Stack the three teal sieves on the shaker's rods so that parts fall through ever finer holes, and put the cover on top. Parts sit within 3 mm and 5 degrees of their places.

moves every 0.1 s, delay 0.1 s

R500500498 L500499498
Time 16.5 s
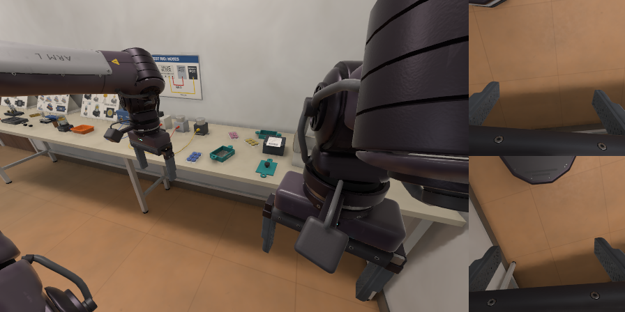C531 R524567288500600500414500550110e571490222 L443581364500600500413500550110e413504293 E530530

E492502
E470507
R501499499 L501499499 E439515
E406523
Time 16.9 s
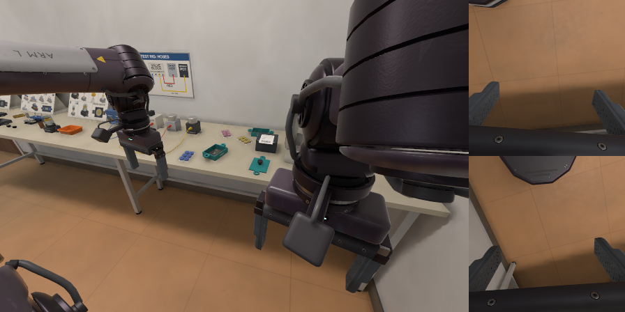C532 R517566291500600500408501540110e571489230 L428581357500600500408500540110e407503283 E524532

E379530
E361534
E355535
E361534
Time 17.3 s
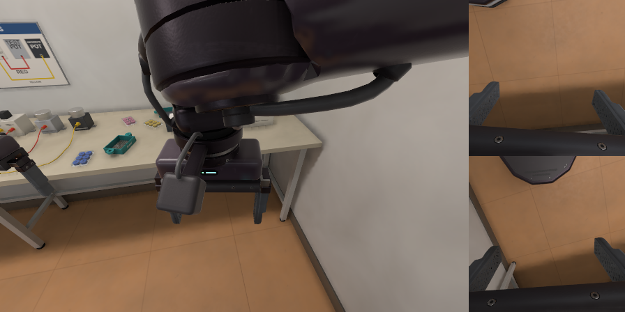C540 R481564293501600500401500485110e560487270 L371578300500600500401500484110e393500227 E491540

E378530
E405523
E439515
hold
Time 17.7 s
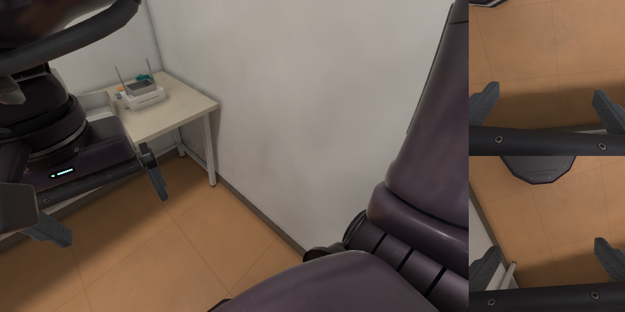C546 R456562280500600500418500442110e536485295 L354576237500600500419500442110e406498181 E464546

hold
hold
hold
hold
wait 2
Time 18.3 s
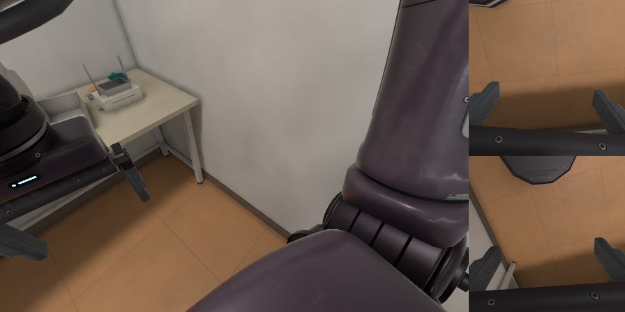C547 R454561278500600500421501439110e533485297 L354576231500600500421500439110e408498178 E462547

R502498499 L502497499
R502494499e499494500 L502493499e499494501
R502488500e498488500 L501488500e498488501
R502483500e498483501 L501483500e498484502
R501479500e498481500 L502479500e499481502
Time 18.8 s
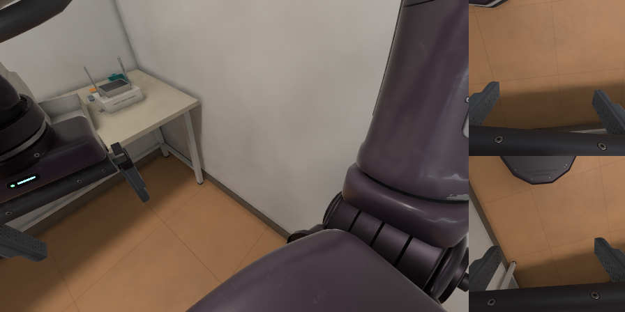C547 R454561278500600500421501439110e533483297 L354576231500600500421500439110e408497178 E462547

R501475500e499479497 L502474500e501478503
R502475500e500479496 L502473500e501478503
R502478499e499480498 L502477499e500480503
R501482500e498481500 L501481500e498481502
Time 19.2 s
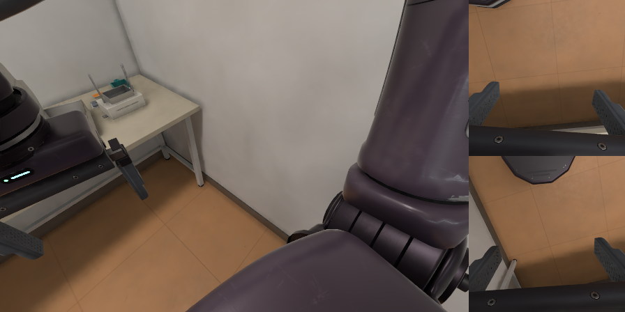C547 R454560278500600500421500439110e534484296 L354574231500600500421500439110e409498178 E462547

R501482500e498481501 L501481500e498481502
R502480500e498480500 L501480500e499480502
R502478500e499480500 L502478500e499480502
R502480500e498480500 L502479499e499481501
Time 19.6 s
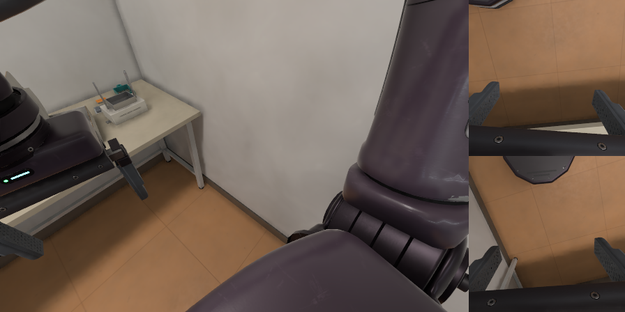C547 R454560278500600500421501439110e534483296 L354574231500600500421500439110e409496178 E462547

R502480499e498480500 L502479499e499481501
R502481499e498480500 L502480500e498481502
R501480500e498480500 L502480500e498480502
R501479500e498480500 L501480500e499480502
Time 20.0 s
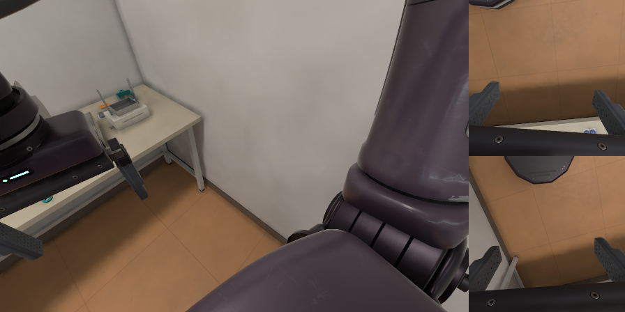C547 R454560278500600500421500439110e534484296 L354574231500600500421500439110e409498178 E462547

R502480500e498480500 L501479500e499480502
R502479500e499480500 L502478500e499480502
R502479500e499480500 L502478500e499480502
R502480499e498480500 L502479500e499480502
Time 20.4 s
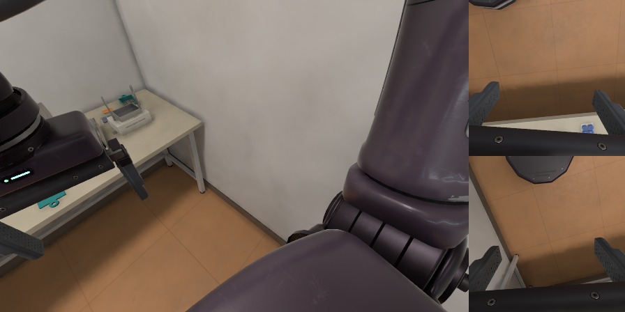C547 R454560278500600500421500439110e534484296 L354574231500600500421500439110e409498178 E462547

R502480499e498480500 L502480499e499480502
R502480500e498480500 L502480499e499481501
R502482500e497481501 L502482500e497482501
R502487500e496482503 L502487500e496484500
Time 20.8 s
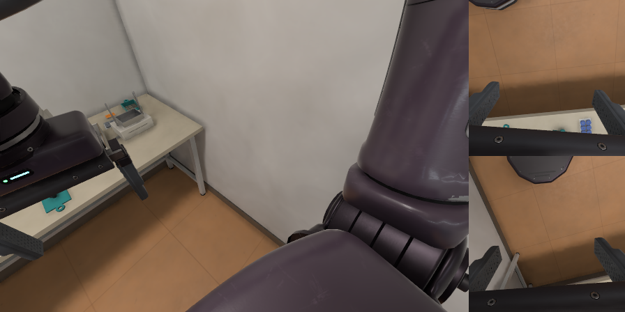C547 R454560278500600500421500439110e534484296 L354574231500600500421500439110e409498178 E462547

R502493500e497489502 L502492500e497490501
hold
hold
hold
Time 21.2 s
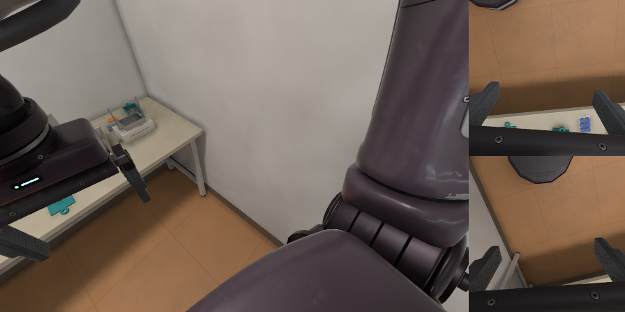C547 R454562278501600500421501439110e533485297 L354576231500600500421500439110e408498177 E462547

hold
hold
hold
B503500501
B507501503
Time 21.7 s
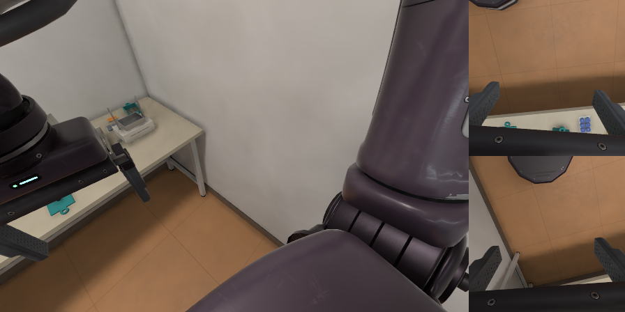C547 R454561278500600500421500439110e533485297 L354576231500600500421500439110e408498178 E462547

B510501505
B514501507
B518502509
L501499500 B521503510
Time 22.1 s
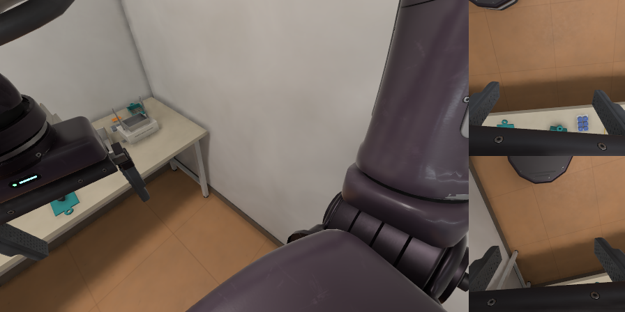C547 R454562279500600500421500439110e534485296 L353576231500600500421500439110e408498178 E462547

B525503511
B528503513
B531503515
B534504516
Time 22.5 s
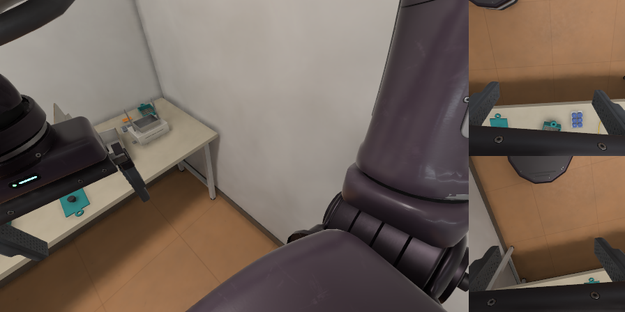C547 R454562278500600500421500439110e535485295 L353576231500600500421500439110e409498177 E462547

B537504518
B540505519
B542505520
B545505521
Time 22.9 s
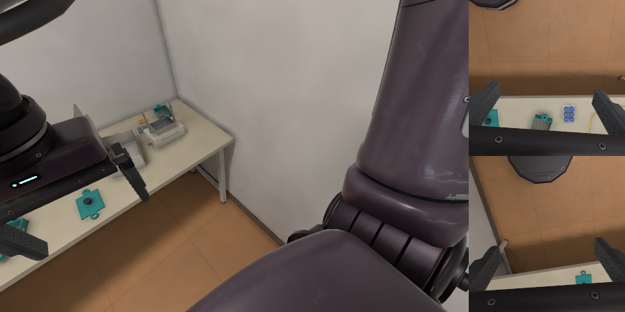C547 R454561278500600500421500439110e535485295 L353576231500600500421500439110e409498177 E462547

B547506523
B548506524
B550506524
B552506524
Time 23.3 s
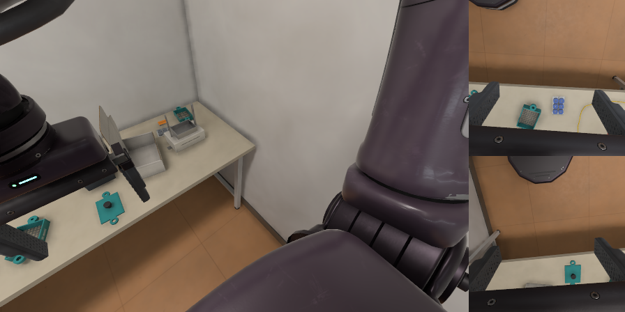C547 R454562278500600500421501439110e536485294 L354576231500600500421500439110e409498176 E462547

B552507525
B553507526
B554506526
B555506526
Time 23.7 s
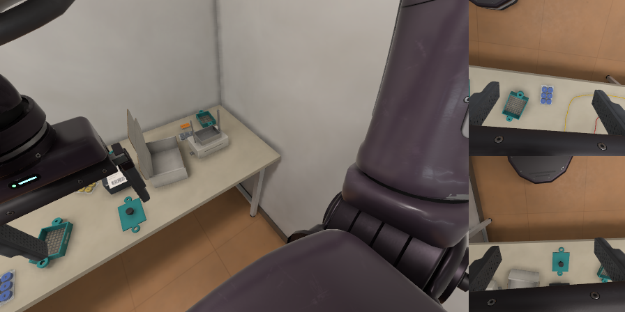C547 R454561278500600500421501439110e533485297 L354576231500600500421500439110e408498178 E462547

B555507526
B555507526
B555507526
B554507526
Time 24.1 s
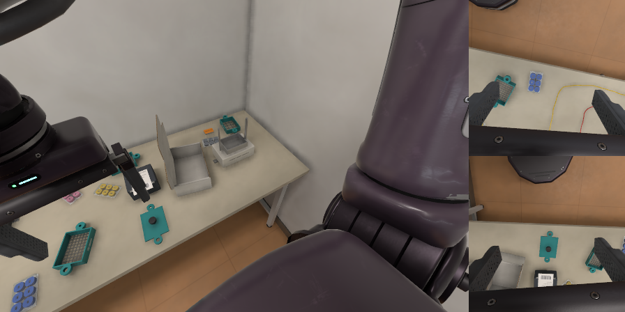C547 R454561278500600500421500439110e533484296 L354576231500600500421500439110e408498177 E462547

B553507526
B552506525
R502499499 B550506524
B548506523
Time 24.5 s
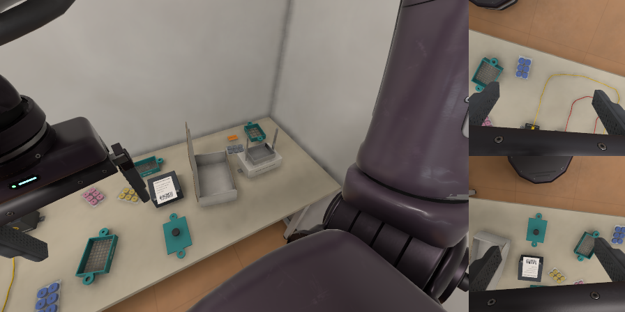C547 R454561278500600500421501439110e534484296 L354576231500600500421500439110e409498177 E462547

B547506523
B545505522
B543505520
B541505519
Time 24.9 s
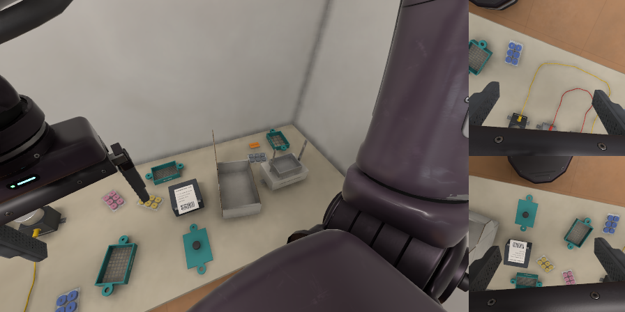C547 R454561278500600500421501439110e536484294 L354576231500600500421500439110e410498176 E462547

B538504518
B534504517
B531504515
B529503514
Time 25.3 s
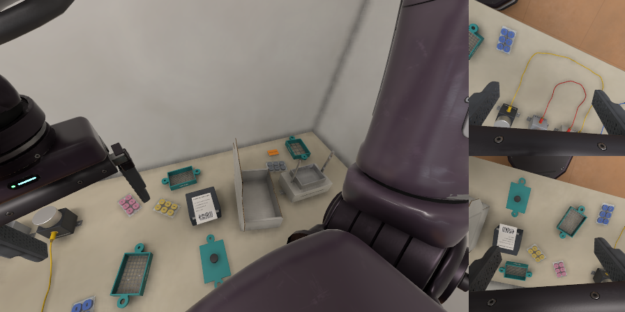C547 R454561278501600500421500439110e536484294 L354576231500600500421500439110e410498176 E462547

B526502512
B522502511
B518502509
B515502507
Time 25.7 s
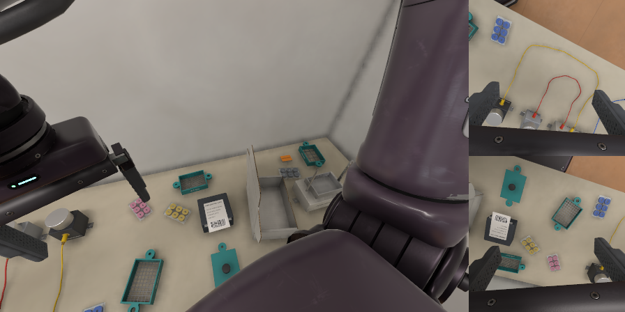C547 R454561278501600500421501439110e534484296 L354576231500600500421500439110e409498177 E462547

B511501505
B507501504
B504501502
hold
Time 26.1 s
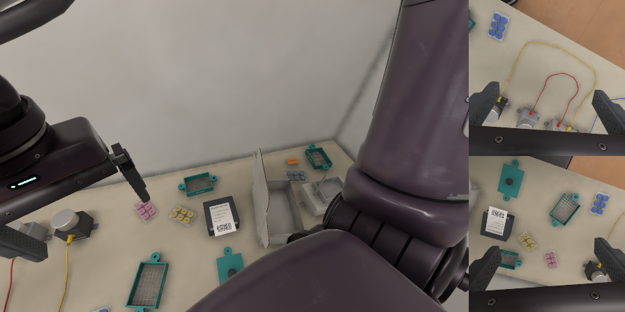C547 R454561278500600500421501439110e534484296 L354576231500600500421500439110e409498177 E462547

hold
R502500501
R502503503500502500500
R502507507500504500500
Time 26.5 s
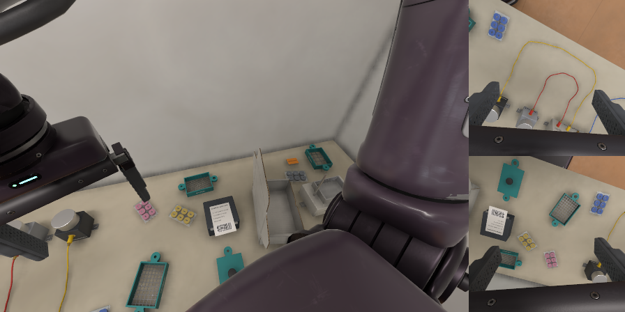C547 R454562278500600500421500439110e533485297 L354576231500600500421500439110e408498178 E462547

R502514513500507500500
R502520519500511500500
R503528526500515500500
R503533531500517501500
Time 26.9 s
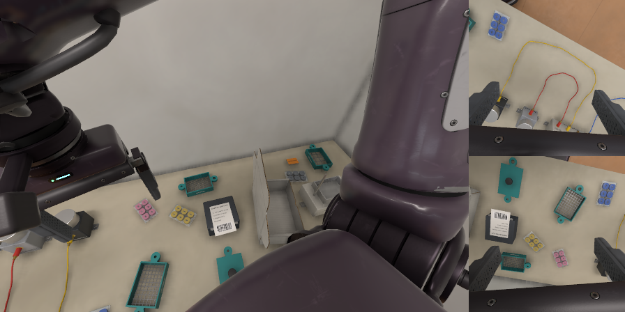C547 R454571287501600500411501454110e532488303 L354576231500600500421500439110e408498178 E462547

R503535533500519501500
R503536533500520500500
R503537533500519500500
R503537534501519500500
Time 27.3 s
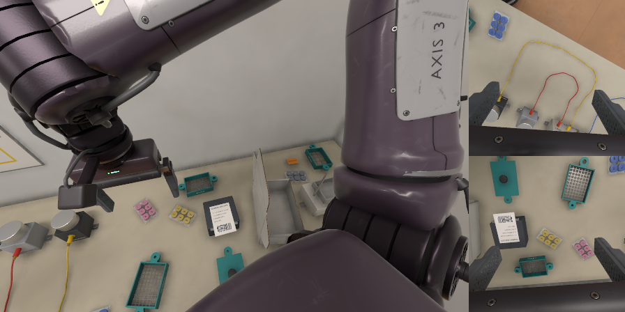C547 R455585300501600499402501478110e530493311 L354576231500600500421500439110e408498177 E462547

R503536534501520500500
R503536534500520501500
R503536534500520501500
R504536534501519500500
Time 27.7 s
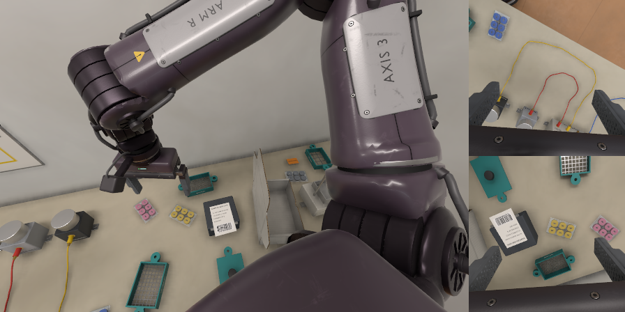C547 R455602316501600499400501509110e527501321 L354576231500600500421500439110e408498177 E462547

R503536534501519500500e492528522
R502537534500520501500e495537527
R503537534500520501500e497539525
R503536535501519500500e498540522
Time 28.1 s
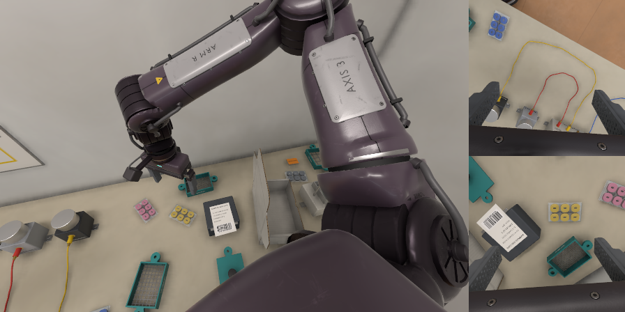C547 R456621333500600499409501542110e524518334 L354576231500600500421500439110e408498177 E462547

R503536534501519500500e496538518
R503536534501520500500e497537515
R503536534501520501500e496535511
R503537534500520501500
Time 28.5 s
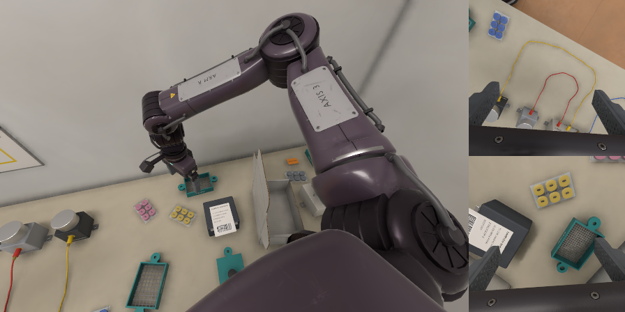C547 R457636346501600500424501565110e524531339 L354576230500600500421500439110e408498176 E462547

R502536534500519501500e490533505
R502536534501519500500e490536504
R503535533501519500500
R502534532500518501500
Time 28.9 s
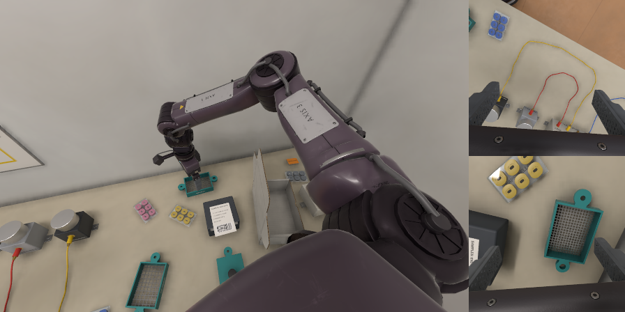C547 R458653362501600500447501585110e521545342 L354576230500600500421500439110e408498176 E462547

R501528527501516501500
R502522521501513501500
R501514514501508501500
R501508507500504500500
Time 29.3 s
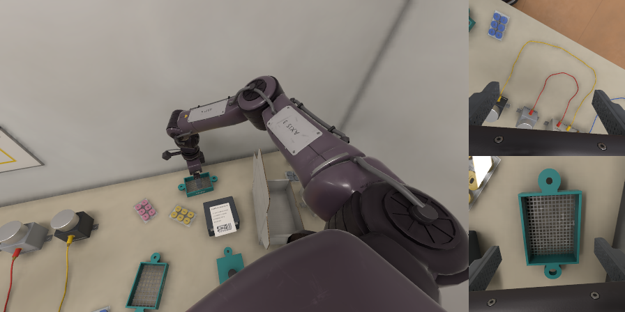C547 R458665374500600500468500595110e515558340 L354576230500600500421500439110e409498176 E462547

R501503503500502500500
hold
hold
hold
hold
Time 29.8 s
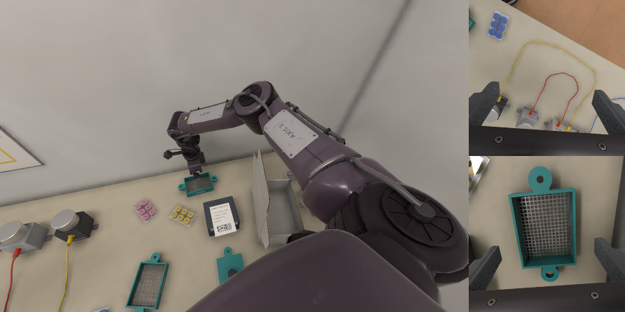C547 R458666374500600500470500595110e514559340 L354576230500600500421500439110e408498176 E462547

hold
R502499499
hold
R502499499
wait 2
R502503499
R501508499
R501517499
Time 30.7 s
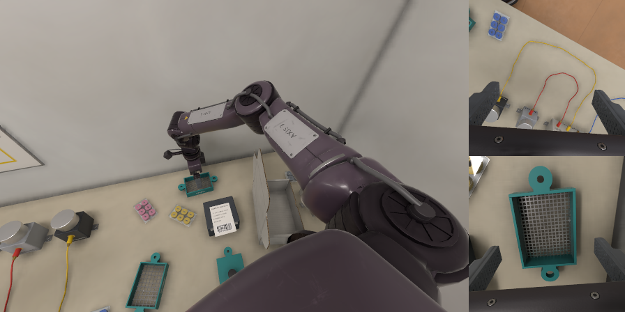C547 R458667374500600500470500595110e514560340 L354576230500600500421500439110e408498176 E462547

R500524499
R501526499
R501524499501500501500e492525493
R502518499
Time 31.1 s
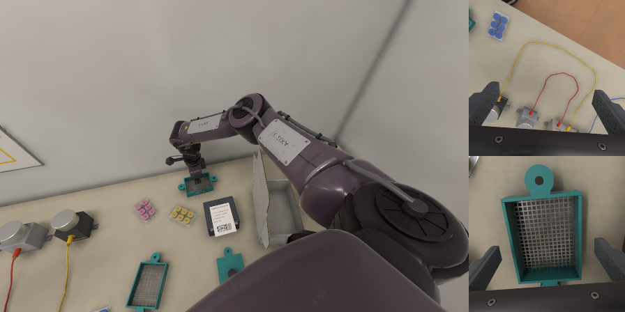C547 R458676374500600500470501595110e510566338 L354576230500600500421500439110e408498176 E462547

R503511499
R501504500
R501501499
hold
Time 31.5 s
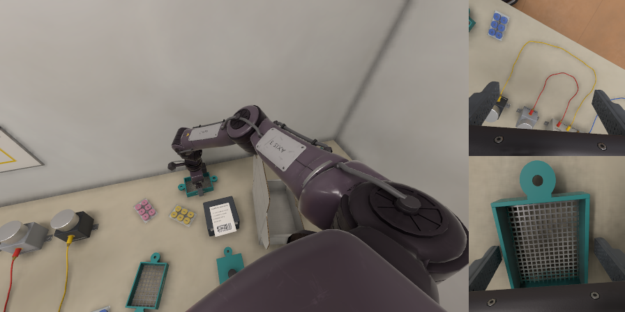C547 R458682374500600500470500595110e509571336 L354576230500600500421500439110e408498176 E462547

hold
R502499499500500500468
hold
hold
hold
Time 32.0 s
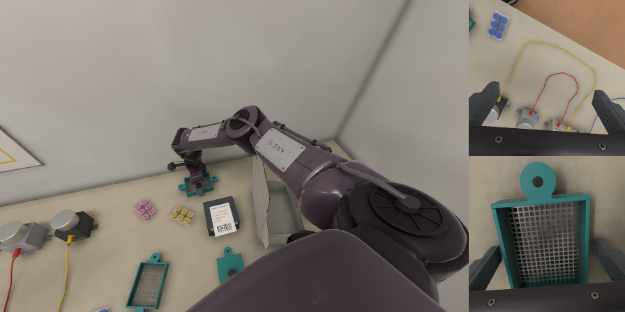C547 R458682374500600500470500595108e509571336 L354576230500600500421500439110e409498176 E462547

hold
R502499500
R502498500
R502494499
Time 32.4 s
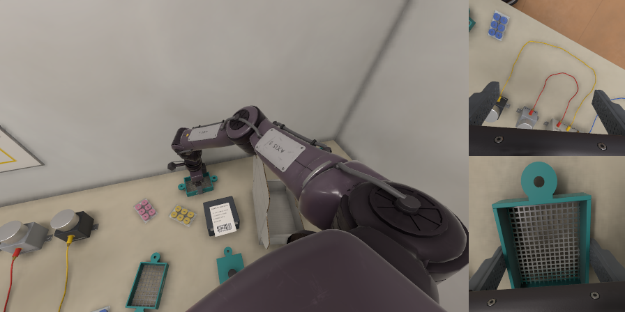C547 R458682374500600500470500595089e509571336 L354576230500600500421500439110e409498176 E462547

R502486499
R503474500
R503463500
R507451501499498500500
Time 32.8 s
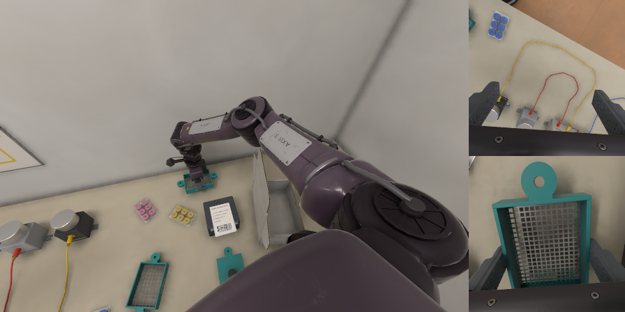C547 R458674374500600501470499595089e512567338 L354576230500600500421500439110e409498176 E462547

R511444503499495500500
R516440505499494500500
R519440506499492500500
R521440507500491500500
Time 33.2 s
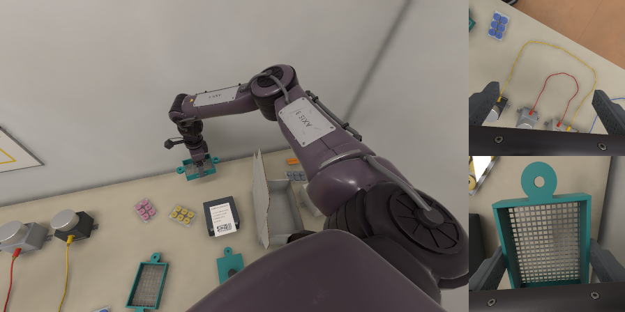C547 R464646377499600500461500592089e525547343 L354576230500600500421500439110e408498176 E462547

R521440507500492500500
R521440507499492500500
R521441507499491499500
R521442507500491499500e507465490
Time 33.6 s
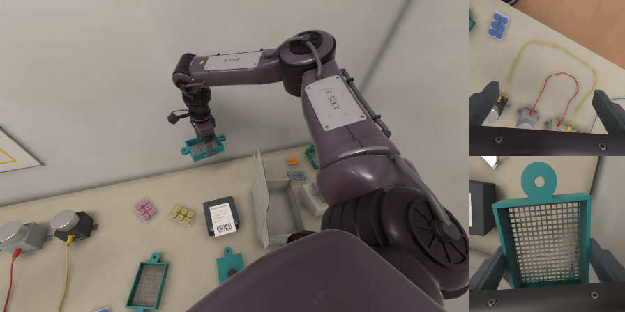C547 R471623380499600500450500587089e533537343 L354576230500600500421500439110e408498176 E462547

R519444507500492500500e504462487
R517451506500493500500e500469487
R514462504500494499500e497476488
R509475503500496500500e494483491
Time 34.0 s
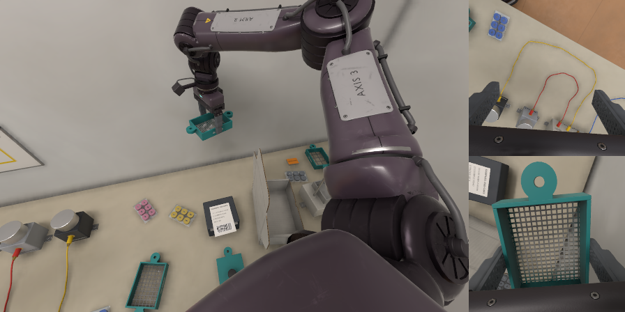C547 R479601383500600500440500580089e538522338 L354576230500600500421500439110e408498177 E462547

R505484502500498500500e494489494
R504493501e495496497
hold
hold
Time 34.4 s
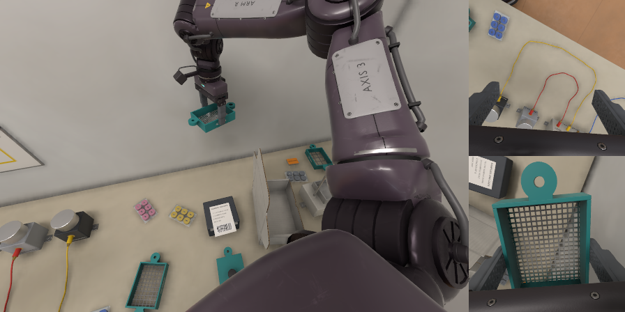C547 R481595384500600500438500579089e538516334 L354576230500600500421500439110e408498176 E462547

hold
hold
B495496493
B485488481
B475480469
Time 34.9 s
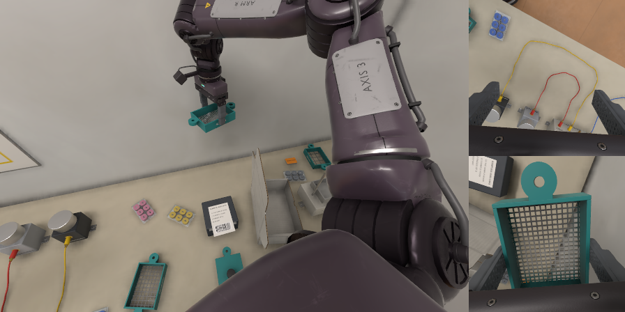C547 R481595384501600500438501579089e538516335 L354576230501600500421501439110e410498176 E462547

R510498499 B466474458
B458469449
B453465443
B451464441
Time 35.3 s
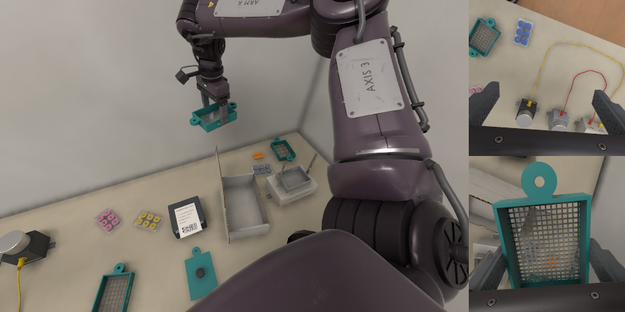C547 R482595383500600500438500579089e539516334 L355575230500600500421500439110e409498175 E462547

B452465442
B455467445
B460471451
B468477460
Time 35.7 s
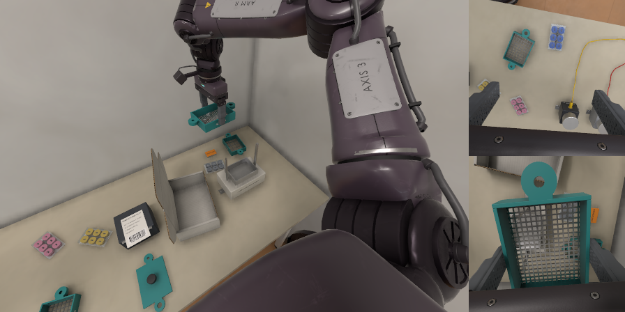C547 R480595384499600500438500579089e537516334 L353575230500600500421500438110e407498176 E462547

B478483471
B488490484
hold
hold
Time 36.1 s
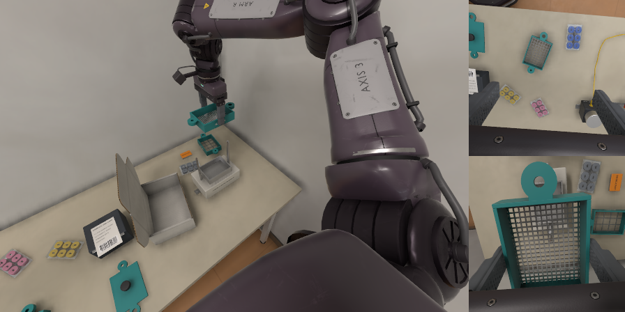C547 R479595384499600500438500579089e534516335 L352575231500600500421500438110e406498177 E462547

hold
hold
hold
hold
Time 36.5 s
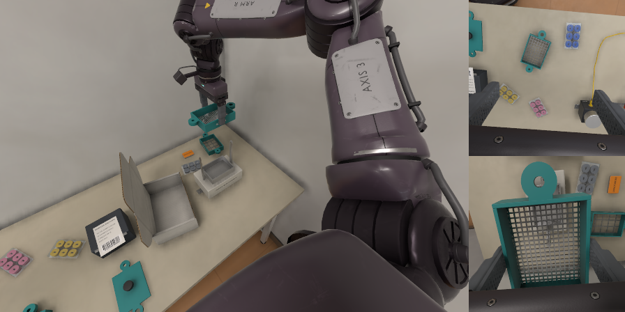C547 R481595384500600500438500579089e539516334 L354576230501600500421500439110e409498176 E462547

hold
hold
hold
hold
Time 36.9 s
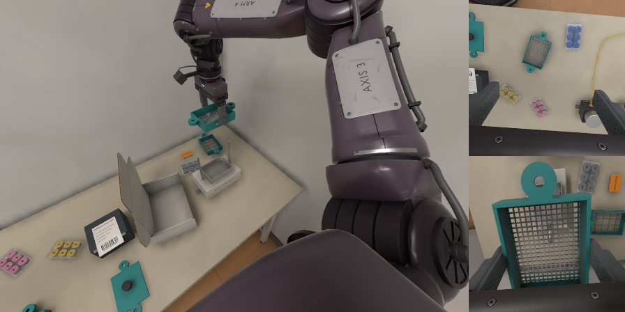C547 R481595384500600500438500579089e538516334 L354576231500600500421500439110e408498177 E462547

E507501
E529504
E562509
E592513
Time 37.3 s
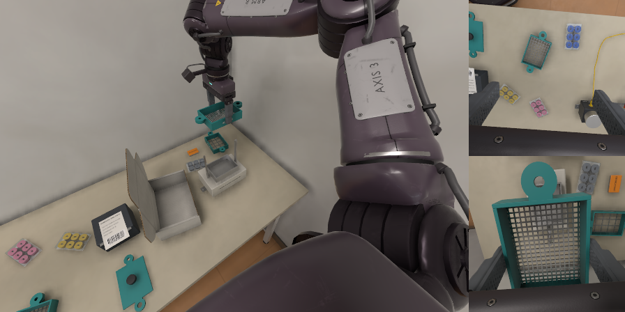C548 R497594385500600500447500585089e549516330 L354575246500600500415500448110e403498187 E468548

E610516
E609516
E589513
E555508
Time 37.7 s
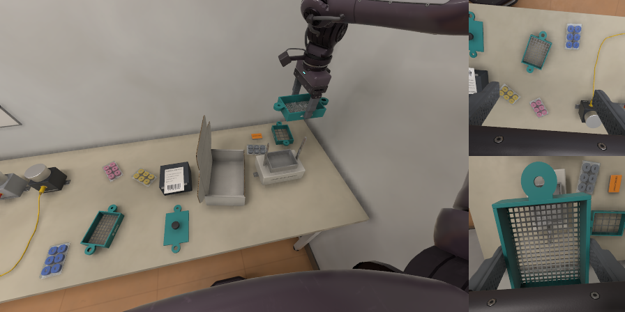C552 R559594373500600500486500599089e583515301 L372574304500600500401500486110e392497230 E492551

hold
hold
hold
hold
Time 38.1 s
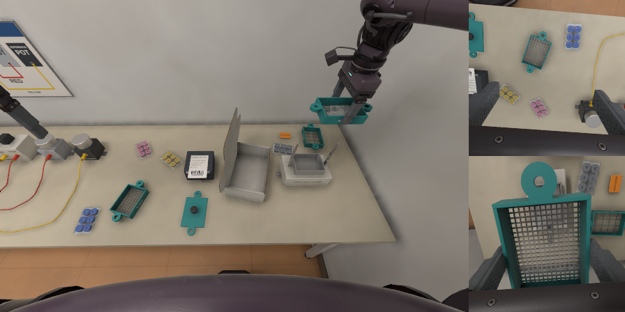C553 R577593363500600500500500600089e592514289 L383574321500600500400500500110e393497244 E500553

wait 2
R499504498
R498512498
R497522499
R498531499
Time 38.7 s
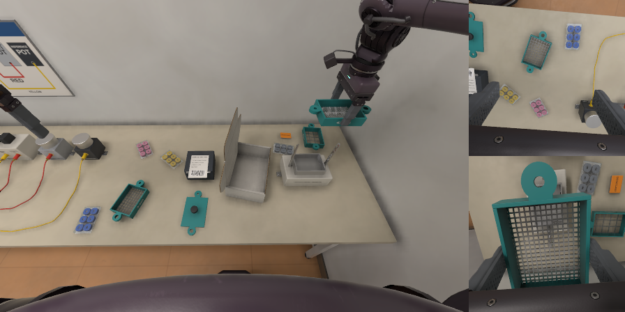C553 R577597363500600500500500600089e593517291 L383574321500600500400500500110e393497245 E500553

R498540499
R499546499501500500500
R499547498
R500544498e505529510
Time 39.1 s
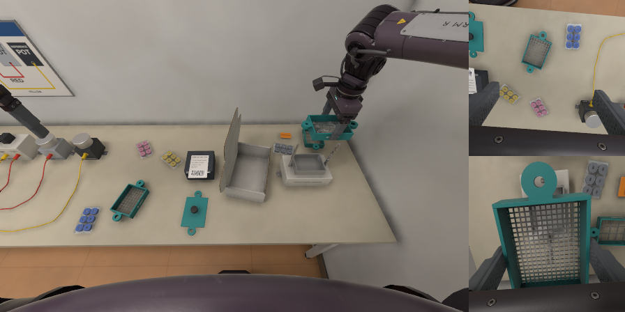C553 R576613363500600500500500600089e595523293 L383574321500600500400500500110e393497245 E500553

R501536498e504529509
R501528498e502524507
R500519499
R500512499
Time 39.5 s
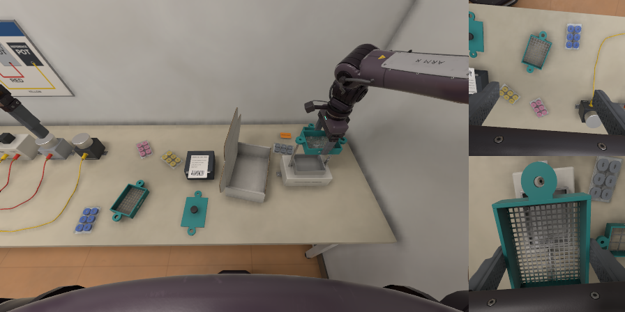C553 R575632363500600500500500600089e597536296 L383574321500600500400500500110e393497244 E500553

R500508498
R500509498
R500516498
R501523498
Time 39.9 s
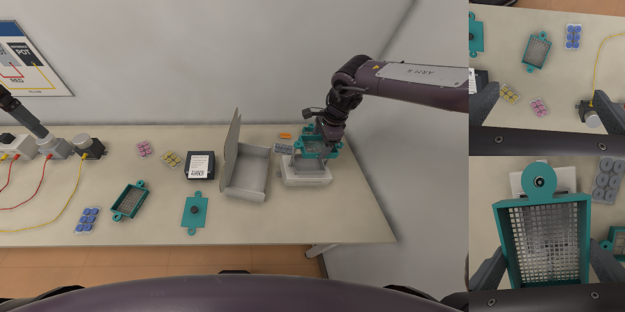C553 R576636363500600501499499600089e597537297 L383574321500600500400500500110e393497244 E500553

R500530499
R500533499
R501529498
R501523498
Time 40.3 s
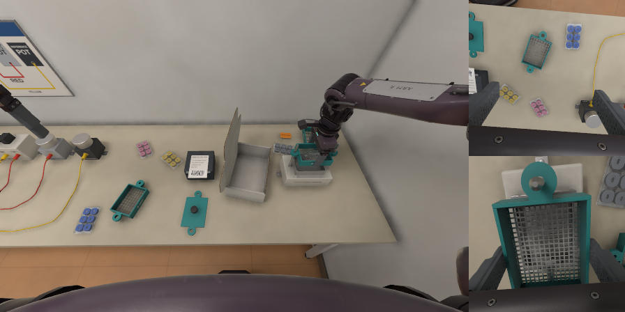C553 R575651363500600500499500600089e595546300 L383574321500600500400500500110e393497244 E500553

R500514498
R500507499
hold
R500500498
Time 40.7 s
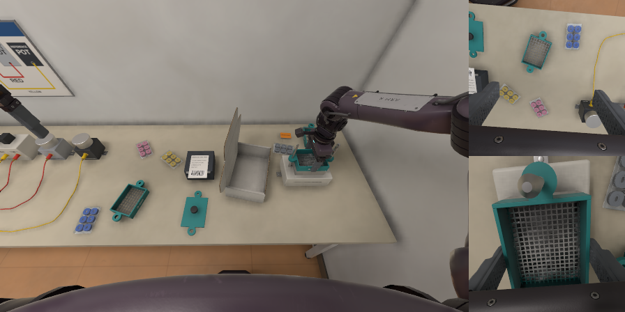C553 R575656363500600500499500600089e594548300 L383574321500600500400500500110e393497244 E500553

hold
hold
R501500498500500500521
hold
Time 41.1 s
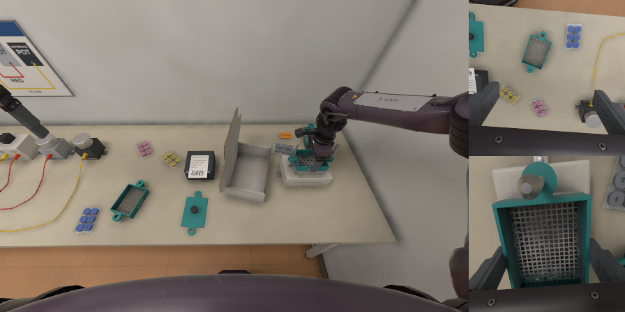C553 R575656363500600500499500600089e594548300 L383574321500600500400500500110e393497244 E500553

hold
hold
hold
hold
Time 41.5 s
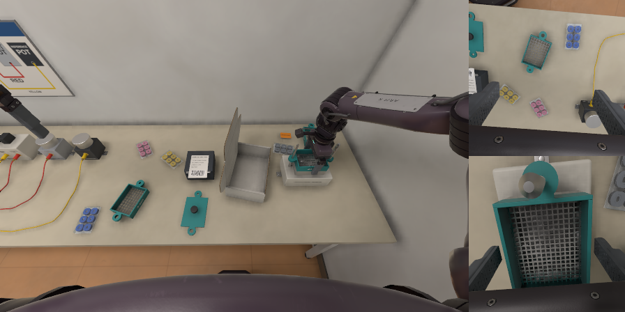C553 R576657363500600500499500600110e594549300 L383574321500600500400500500110e393497244 E500553

R500496499
R500491499
R500482499
R500471499
R500461499
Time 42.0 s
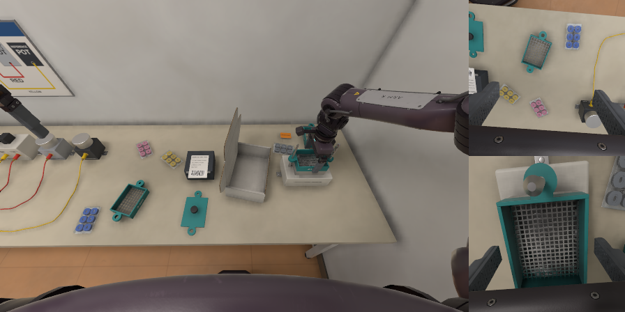C553 R576651363500600500499500600110e596544299 L383574321500600500400500500110e393497244 E500553

R501455498
R501455498
R500460499
R500470499
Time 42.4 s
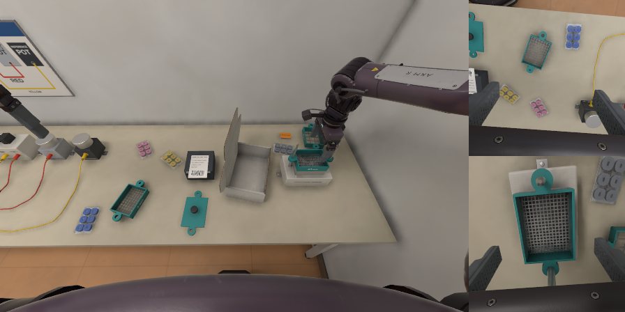C553 R575632363500600501499499600110e598535296 L383574321500600500400500500110e393497245 E500553

R501481499
R501490499
hold
hold
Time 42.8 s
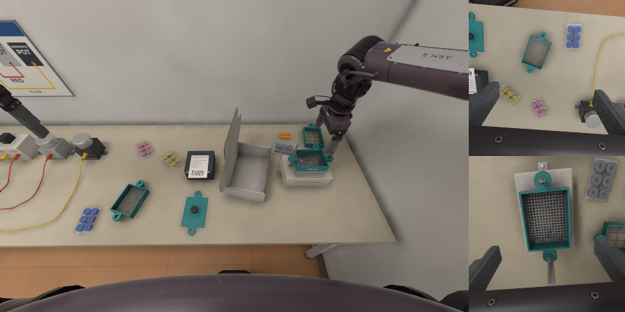C553 R576625363500600500499500600110e598533295 L383574321500600500400500500110e393497245 E500553

hold
hold
hold
R501500498
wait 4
L498500497
L494500496501499500500
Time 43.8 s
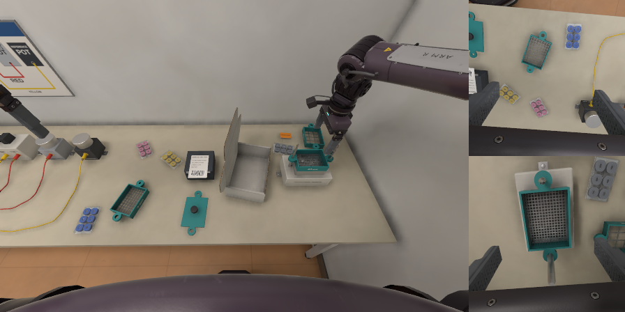C553 R576625363500600500499500600110e598533295 L383574321500600500400500500110e393497244 E500553

R500499498 L490501494502498499500
L487503492503497498500
L484504491504496498500
L481506489504496498500
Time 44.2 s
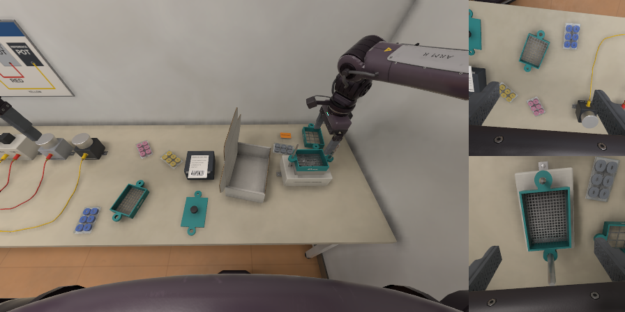C553 R576625363500600500499500600110e598533295 L378575318502600503400502496110e389500239 E500553

L480510488504496498500
L479513487504495497500
L480517486505495496500
L482521487505496496500
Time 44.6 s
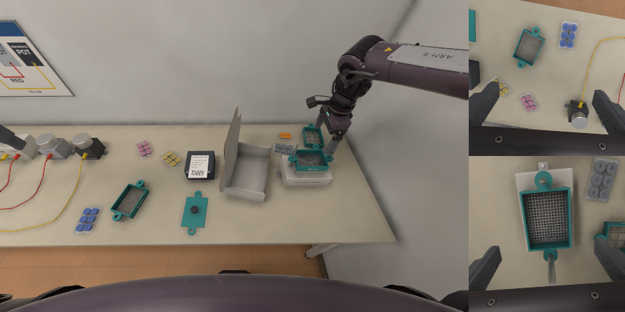C553 R576625363500600500499500600110e598533295 L368580314506599510401507490110e383507231 E500553

L485526488504497495500
L490531490504497495500
L495534493505498495500e484531489
L501537497505500494500e483536492
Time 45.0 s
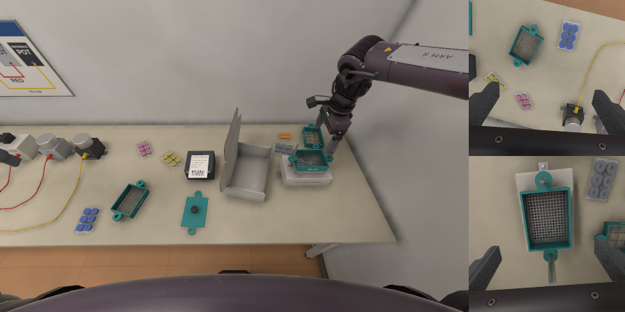C553 R576625363500600500499500600110e598533295 L363591310513598516402515486110e379514226 E500553

L507540500504501494500e484537497
L513540505503502494500e486536502
L520540510503504494500e487537507
L525540512503505495500e489537511
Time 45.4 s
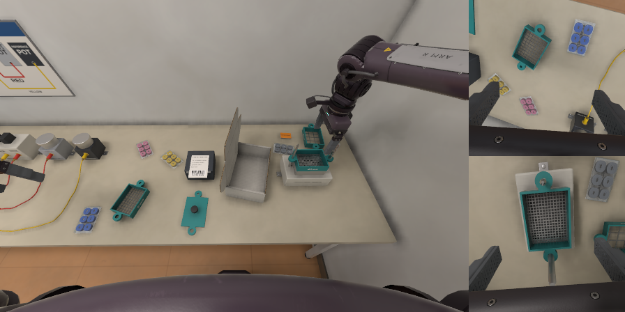C553 R576625363500600500499500600110e598533295 L365609311523595522404526488110e372530224 E500553

L530538515502506496500e491534517
L533536516501507497500e492533520
L534535515499507499500e493530524
L534532514498508500500e497524530
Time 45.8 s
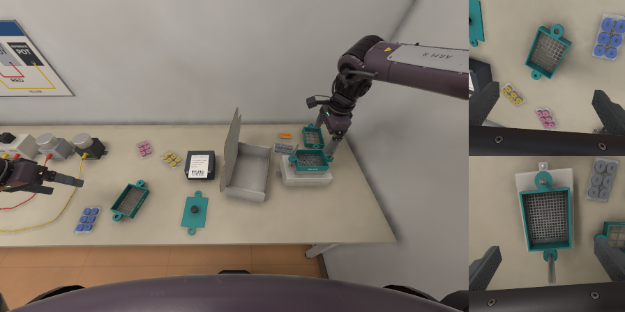C553 R576625363500600500499500600110e598533295 L377627317531592522405532498110e368545229 E500553

L532529511497508501500e499519532
L528526509496507503500e501516532
L524522508496507505500e502513532
L519519507496508506500e503510531
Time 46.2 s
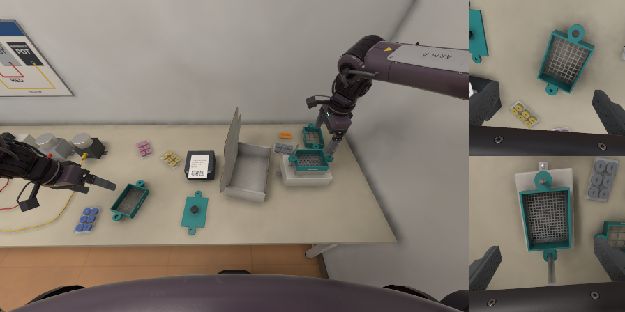C553 R576625363500600500499500600110e598533295 L391641323532594514405531508110e367554241 E500553

L514515506496508507500e504505530
Re497503502 L509510507497507508500e506496530
L504507506498506509500e505492527
L500504505498506510500e506492525
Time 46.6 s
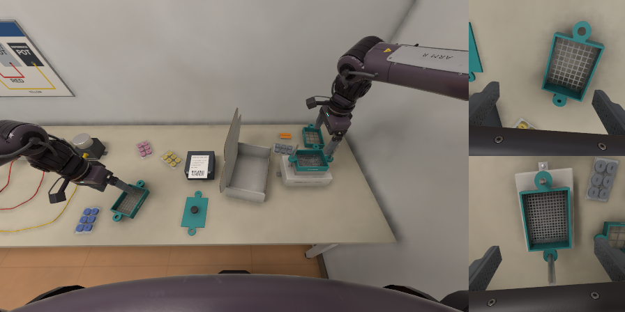C553 R576625363500600500499500600110e598533295 L397649327521598504404520519110e369554256 E500553

L498503504498505509500e506492523
Re497501502 L496501504499505509500e507493520
L495499504499504508500e506493517
L495498503499503506500e505493514
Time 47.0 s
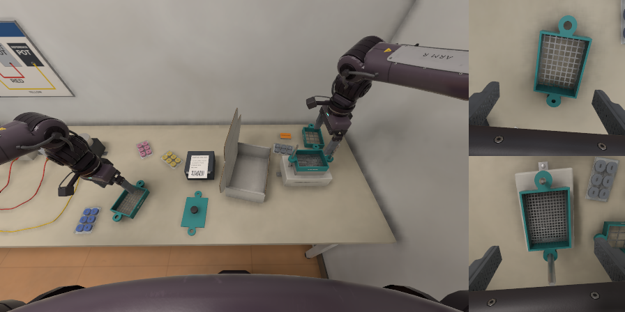C553 R576625363500600500499500600110e598533294 L396650329509600501404509525110e371552262 E500553

L495498503500502505500e506493513
L496498502500502504500
L498498501500501503500
hold
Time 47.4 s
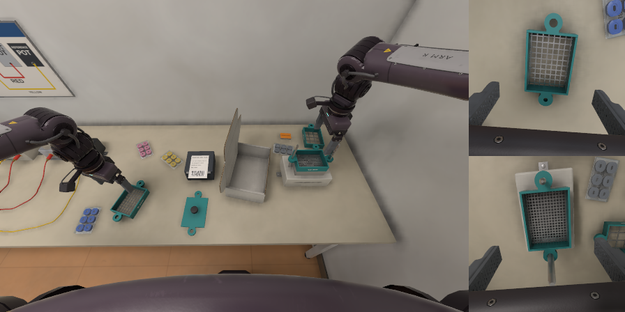C553 R576625363500600500499500600110e598533295 L394650331501600500404501529110e373550266 E500553

hold
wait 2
L501499498
L501498497
hold
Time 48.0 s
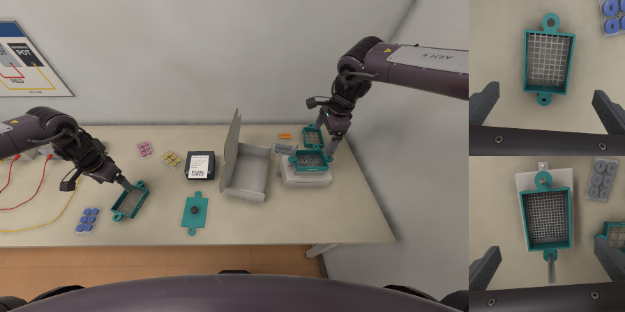C553 R576625363500600500499500600110e598533295 L393650331500600500404500529110e373550266 E500553

hold
L501502499
L501507500
L501515499
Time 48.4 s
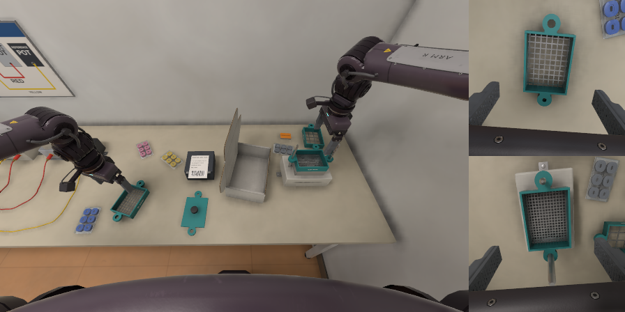C553 R576625363500600500499500600110e598533295 L394650331500600500404500529110e373550266 E500553

L501521499
L500524499
L500523499
L501517498
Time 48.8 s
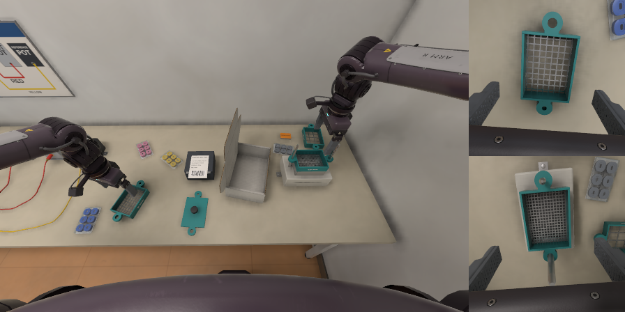C553 R576625363500600500499500600110e598533295 L394659331500600500404500529110e374552269 E500553

L500509499
L500503499
hold
hold
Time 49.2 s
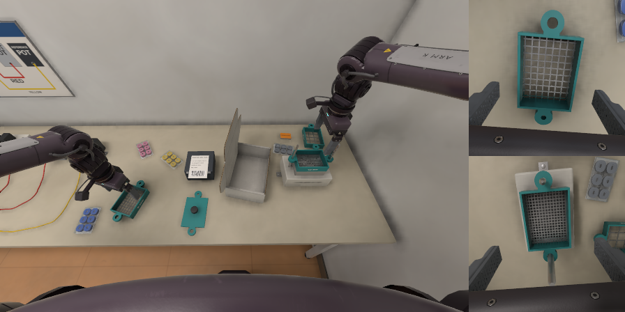C553 R576625363500600500499500600110e598533294 L394665331500600500404500529110e375554271 E500553

L501499499
L501500499
L501502499
L500505498
L500511498
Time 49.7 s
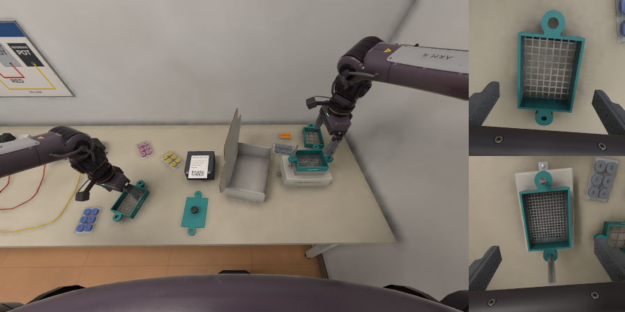C553 R576625363500600500499500600110e598533295 L394666331500600500404500529110e375555271 E500553

L500516498
L500520498
L500523499501500501500
L500522499
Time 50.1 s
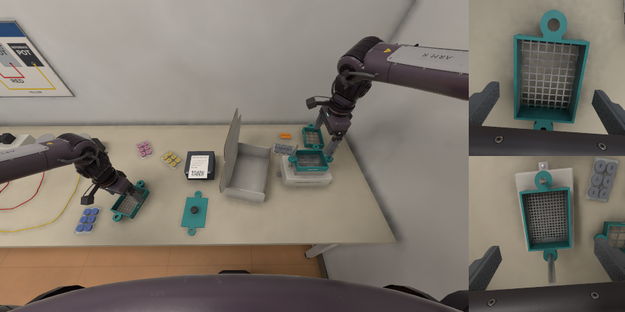C553 R576625363500600500499500600110e598533295 L393672330500600500404500529110e376557273 E500553

L500518499
L501512499
L501506499
L501502499
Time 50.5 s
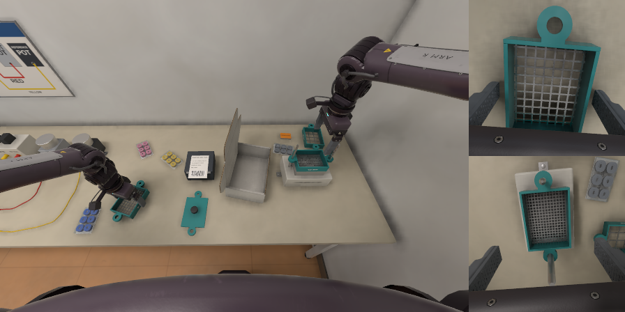C553 R576625363500600500499500600110e598533294 L393681330499600500404499529110e378561276 E500553

hold
hold
L500499499
hold
hold
L501499499500500500468
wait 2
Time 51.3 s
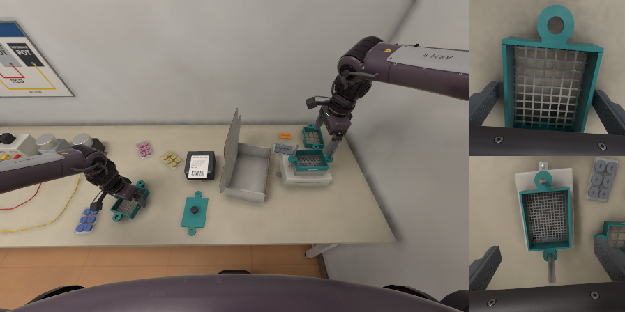C553 R576625363500600500499500600110e598533294 L393682330499600500404499529110e379561276 E500553

L500499499
hold
hold
hold
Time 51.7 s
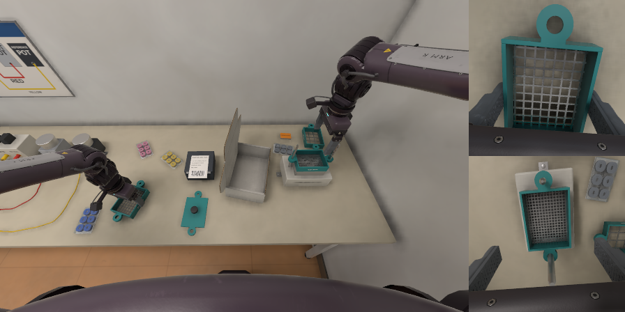C553 R576625363500600500499500600110e598533294 L393682330499600500404499529089e379561276 E500553

hold
R499497500 L500496499
R497493502501500501500 L500491499
R492485506503499502500 L501482499500501500500
R486475510504499504500 L502471499500502500500e495487493
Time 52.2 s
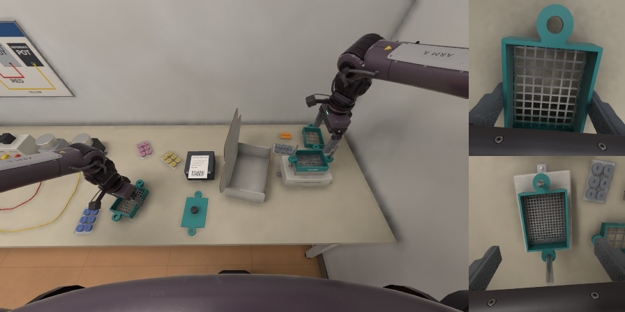C553 R574622365499600502499498600110e598531294 L393678330499600500405499530089e377560275 E500553

R479463513505498505500 L505463497500508500500e494483491
R475454516506498506500 L510460495500516500500
R471447516506497508500 L514463495500523500500
R470445514507497508500 L516469495500528500500e496496494
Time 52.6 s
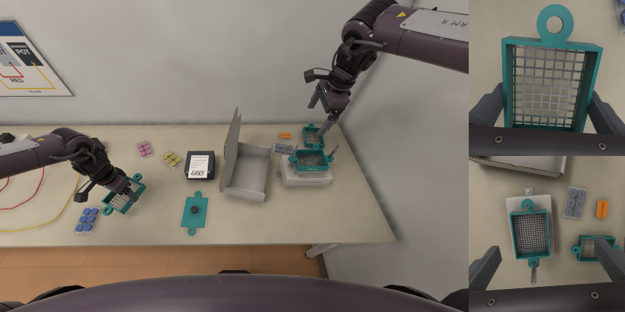C553 R564605371491599509497490599110e596527294 L396663329500600501411499546089e375554270 E500553

R469443512507497507500 L517473494499531500500e499496497
R469442508507496507500e484475496 L518475493499531500500e500493501
R468441504507495508500e485474493 L519476494500531500500e501492501
R470441500506495508500 L519477493500531500500e502492503
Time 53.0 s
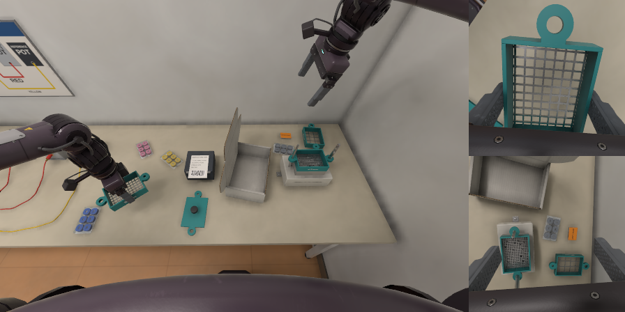C553 R550580376479596519493479598110e591517292 L404651327500600501442500582089e373551267 E500553

R470441497506495508500 L519477493500532500500
R469442494506495507500e486478490 L519477494500532500500
R470443490506494507500 L519478494500532500500e504489506
R470443486506494507500 L519478494500532500500
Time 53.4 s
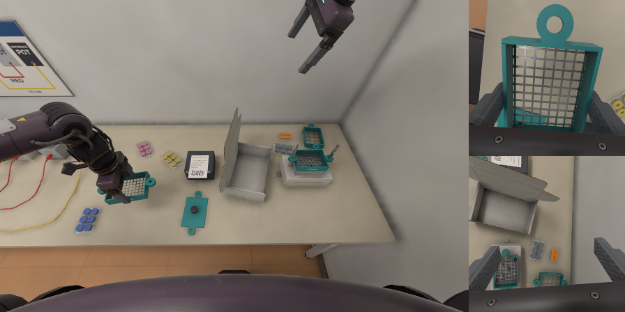C553 R536554375466591525488469594110e587507287 L412642325501600501488499599089e373548266 E500553

R470443483506494507500 L519477493500532500500
R470444480506493506500e487481486 L519477493500532500500
R471446477506493506500e488481484 L520478494500532500500
R472447474505493506500e489484486 L519478494500531501500
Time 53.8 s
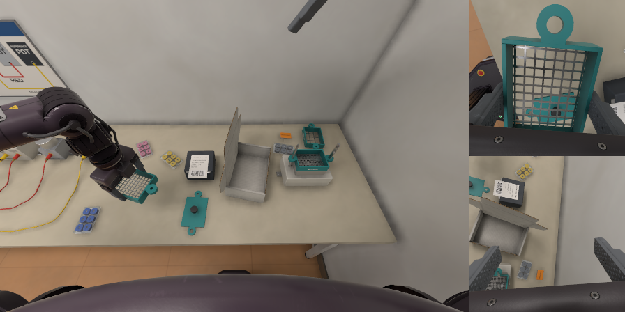C553 R522528368455584529482459589110e582499281 L420632322501600500538499593089e374543267 E500553

R473449471505492506500e489486488 L519477494500531501500
R473450467505492505500e489487488 L519478494500532500500e507484507
R473452464505492505500 L519478493500532500500e509478507
R473454462505491505500 L519477493500532500500e510478507
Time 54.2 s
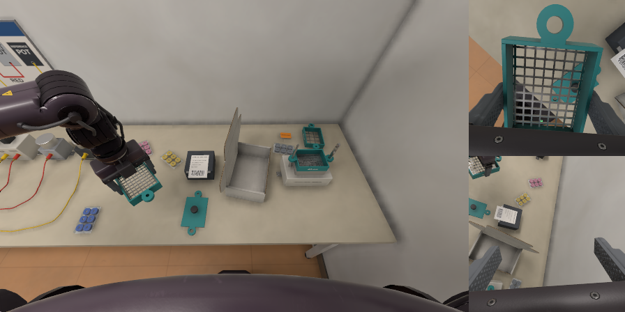C553 R507503353444577530474450583110e578491272 L429621320500600501581500558089e377536270 E500553

R475456459505491504500 L519478493500532500500e510478506
R476458457504491504500 L519478493500531500500e512478506
R476461455504491504500 L519477494500531500500e511480505
R478464454504491503500 L519477494500532500500e512479504
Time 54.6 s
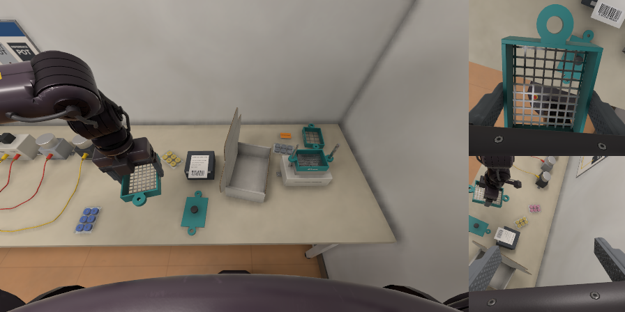C553 R497487337437572527467443576110e575487267 L436613318500600501598500519089e380528272 E500553

R481469457504492502500 L519478494500532500500e514476503
R484476462503493502500 L519478493500532500500e513479502
R490483471502495502500 L519478494500531500500e512484503
R494489482501497501500 L519479494500530500500e512484502
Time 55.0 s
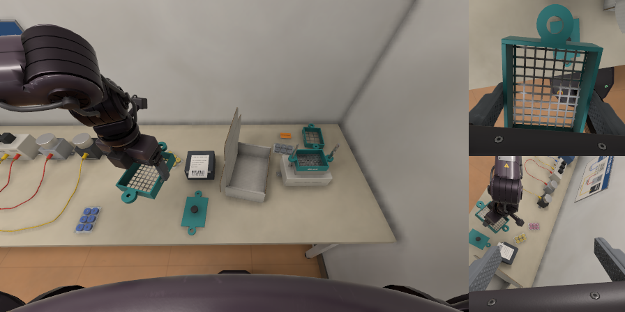C553 R488474320431569523461438568110e571483260 L444603315500600501595500469089e385519273 E500553

R498495491500498501500 L517481495500528500500e514479498
R500498496 L514484496500523500500e513480497
L511488496500517500500
L507492497500511500500
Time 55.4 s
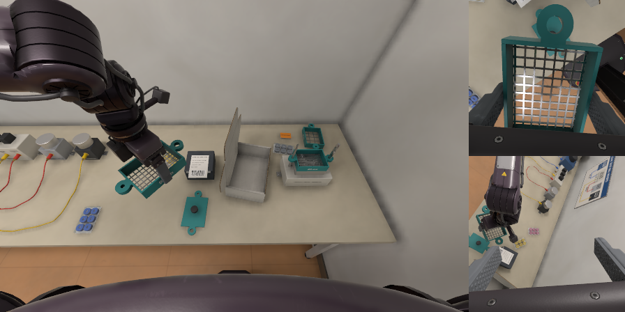C553 R487472316430568522460438567110e570483258 L451596314500600501576500435089e390511272 E500553

L503495498500505500500
L501497498
L501499499500500500500
L501499499
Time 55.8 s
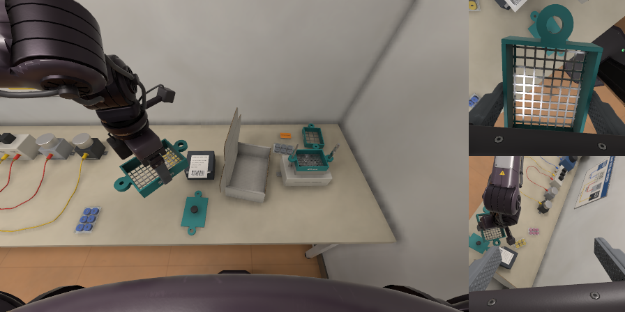C553 R487472316430568522460438567110e571483258 L452594313500600500571500430089e391509272 E500553

hold
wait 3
R502499498
hold
hold
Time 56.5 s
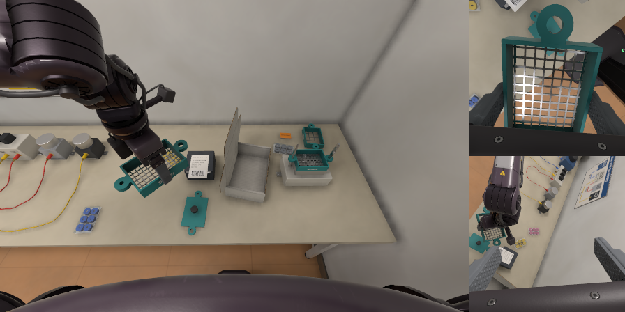C553 R487472316430568522460438567110e571483258 L452594313500600500571500430089e391509272 E500553

R501500498
B500500499
B503499494
B508496484
B514494473
R505501503500500500500 B520492463
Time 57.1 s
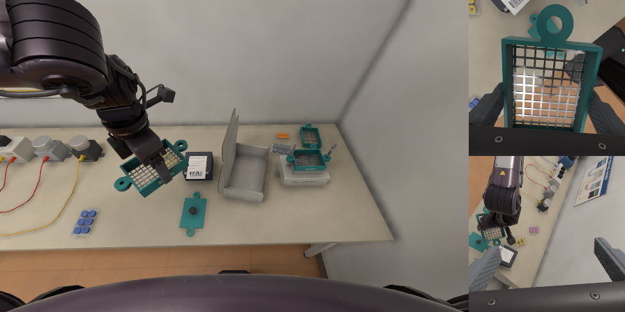C552 R487472316430568522460438567110e572483259 L452594314500600501571500430089e392509273 E500553

B526489453
B530486444
B533485437
B535484432
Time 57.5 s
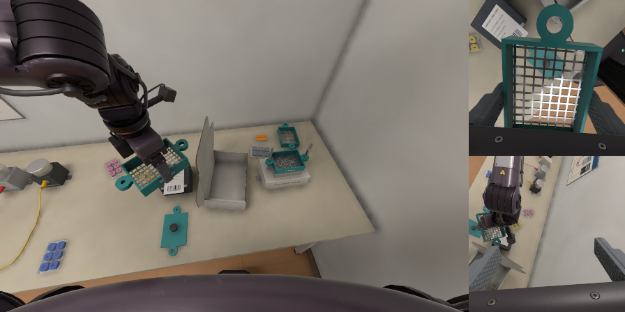C553 R487473317431569522460438567110e573483258 L453594314500600500571500430089e395509277 E500553

B537483427
B539482424
B539481424
B539481425
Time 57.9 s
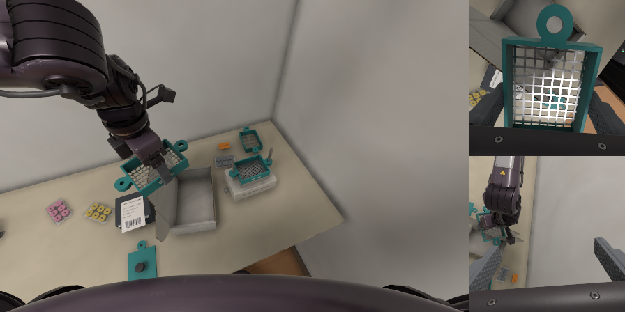C553 R487472316431568522460438567110e571483258 L452594313500600500571500430089e392509272 E500553

B538482428
B536484432
B532485438
B528487445
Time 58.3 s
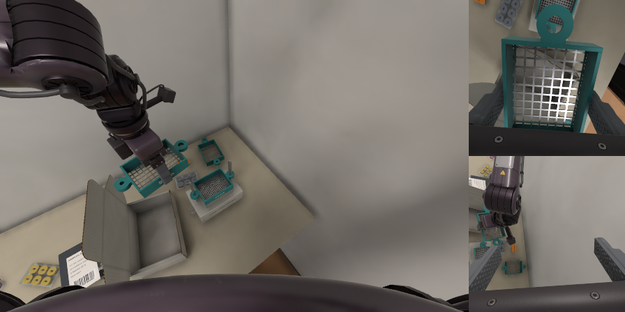C553 R487472316430568522460438567110e571482257 L452594313500600500571500430089e391509271 E500553

B524489453
B519492463
B514494473
B508497484
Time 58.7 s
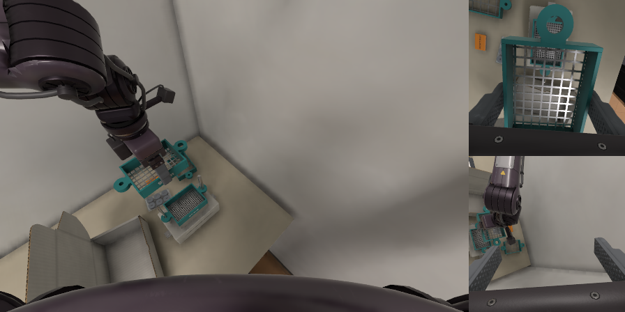C553 R487472316430568522460438567110e571482257 L452594313500600500571500430089e391509272 E500553

hold
R498499496
hold
hold
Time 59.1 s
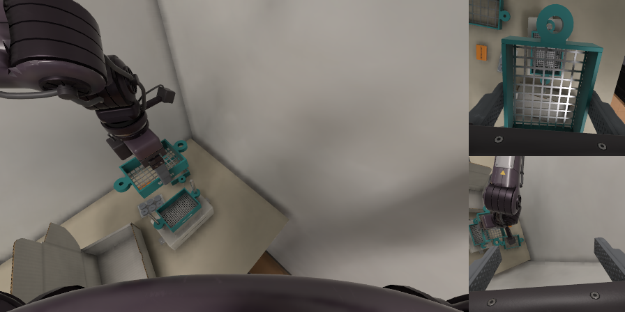C553 R487472316430568522460438567110e571482257 L452594313500600500571500430089e391509271 E500553

hold
hold
hold
hold
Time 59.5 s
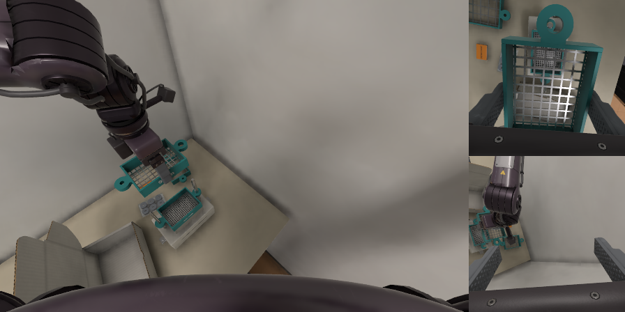C553 R487472317431568522460438567110e570483258 L452594313500600500571500430089e391509272 E500553

hold
hold
L500505498
L501513499
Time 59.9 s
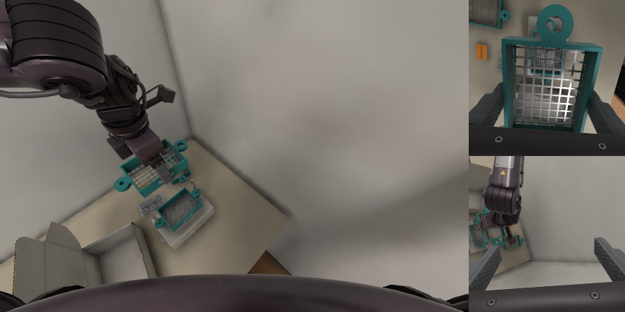C553 R487472316430568522460438567110e571483258 L452594313500600500571500430089e391509272 E500553

L501523499
L500532498499499500500
L499541497
L499547497
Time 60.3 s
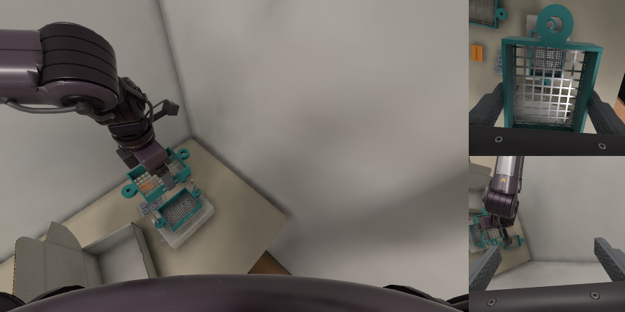C553 R487472316430568522460438567110e570483258 L452607313500600499572499430089e391515278 E500553

L500547497e499526520
L500543498e498531520
L501535499e498529516
L501527499
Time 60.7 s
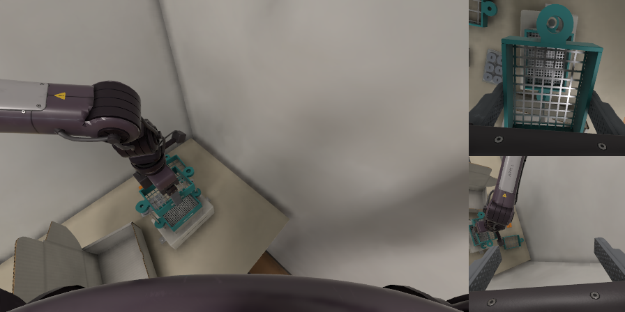C553 R487472316431568522460438567110e571483258 L451627312500600499572499430089e391527286 E500553

L501518499
L501511499e499511505
L501509498e498513504
L500511498e499512504
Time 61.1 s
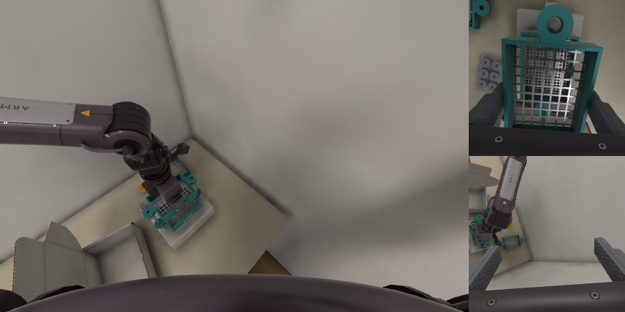C553 R487472316431568522460438567110e571482258 L452635312500600499572499430089e391531288 E500553

R501500499 L500517499e501513506
L500523499e503518508
L501524499e501521507
L501521498
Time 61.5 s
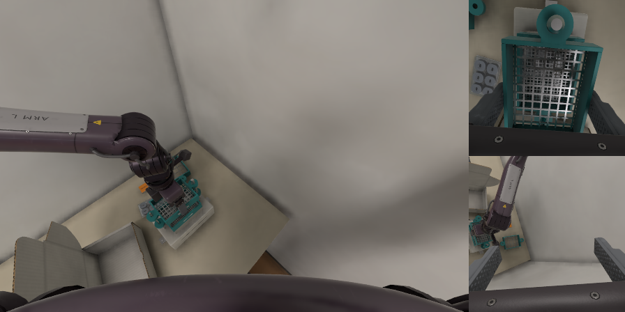C553 R487472316430568522460438567110e570482258 L451644312500600499572499430089e391540291 E500553

L501514499
L501507499
L500502499
L501500499
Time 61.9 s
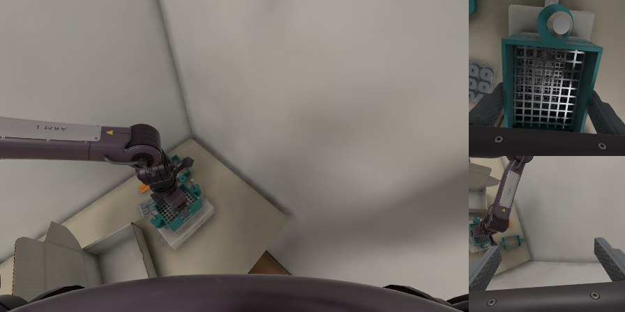C553 R487472316431569522460438567110e570482258 L451650312500600499572499430089e391543292 E500553

hold
hold
L500500499500500500521
hold
hold
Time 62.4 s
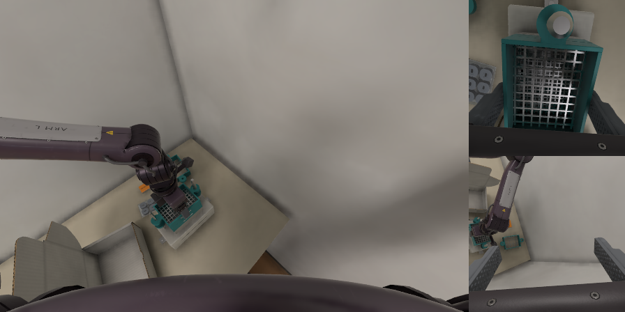C553 R487472316430568522460438567110e570482258 L451650313500600499572499430091e391543292 E500553

hold
hold
hold
L501498499
L501494499
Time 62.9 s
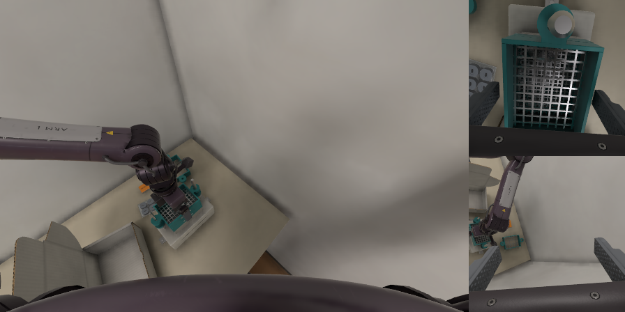C553 R487472316430568522460438567110e570482258 L451650312500600499572499430110e391543292 E500553

L501488499
L500477499500499500500
L497468501500497500500
L489468509500491500500
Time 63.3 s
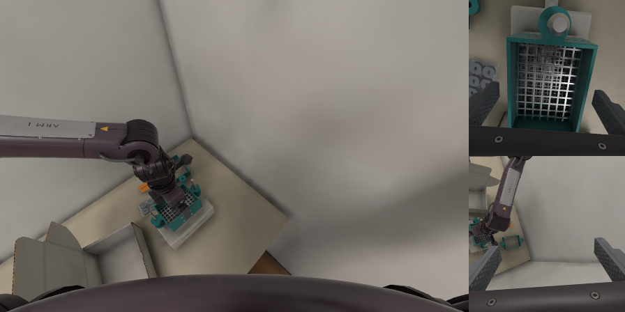C553 R487472316430568522460438567110e570482258 L451644312501600499572499431110e390541290 E500553

L481473517500483500500
L475485523500478500500
L473498527500475501500
L475509529500474501500e500505502
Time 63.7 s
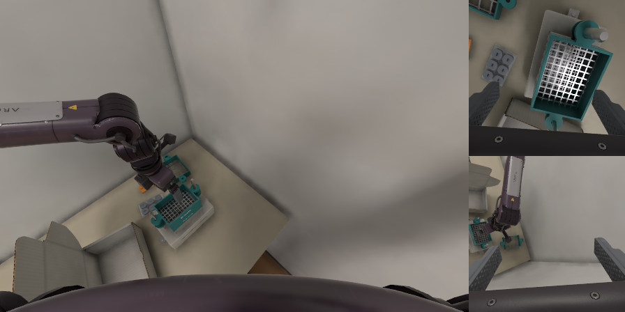C553 R487472316430568522460438567110e570482258 L442634322501600499588499453110e384538284 E500553

L479514531500474500500e503505506
L484518531501475500500
L487521531501475501500
L489523531500475501500
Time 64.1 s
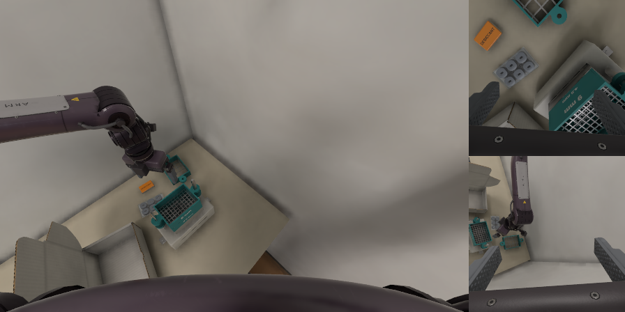C553 R487472316431568522460438567110e571483258 L434640334501600500599499487110e386541285 E500553

L492524532500476500500
L495525533501477500500
L498526534501477501500
L501525534501477501500
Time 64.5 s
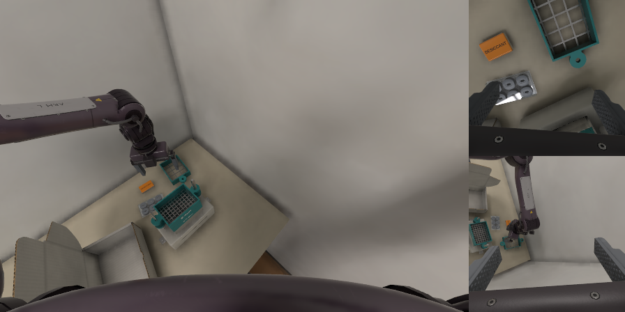C553 R487472316431569522460438567110e571483258 L429653350501600499596499529110e396550296 E500553

L504524533501478500500
L505520528501482500500
L505516522501486501500
L504510514501490501500
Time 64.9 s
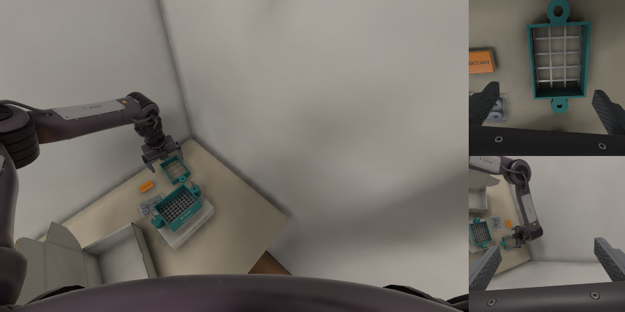C553 R487472316431569522460438567110e571483257 L430662363501600499584500555110e405557302 E500553

L502505508501494500500
L501501503
hold
hold
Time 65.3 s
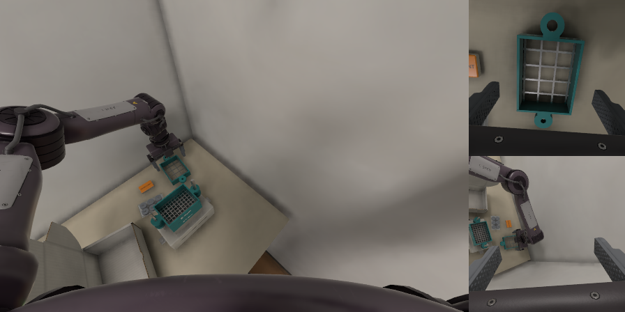C553 R487472316431568522460438567110e571483257 L431666368500600500577500563110e410560305 E500553

hold
hold
hold
L500503499
L500508499
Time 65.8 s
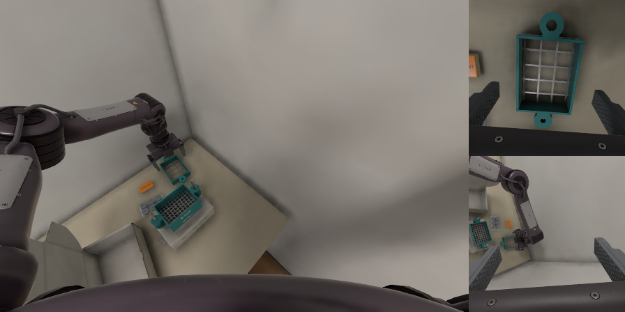C553 R487472316430568522460438567110e571483257 L431666368500600500578500563110e410560305 E500553

L501516498
L501523498
L501526499
L500524499
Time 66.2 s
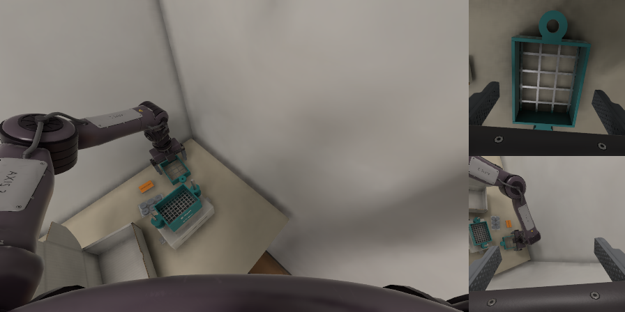C553 R487472316431568522460438567110e571483257 L431676368500600500578500563110e415567306 E500553

L500517498500500501500
L500510498
L501504499
hold
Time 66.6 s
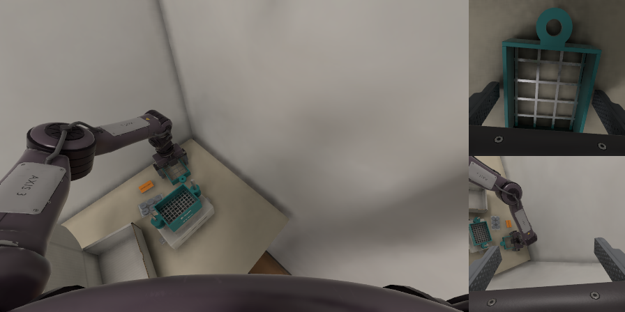C553 R487472316431568522460438567110e571483257 L431682368500600500578500563110e418571306 E500553

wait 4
L500498498
hold
hold
hold
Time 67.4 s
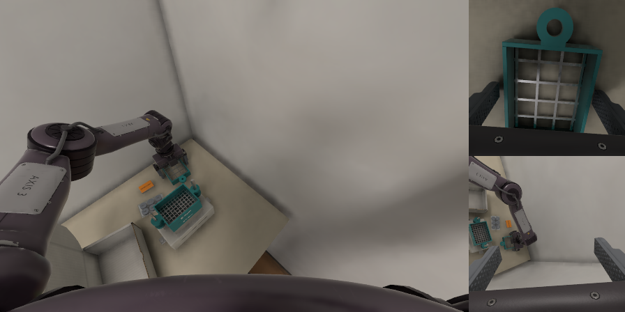C553 R487472316430568522460438567110e571483257 L431682368500600500578500563110e418571306 E500553

L500499499500500500468
hold
hold
hold
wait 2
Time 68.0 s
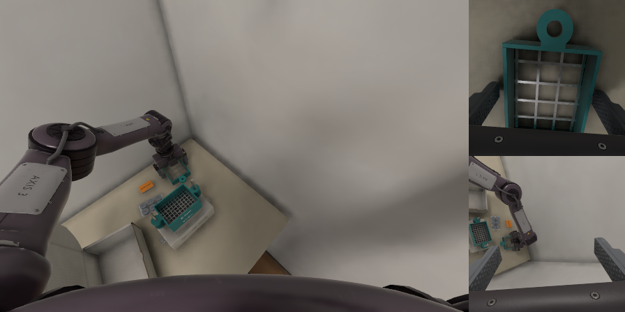C553 R487472316430568522460438567110e571483257 L430682368500600500578500563110e418571306 E500553

hold
hold
hold
hold
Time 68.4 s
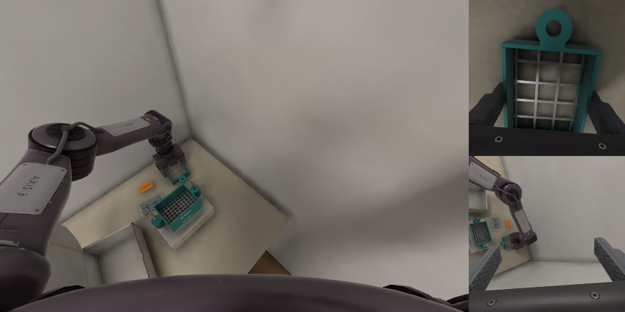C553 R487472316430568522460438567110e571483257 L430682368500600500578500563089e418571306 E500553

L501496498
L501490498
L500480498
L500469497e489478500
L502457493500504500500
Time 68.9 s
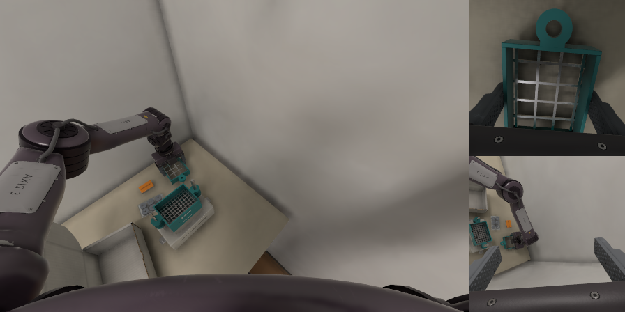C553 R487472316430568522460438567110e571483257 L430677368500600500578500563089e415568305 E500553

L505449486499509500500
L508446481499513500500
L509447477500516500500
L511450473500519500500
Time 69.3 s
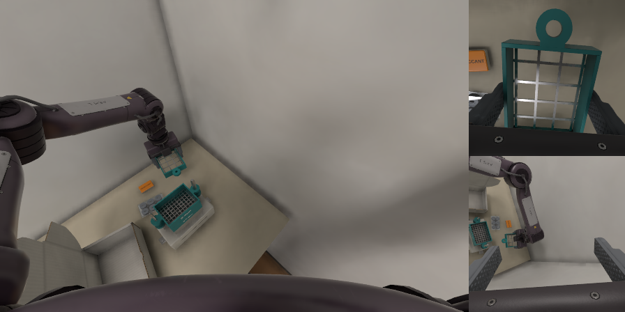C553 R487472316430568522460438567110e571482257 L432656363500600500585500553089e405553302 E500553

L512453470499521500500
L512457469499523500500e487474486
L513461468499524500500
L514466465499525500500
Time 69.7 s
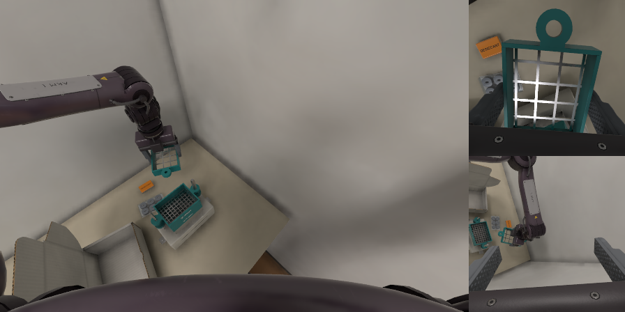C553 R487472316430568522460438567110e571482257 L437636351500600501597500524089e396540295 E500553

L515470464499527500500e493480487
L516476463499528500500e496478488
L516484461499529500500e496484489
L516492460499529500500e495492491
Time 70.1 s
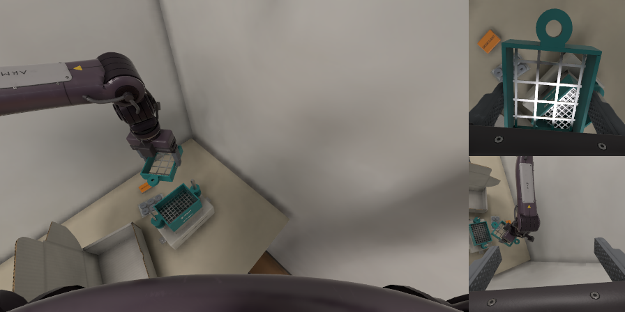C553 R487472316431568522460438567110e571482258 L443623336500600501599500484089e391531288 E500553

L516500461499528500500e496497495
L514506465500526500500e498500498
L512509472500521500500
L509508479499515500500
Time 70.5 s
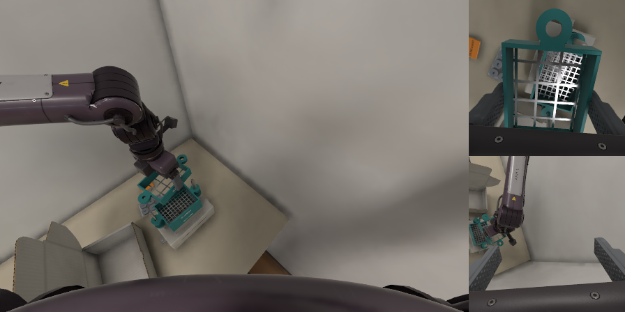C553 R487472316431568522460438567110e570482258 L449622319500600500583500444089e389529285 E500553

L506505486499510500500
L504502492500505499500
hold
L500499499500500500500
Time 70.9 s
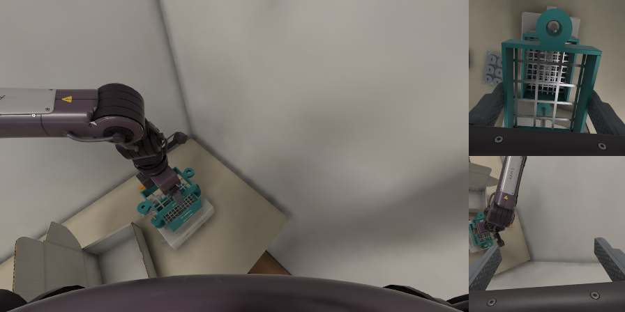C553 R487472316430568522460438567110e570482258 L452625313500600500572500431089e389530285 E500553

L500499499
hold
hold
hold
L502500499
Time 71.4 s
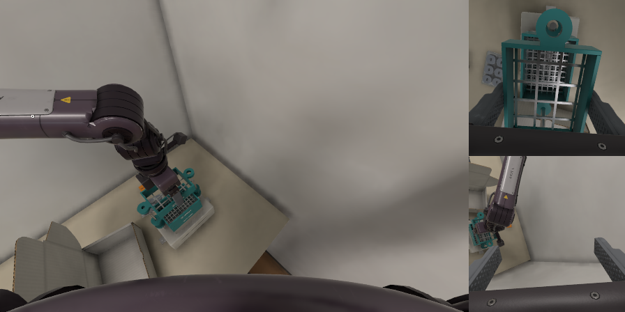C553 R487472316430568522460438567110e570482258 L452625313500600500572500431089e389530285 E500553

hold
hold
hold
L501504499
L501511500501501501500
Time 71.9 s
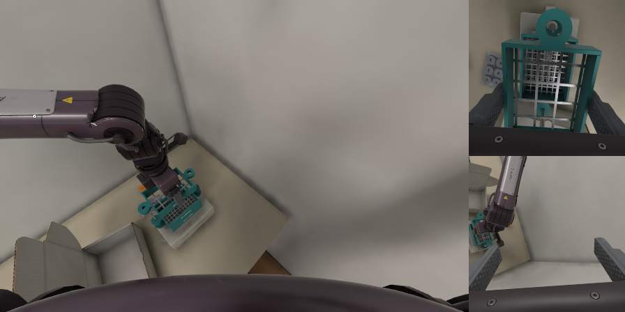C553 R487472316430568522460438567110e570482258 L452625313500600500572500431089e389530285 E500553

L500516500
L500518499
L501515499
L501510499
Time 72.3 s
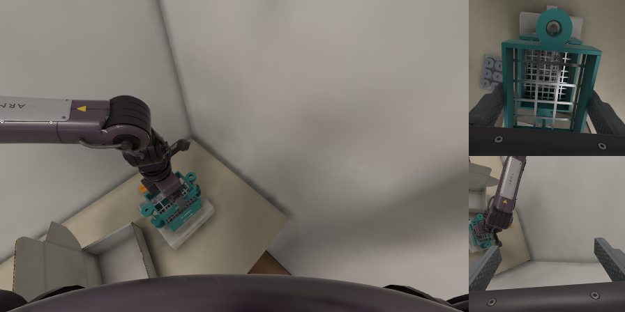C553 R487472316430568522460438567110e570482258 L452632313500600500572501430089e390533288 E500553

L501508498
L501509499
L501513499
L500515499e503505505
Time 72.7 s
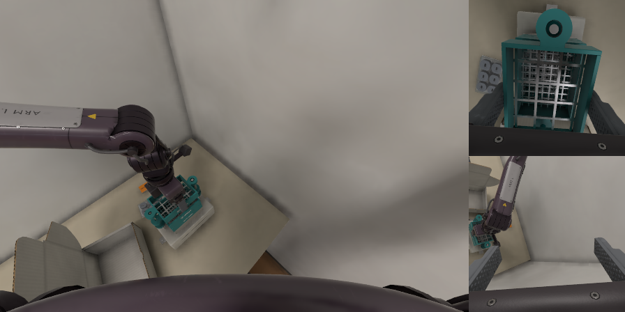C553 R487472316431568522460438567110e570482258 L452638313500600500572501430089e391536290 E500553

L500511499e503503504
L501506499e502502503
L501502499
hold
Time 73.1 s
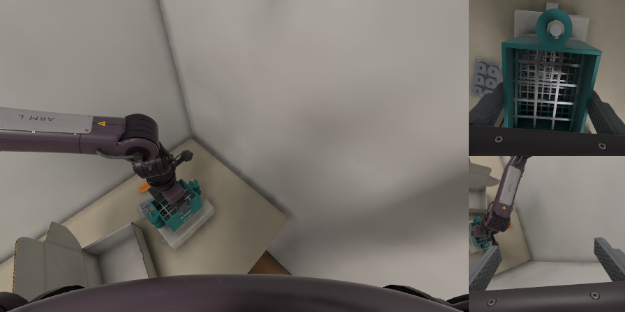C553 R487472316431568522460438567110e571483258 L452642313500600500571500430089e392537291 E500553

hold
hold
L500500499500500500521
hold
hold
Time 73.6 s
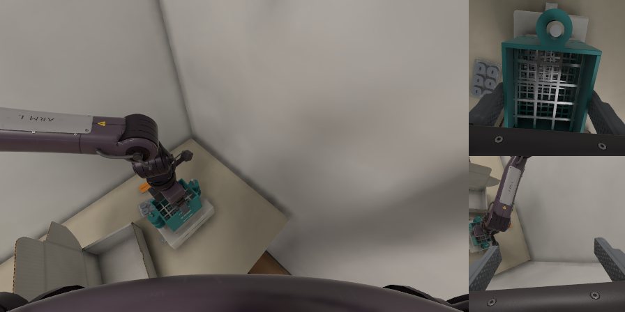C553 R487472316430568522460438567110e571483258 L452642313500600500572500430089e391537291 E500553

hold
hold
hold
L501498499
L501494499
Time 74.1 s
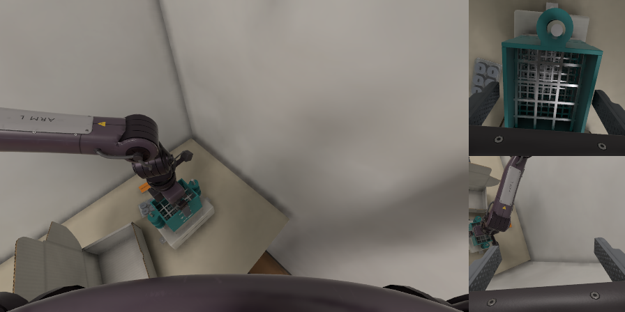C553 R487472316430568522460438567110e571483258 L452643313500600500572500430110e392538291 E500553

L501487499
L501476499
L501465499500498500500
L501456501500493500500
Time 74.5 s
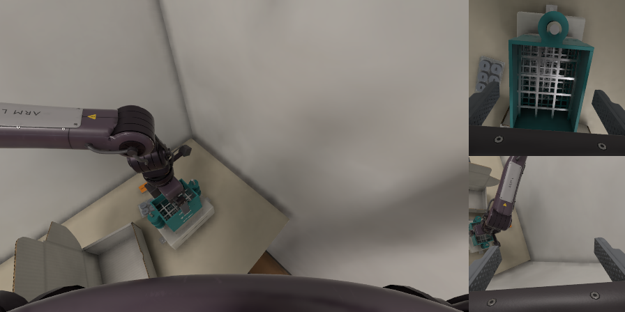C553 R487472316430568522460438567110e571483258 L452635313500600500572500430110e391535289 E500553

L501451502500486500500e499477488
L501452504500479500500e504469487
L502455506500475501500e507469489
L502458506499473501500e508473490
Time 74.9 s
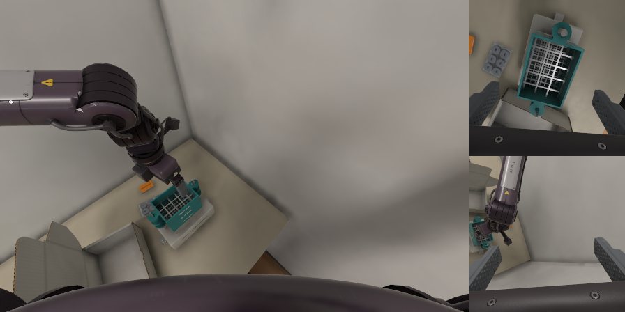C553 R487472316430568522460438567110e571483258 L452611316500600501589501455110e390521282 E500553

L502461506499474500500e508475489
L501466505500478500500e508477489
L501473503500483500500e508480491
L501482502500488500500e507485494
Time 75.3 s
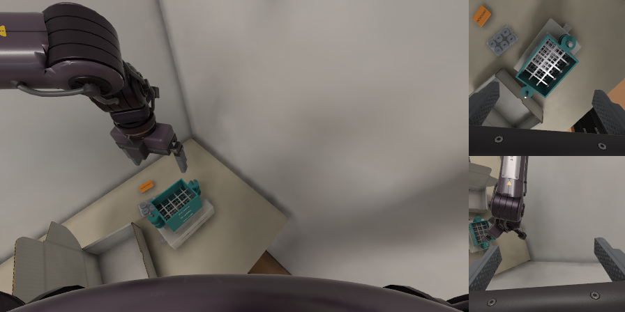C553 R487472316430568522460438567110e570483258 L453598318500600500599500485110e392513277 E500553

L501489501500493500500e506490496
L501495500500497500500
hold
hold
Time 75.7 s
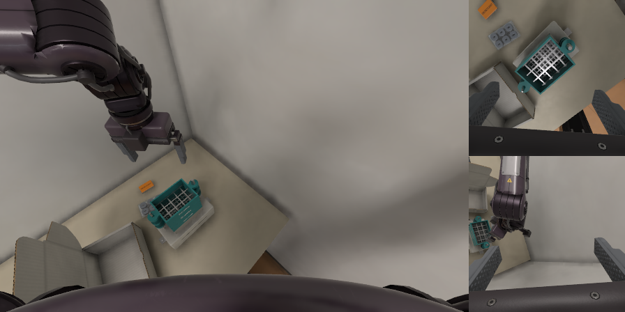C553 R487472316430568522460438567110e570483258 L453594319500600500600500495110e394509275 E500553

hold
L501499499
B499500503
B495502510
B489503521
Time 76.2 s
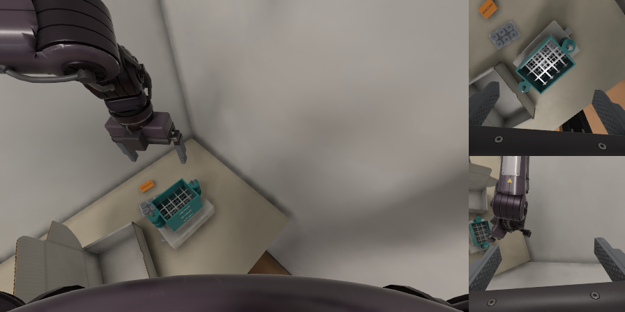C553 R487472316430568522460438567110e570482257 L453594319500600500600500495110e394509274 E500553

B483505533
B478506543
B473507552
B469507560
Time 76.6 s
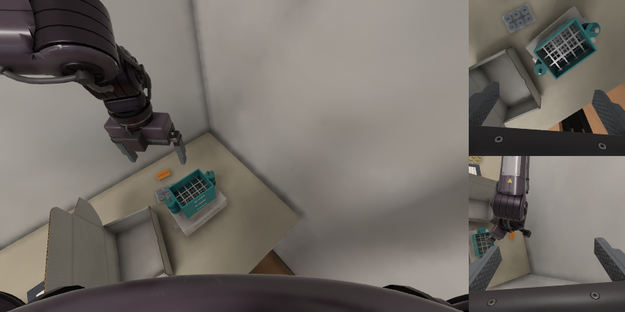C553 R487472315430568522460438567110e571482257 L453594318500600500600500495110e394509274 E500553

B466508567
B464509571
B463509574
B462509576
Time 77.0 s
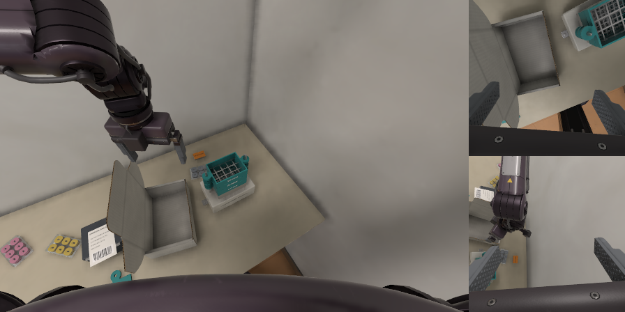C553 R487472316431568522460438567110e573482257 L453594319500600500600500495110e396509279 E500553

B461509576
B462509574
B464508570
B468508564
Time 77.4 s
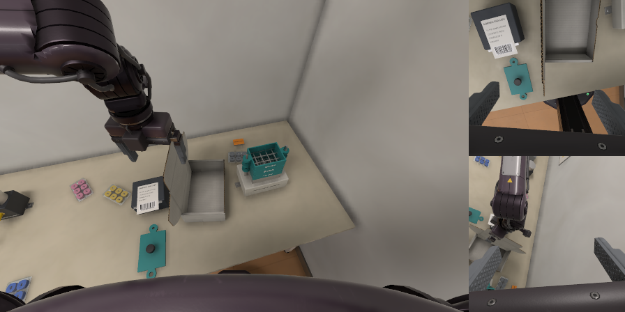C553 R487472316431569522460438567110e572483258 L453594319500600500600500495110e395509275 E500553

B471507558
B475506550
B480505541
B485504530
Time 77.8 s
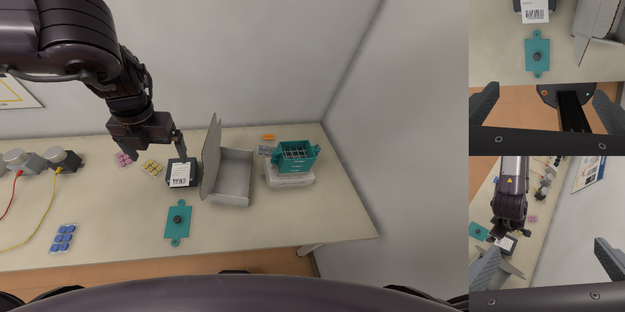C553 R487472317431569522460438567110e571483259 L453594320500600500600500495110e395509276 E500553

B490503519
B496502508
hold
hold
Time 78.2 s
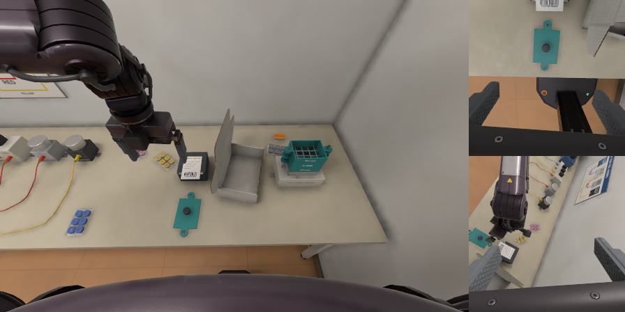C552 R487472317431569522460438567110e571483259 L453594320500600500600500495110e395509276 E500553

hold
hold
hold
hold
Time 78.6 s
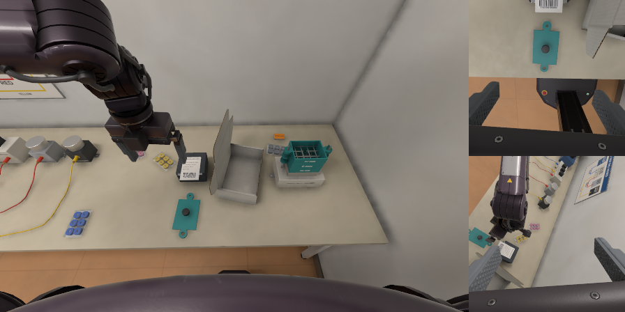C553 R487472316430568522460438567110e570483257 L453594319500600500600500495110e394509274 E500553

hold
hold
hold
L501504499
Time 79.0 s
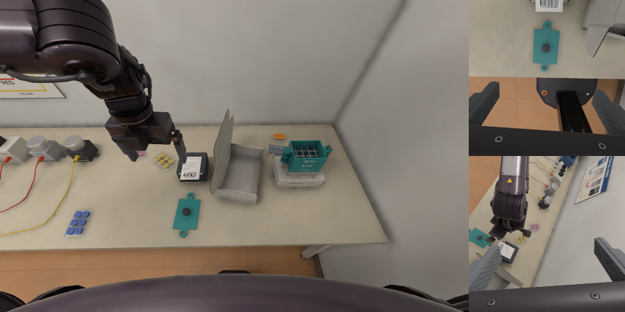C553 R487472316430568522460438567110e571483258 L453594319500600500600500495110e394509275 E500553

L501511498
L500521497
L500531498
L500543499
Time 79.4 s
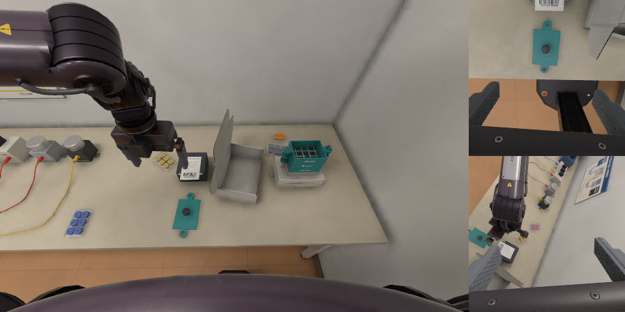C553 R487472316430568522460438567110e570483258 L453601319500600500600500495110e394511277 E500553

L500552499
L500556498e500529523
L500557498500499500500e498537523
L500557498e499541521
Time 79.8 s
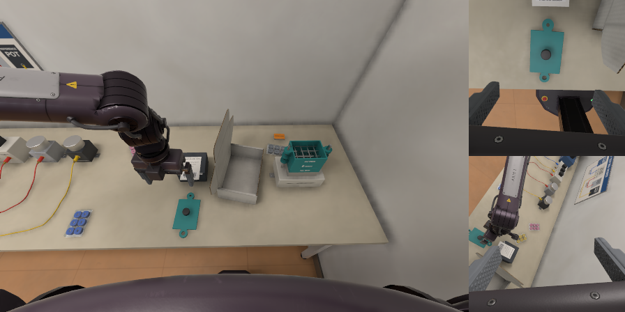C553 R487472316430568522460438567110e571483258 L452628318500600499600500495110e394525288 E500553

L500556498e499546518
L500555498e498549514
L500553498e503542512
L500546498e504533508
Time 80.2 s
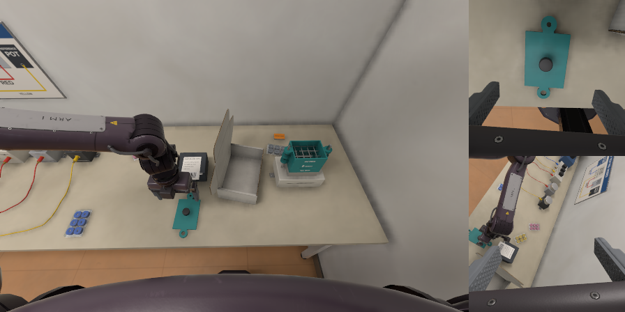C553 R487472316430568522460438567110e571483258 L452650318500600499600500496110e394541294 E500553

L500536498e501530504
L500523499
L500514499501499500500
L501506499
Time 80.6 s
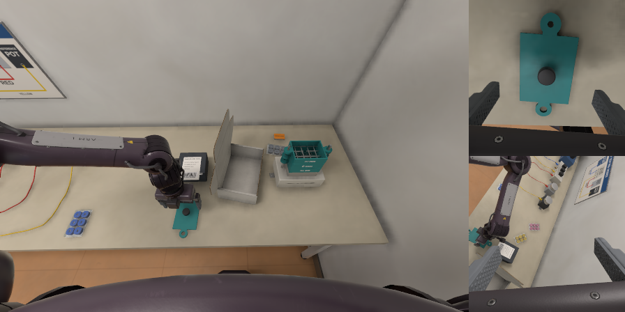C553 R487472316431568522460438567110e571483258 L452665318500600499600500496110e395553296 E500553

hold
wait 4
L500499499
hold
hold
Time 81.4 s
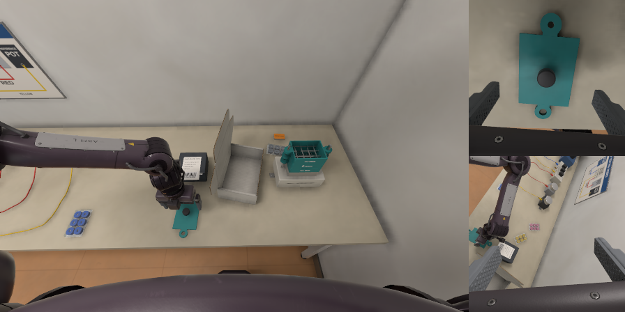C553 R487472316430568522460438567110e571483258 L452666318500600500600500496110e395554296 E500553

L500503499500500500460
L500508500500500500460
L500515500500500500460
L500521499
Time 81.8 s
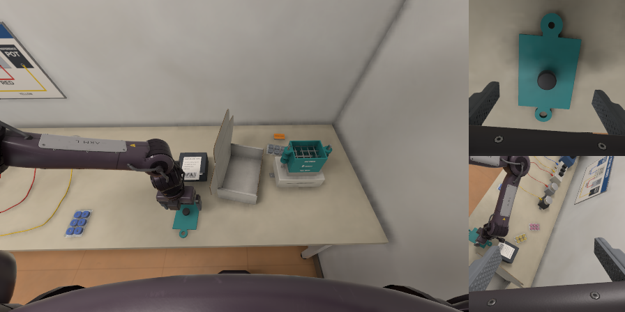C553 R487472316430568522460438567110e571483258 L452668318500600500600500496110e395555296 E500553

L500523499
L501523499500500500466
L501517499
L501509499
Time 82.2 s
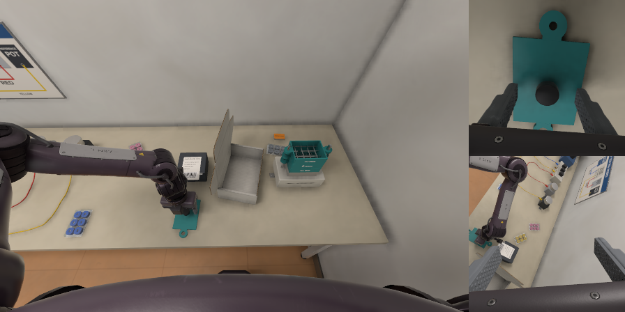C553 R487472316431568522460438567110e571483258 L452679318500600499600500496062e398561298 E500553

L500503499
hold
hold
hold
L501500499501500500460
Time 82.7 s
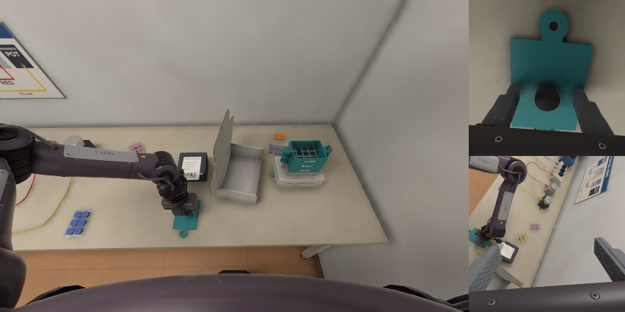C553 R487472316430568522460438567110e571483258 L452680318500600499600500496062e399563298 E500553

L501500499501500500460
L500499499500500500460
hold
hold
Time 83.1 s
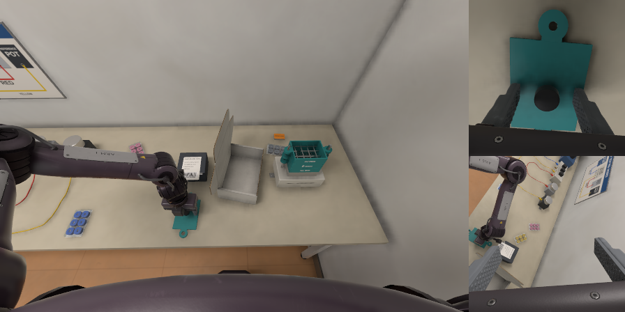C553 R487472316430568522460438567110e571483258 L452681318500600500600500496061e398563298 E500553

L501499499500500500468
hold
hold
hold
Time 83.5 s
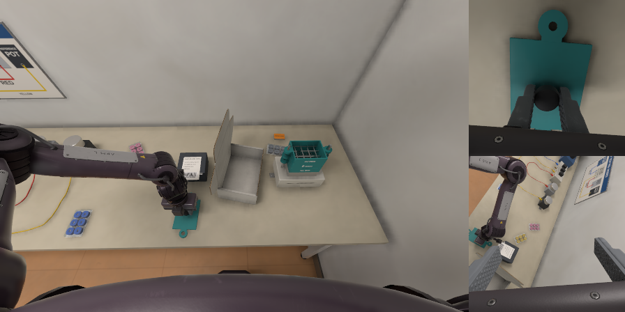C553 R487472316430568522460438567110e571483258 L452680318500600500600500496027e398563298 E500553

hold
L500496499
L500491499
L501481500
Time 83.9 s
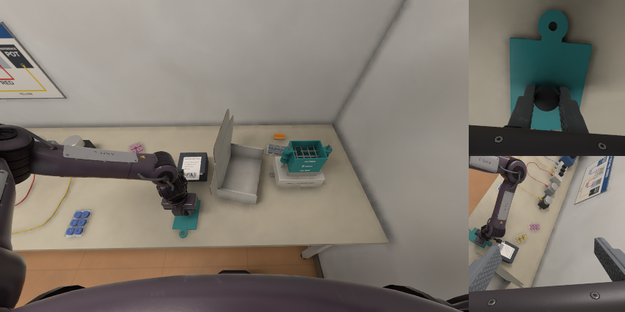C553 R487472316430568522460438567110e571483258 L451679318500600500600500496026e398562297 E500553

L501469499
L500457501500498500500e491477495
L498447505500496500500e492472494
L498443512500492500500e493472493
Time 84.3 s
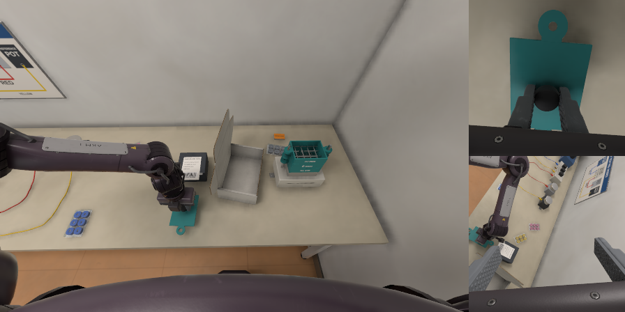C553 R487472316430568522460438567110e571483258 L451667318500600500600500498026e395555296 E500553

L496444518499487500500e496474494
L495447524499484500500
L496450528500482500500
L497453528500480500500e508474501
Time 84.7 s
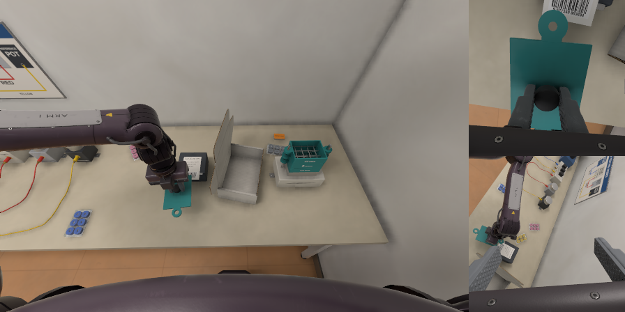C553 R487472316430568522460438567110e571483258 L450643326501600500599499515026e391544292 E500553

L498454528500479501500e514466503
L501455529500478501500e518468505
L503458528500476500500e521470505
L507460526500475500500e524471505
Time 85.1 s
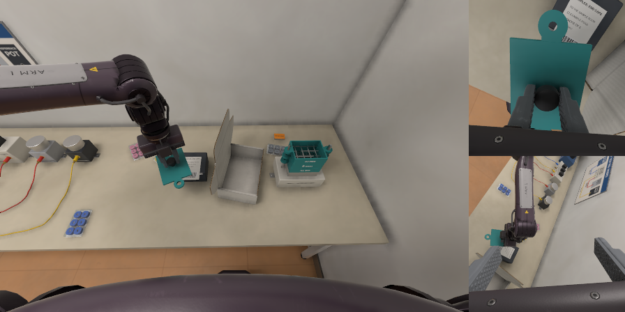C553 R487472316430568522460438567110e571483258 L449620341501600500586499551026e398527293 E500553

L510462525500474500500e526476506
L513464524500472500500e529478507
L517467521500471500500e532480508
L522470518501471501500e534482508
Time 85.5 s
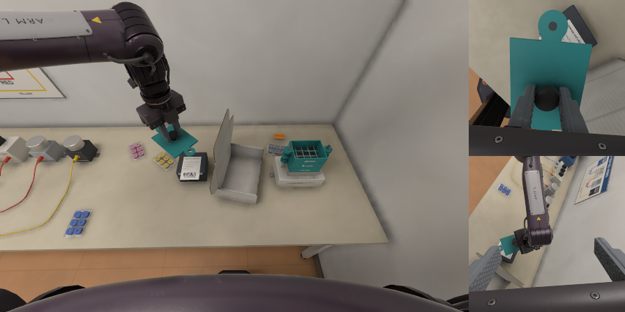C553 R487472316431569522460438567110e570482258 L453604353501600500558500582026e410517295 E500553

L526474516501471501500e537484507
L530479512500470500500e537489507
L535485508500469499500e536494508
L538490505500470500500e535498508
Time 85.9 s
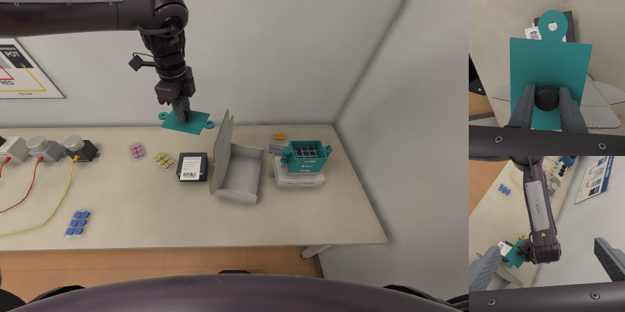C553 R487472316430568522460438567110e570483258 L463594359500600500521500598026e422512297 E500553

L539494502500472500500e535500507
L537498499501475500500e531502505
L532500497501480500500e525505505
L523500497500485499500e518505505
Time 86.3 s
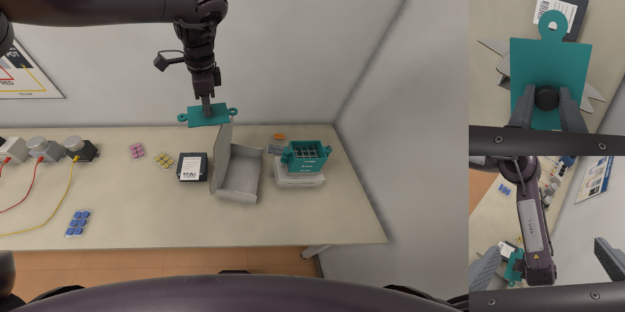C553 R487472316430568522460438567110e570482257 L482591360500600501474499597026e438511299 E500553

L514500497500490499500e513503503
L507499498500495500500e509501501
Le506501501
hold
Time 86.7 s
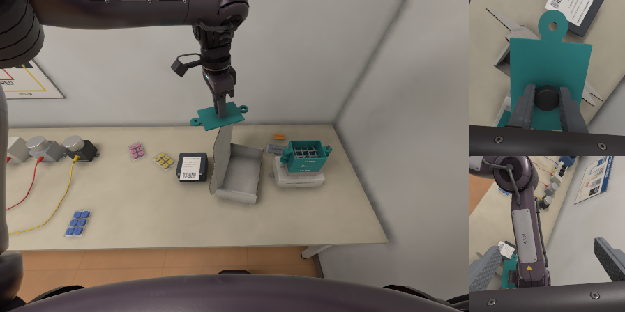C553 R487472316430568522460438567110e570483258 L488592360500600500462500593026e441512300 E500553

hold
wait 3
L499500498
hold
L499499498
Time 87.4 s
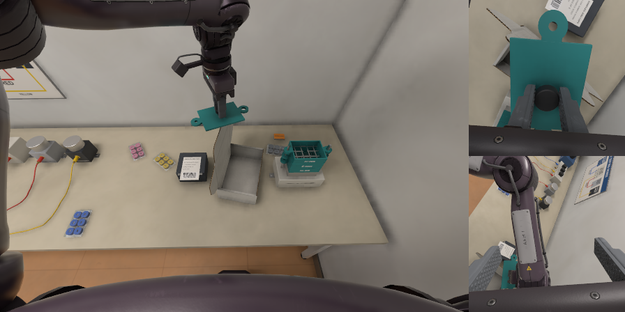C553 R487472316430568522460438567110e570483258 L488592360500600500462500593026e441512300 E500553

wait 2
B500500499
B502496491
B506488476
L503500499500500500500 B509479460
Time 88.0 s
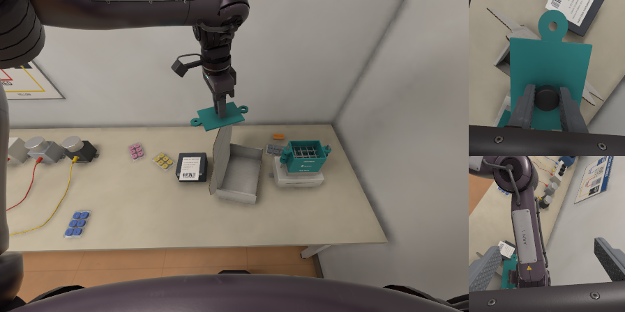C553 R487472316431569522460438567110e571483258 L488592360500600500462500593026e442512300 E500553

B512473447
L508500500 B514469438
B514467435
B514468436
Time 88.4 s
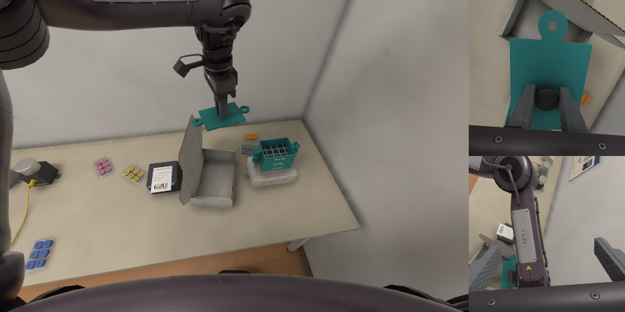C553 R488472317430568522460438567110e572483257 L489592360500600500462500593026e443512300 E500553

B512472443
B510478455
B507485470
B503493486
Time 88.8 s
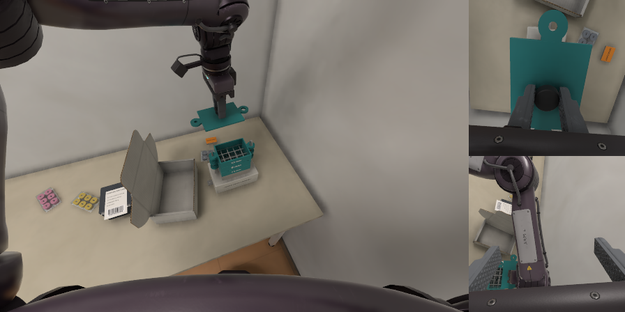C553 R487472315430568522460437567110e569482257 L487592359500600500462500593026e440511300 E500553

hold
hold
hold
hold
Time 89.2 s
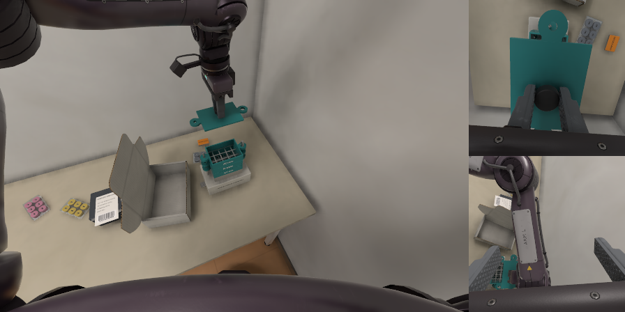C553 R486472316431569522460438567110e571483258 L487592360501600500462500592026e441512300 E500553

hold
hold
hold
hold
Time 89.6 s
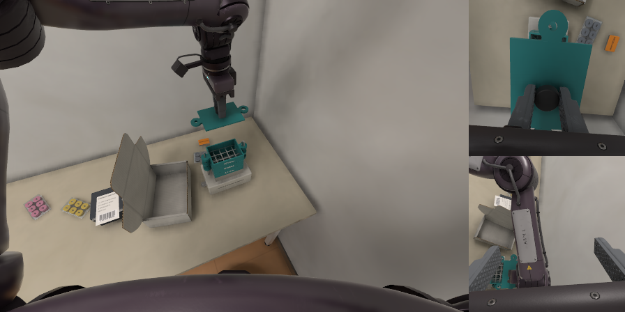C553 R487472316430568522460438567110e570483258 L488592360500600500462500593026e441512300 E500553

hold
L499505498
L500513498
L501523498
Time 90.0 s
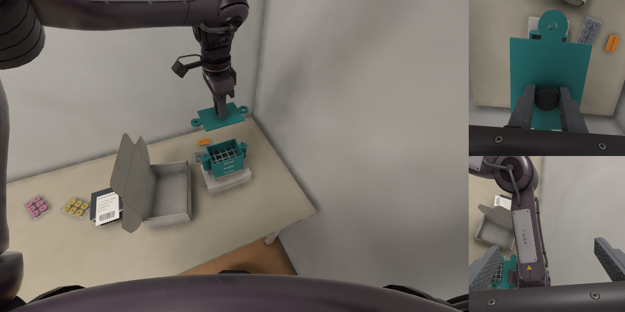C553 R487472316430568522460438567110e571483258 L488594360500600500462500593026e441513301 E500553

L501532499
L501541499
L500547498
L500545498
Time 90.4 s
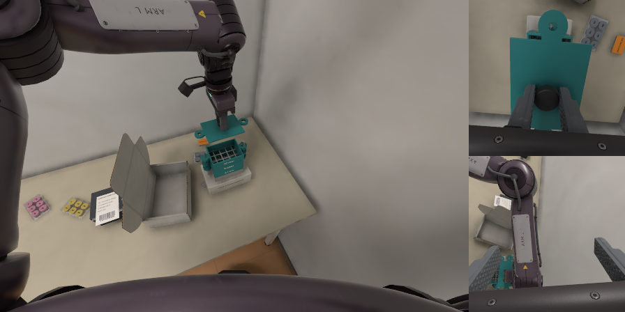C553 R487472316430568522460438567110e570483258 L488607360500600500462500593026e439519304 E500553

L500538498e503520508
L500528498e504514505
L500519498
L499513499
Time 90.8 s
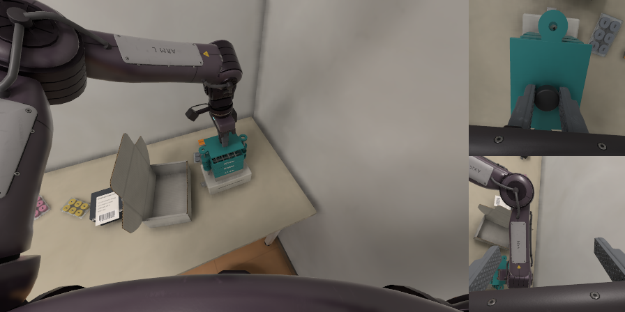C553 R487472316430568522460438567110e570482257 L489625360500600500462500593026e439528308 E500553

L499510499
L500510499
L499512497
L498511496
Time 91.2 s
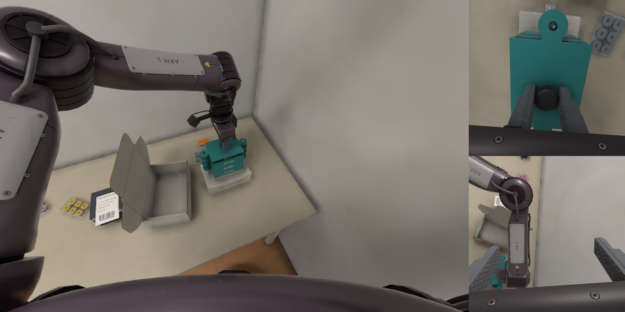C553 R487472316430568522460438567110e570482257 L489630360500600501462499593026e440531309 E500553

L498507496
L498503496
hold
hold
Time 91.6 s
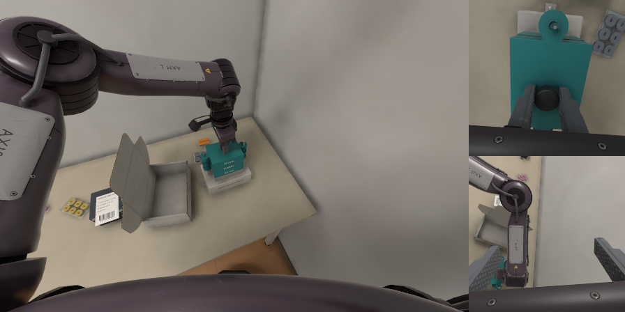C553 R487472316430568522460438567110e570482257 L489634360501600501462499593026e440533309 E500553

hold
L499499498500500500500
hold
hold
hold
L499499499500500500500
hold
hold
hold
L500499498500500500535
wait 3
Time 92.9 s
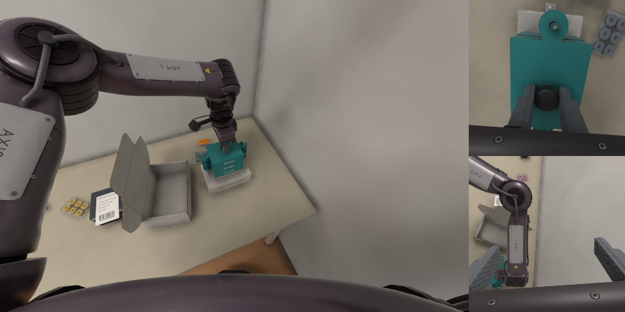C553 R487472316430568522460438567110e570482257 L489634360501600501462499593026e440533310 E500553

hold
hold
hold
hold
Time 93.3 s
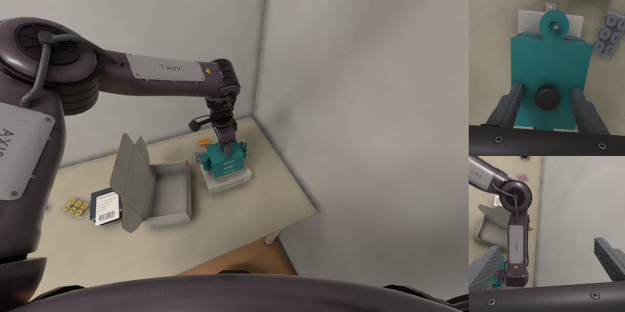C553 R487472316430568522460438567110e570483257 L489634360501600501462499593062e440533310 E500553

L499499499
L499496498
L498492497499499501500
L498485497
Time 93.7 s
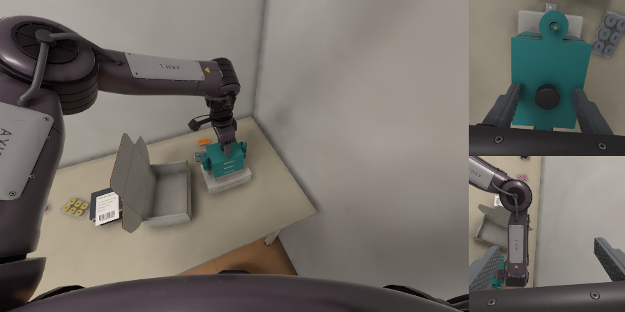C553 R487472316430568522460438567110e570482257 L489632360500600500462500592061e440532309 E500553

L498477497
L493471495
L486469492
L479473488
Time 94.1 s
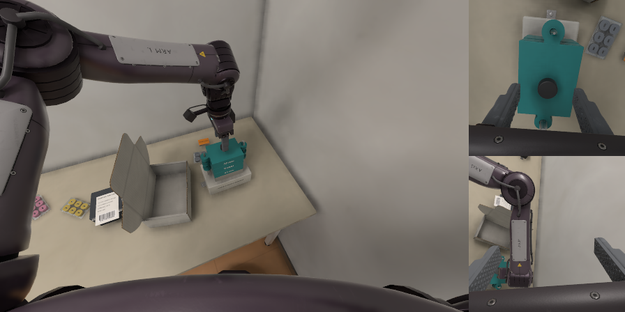C553 R487472316430568522460438567110e570482257 L486622359500600500462500592061e437528308 E500553

L473477485
L470482484e474485488
L470486484499500501500
L474489486
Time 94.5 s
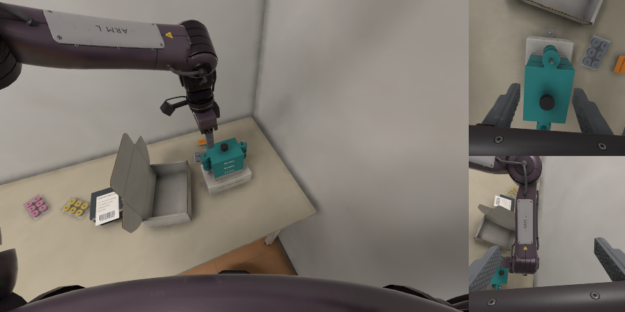C553 R487472316430568522460438567110e570483258 L473612352500600500462500592061e423519301 E500553

L480492488
L487495492
L493497495
L497499497
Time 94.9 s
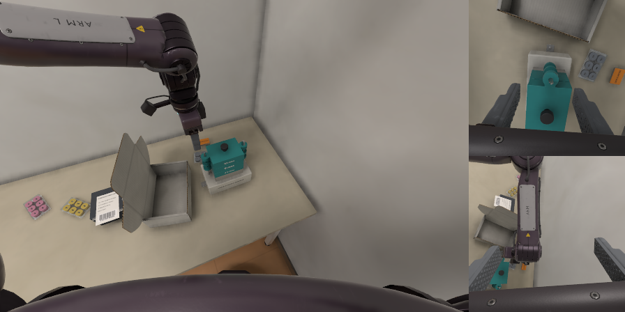C553 R487472316430568522460438567110e570483258 L467610349499600500462500592061e417517299 E500553

hold
hold
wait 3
L501499499
hold
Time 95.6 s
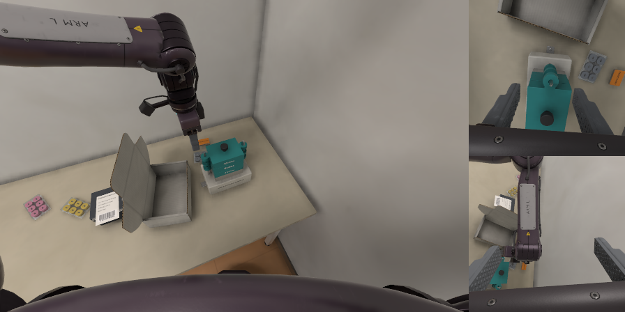C553 R487472316430568522460438567110e570483258 L466610348499600499462500592061e416517298 E500553

hold
hold
hold
hold
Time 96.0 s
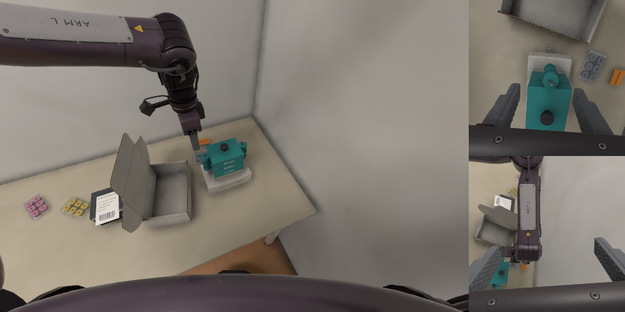C553 R487472316430568522460438567110e570482258 L467610349499600499462500592061e416517298 E500553

hold
hold
hold
hold
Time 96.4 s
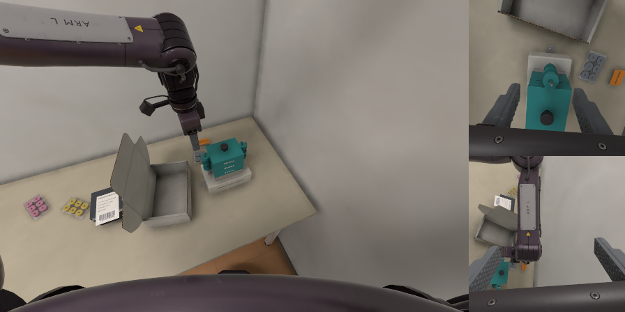C553 R487472316430568522460438567110e570483258 L467610349499600499462500592061e416517298 E500553

done
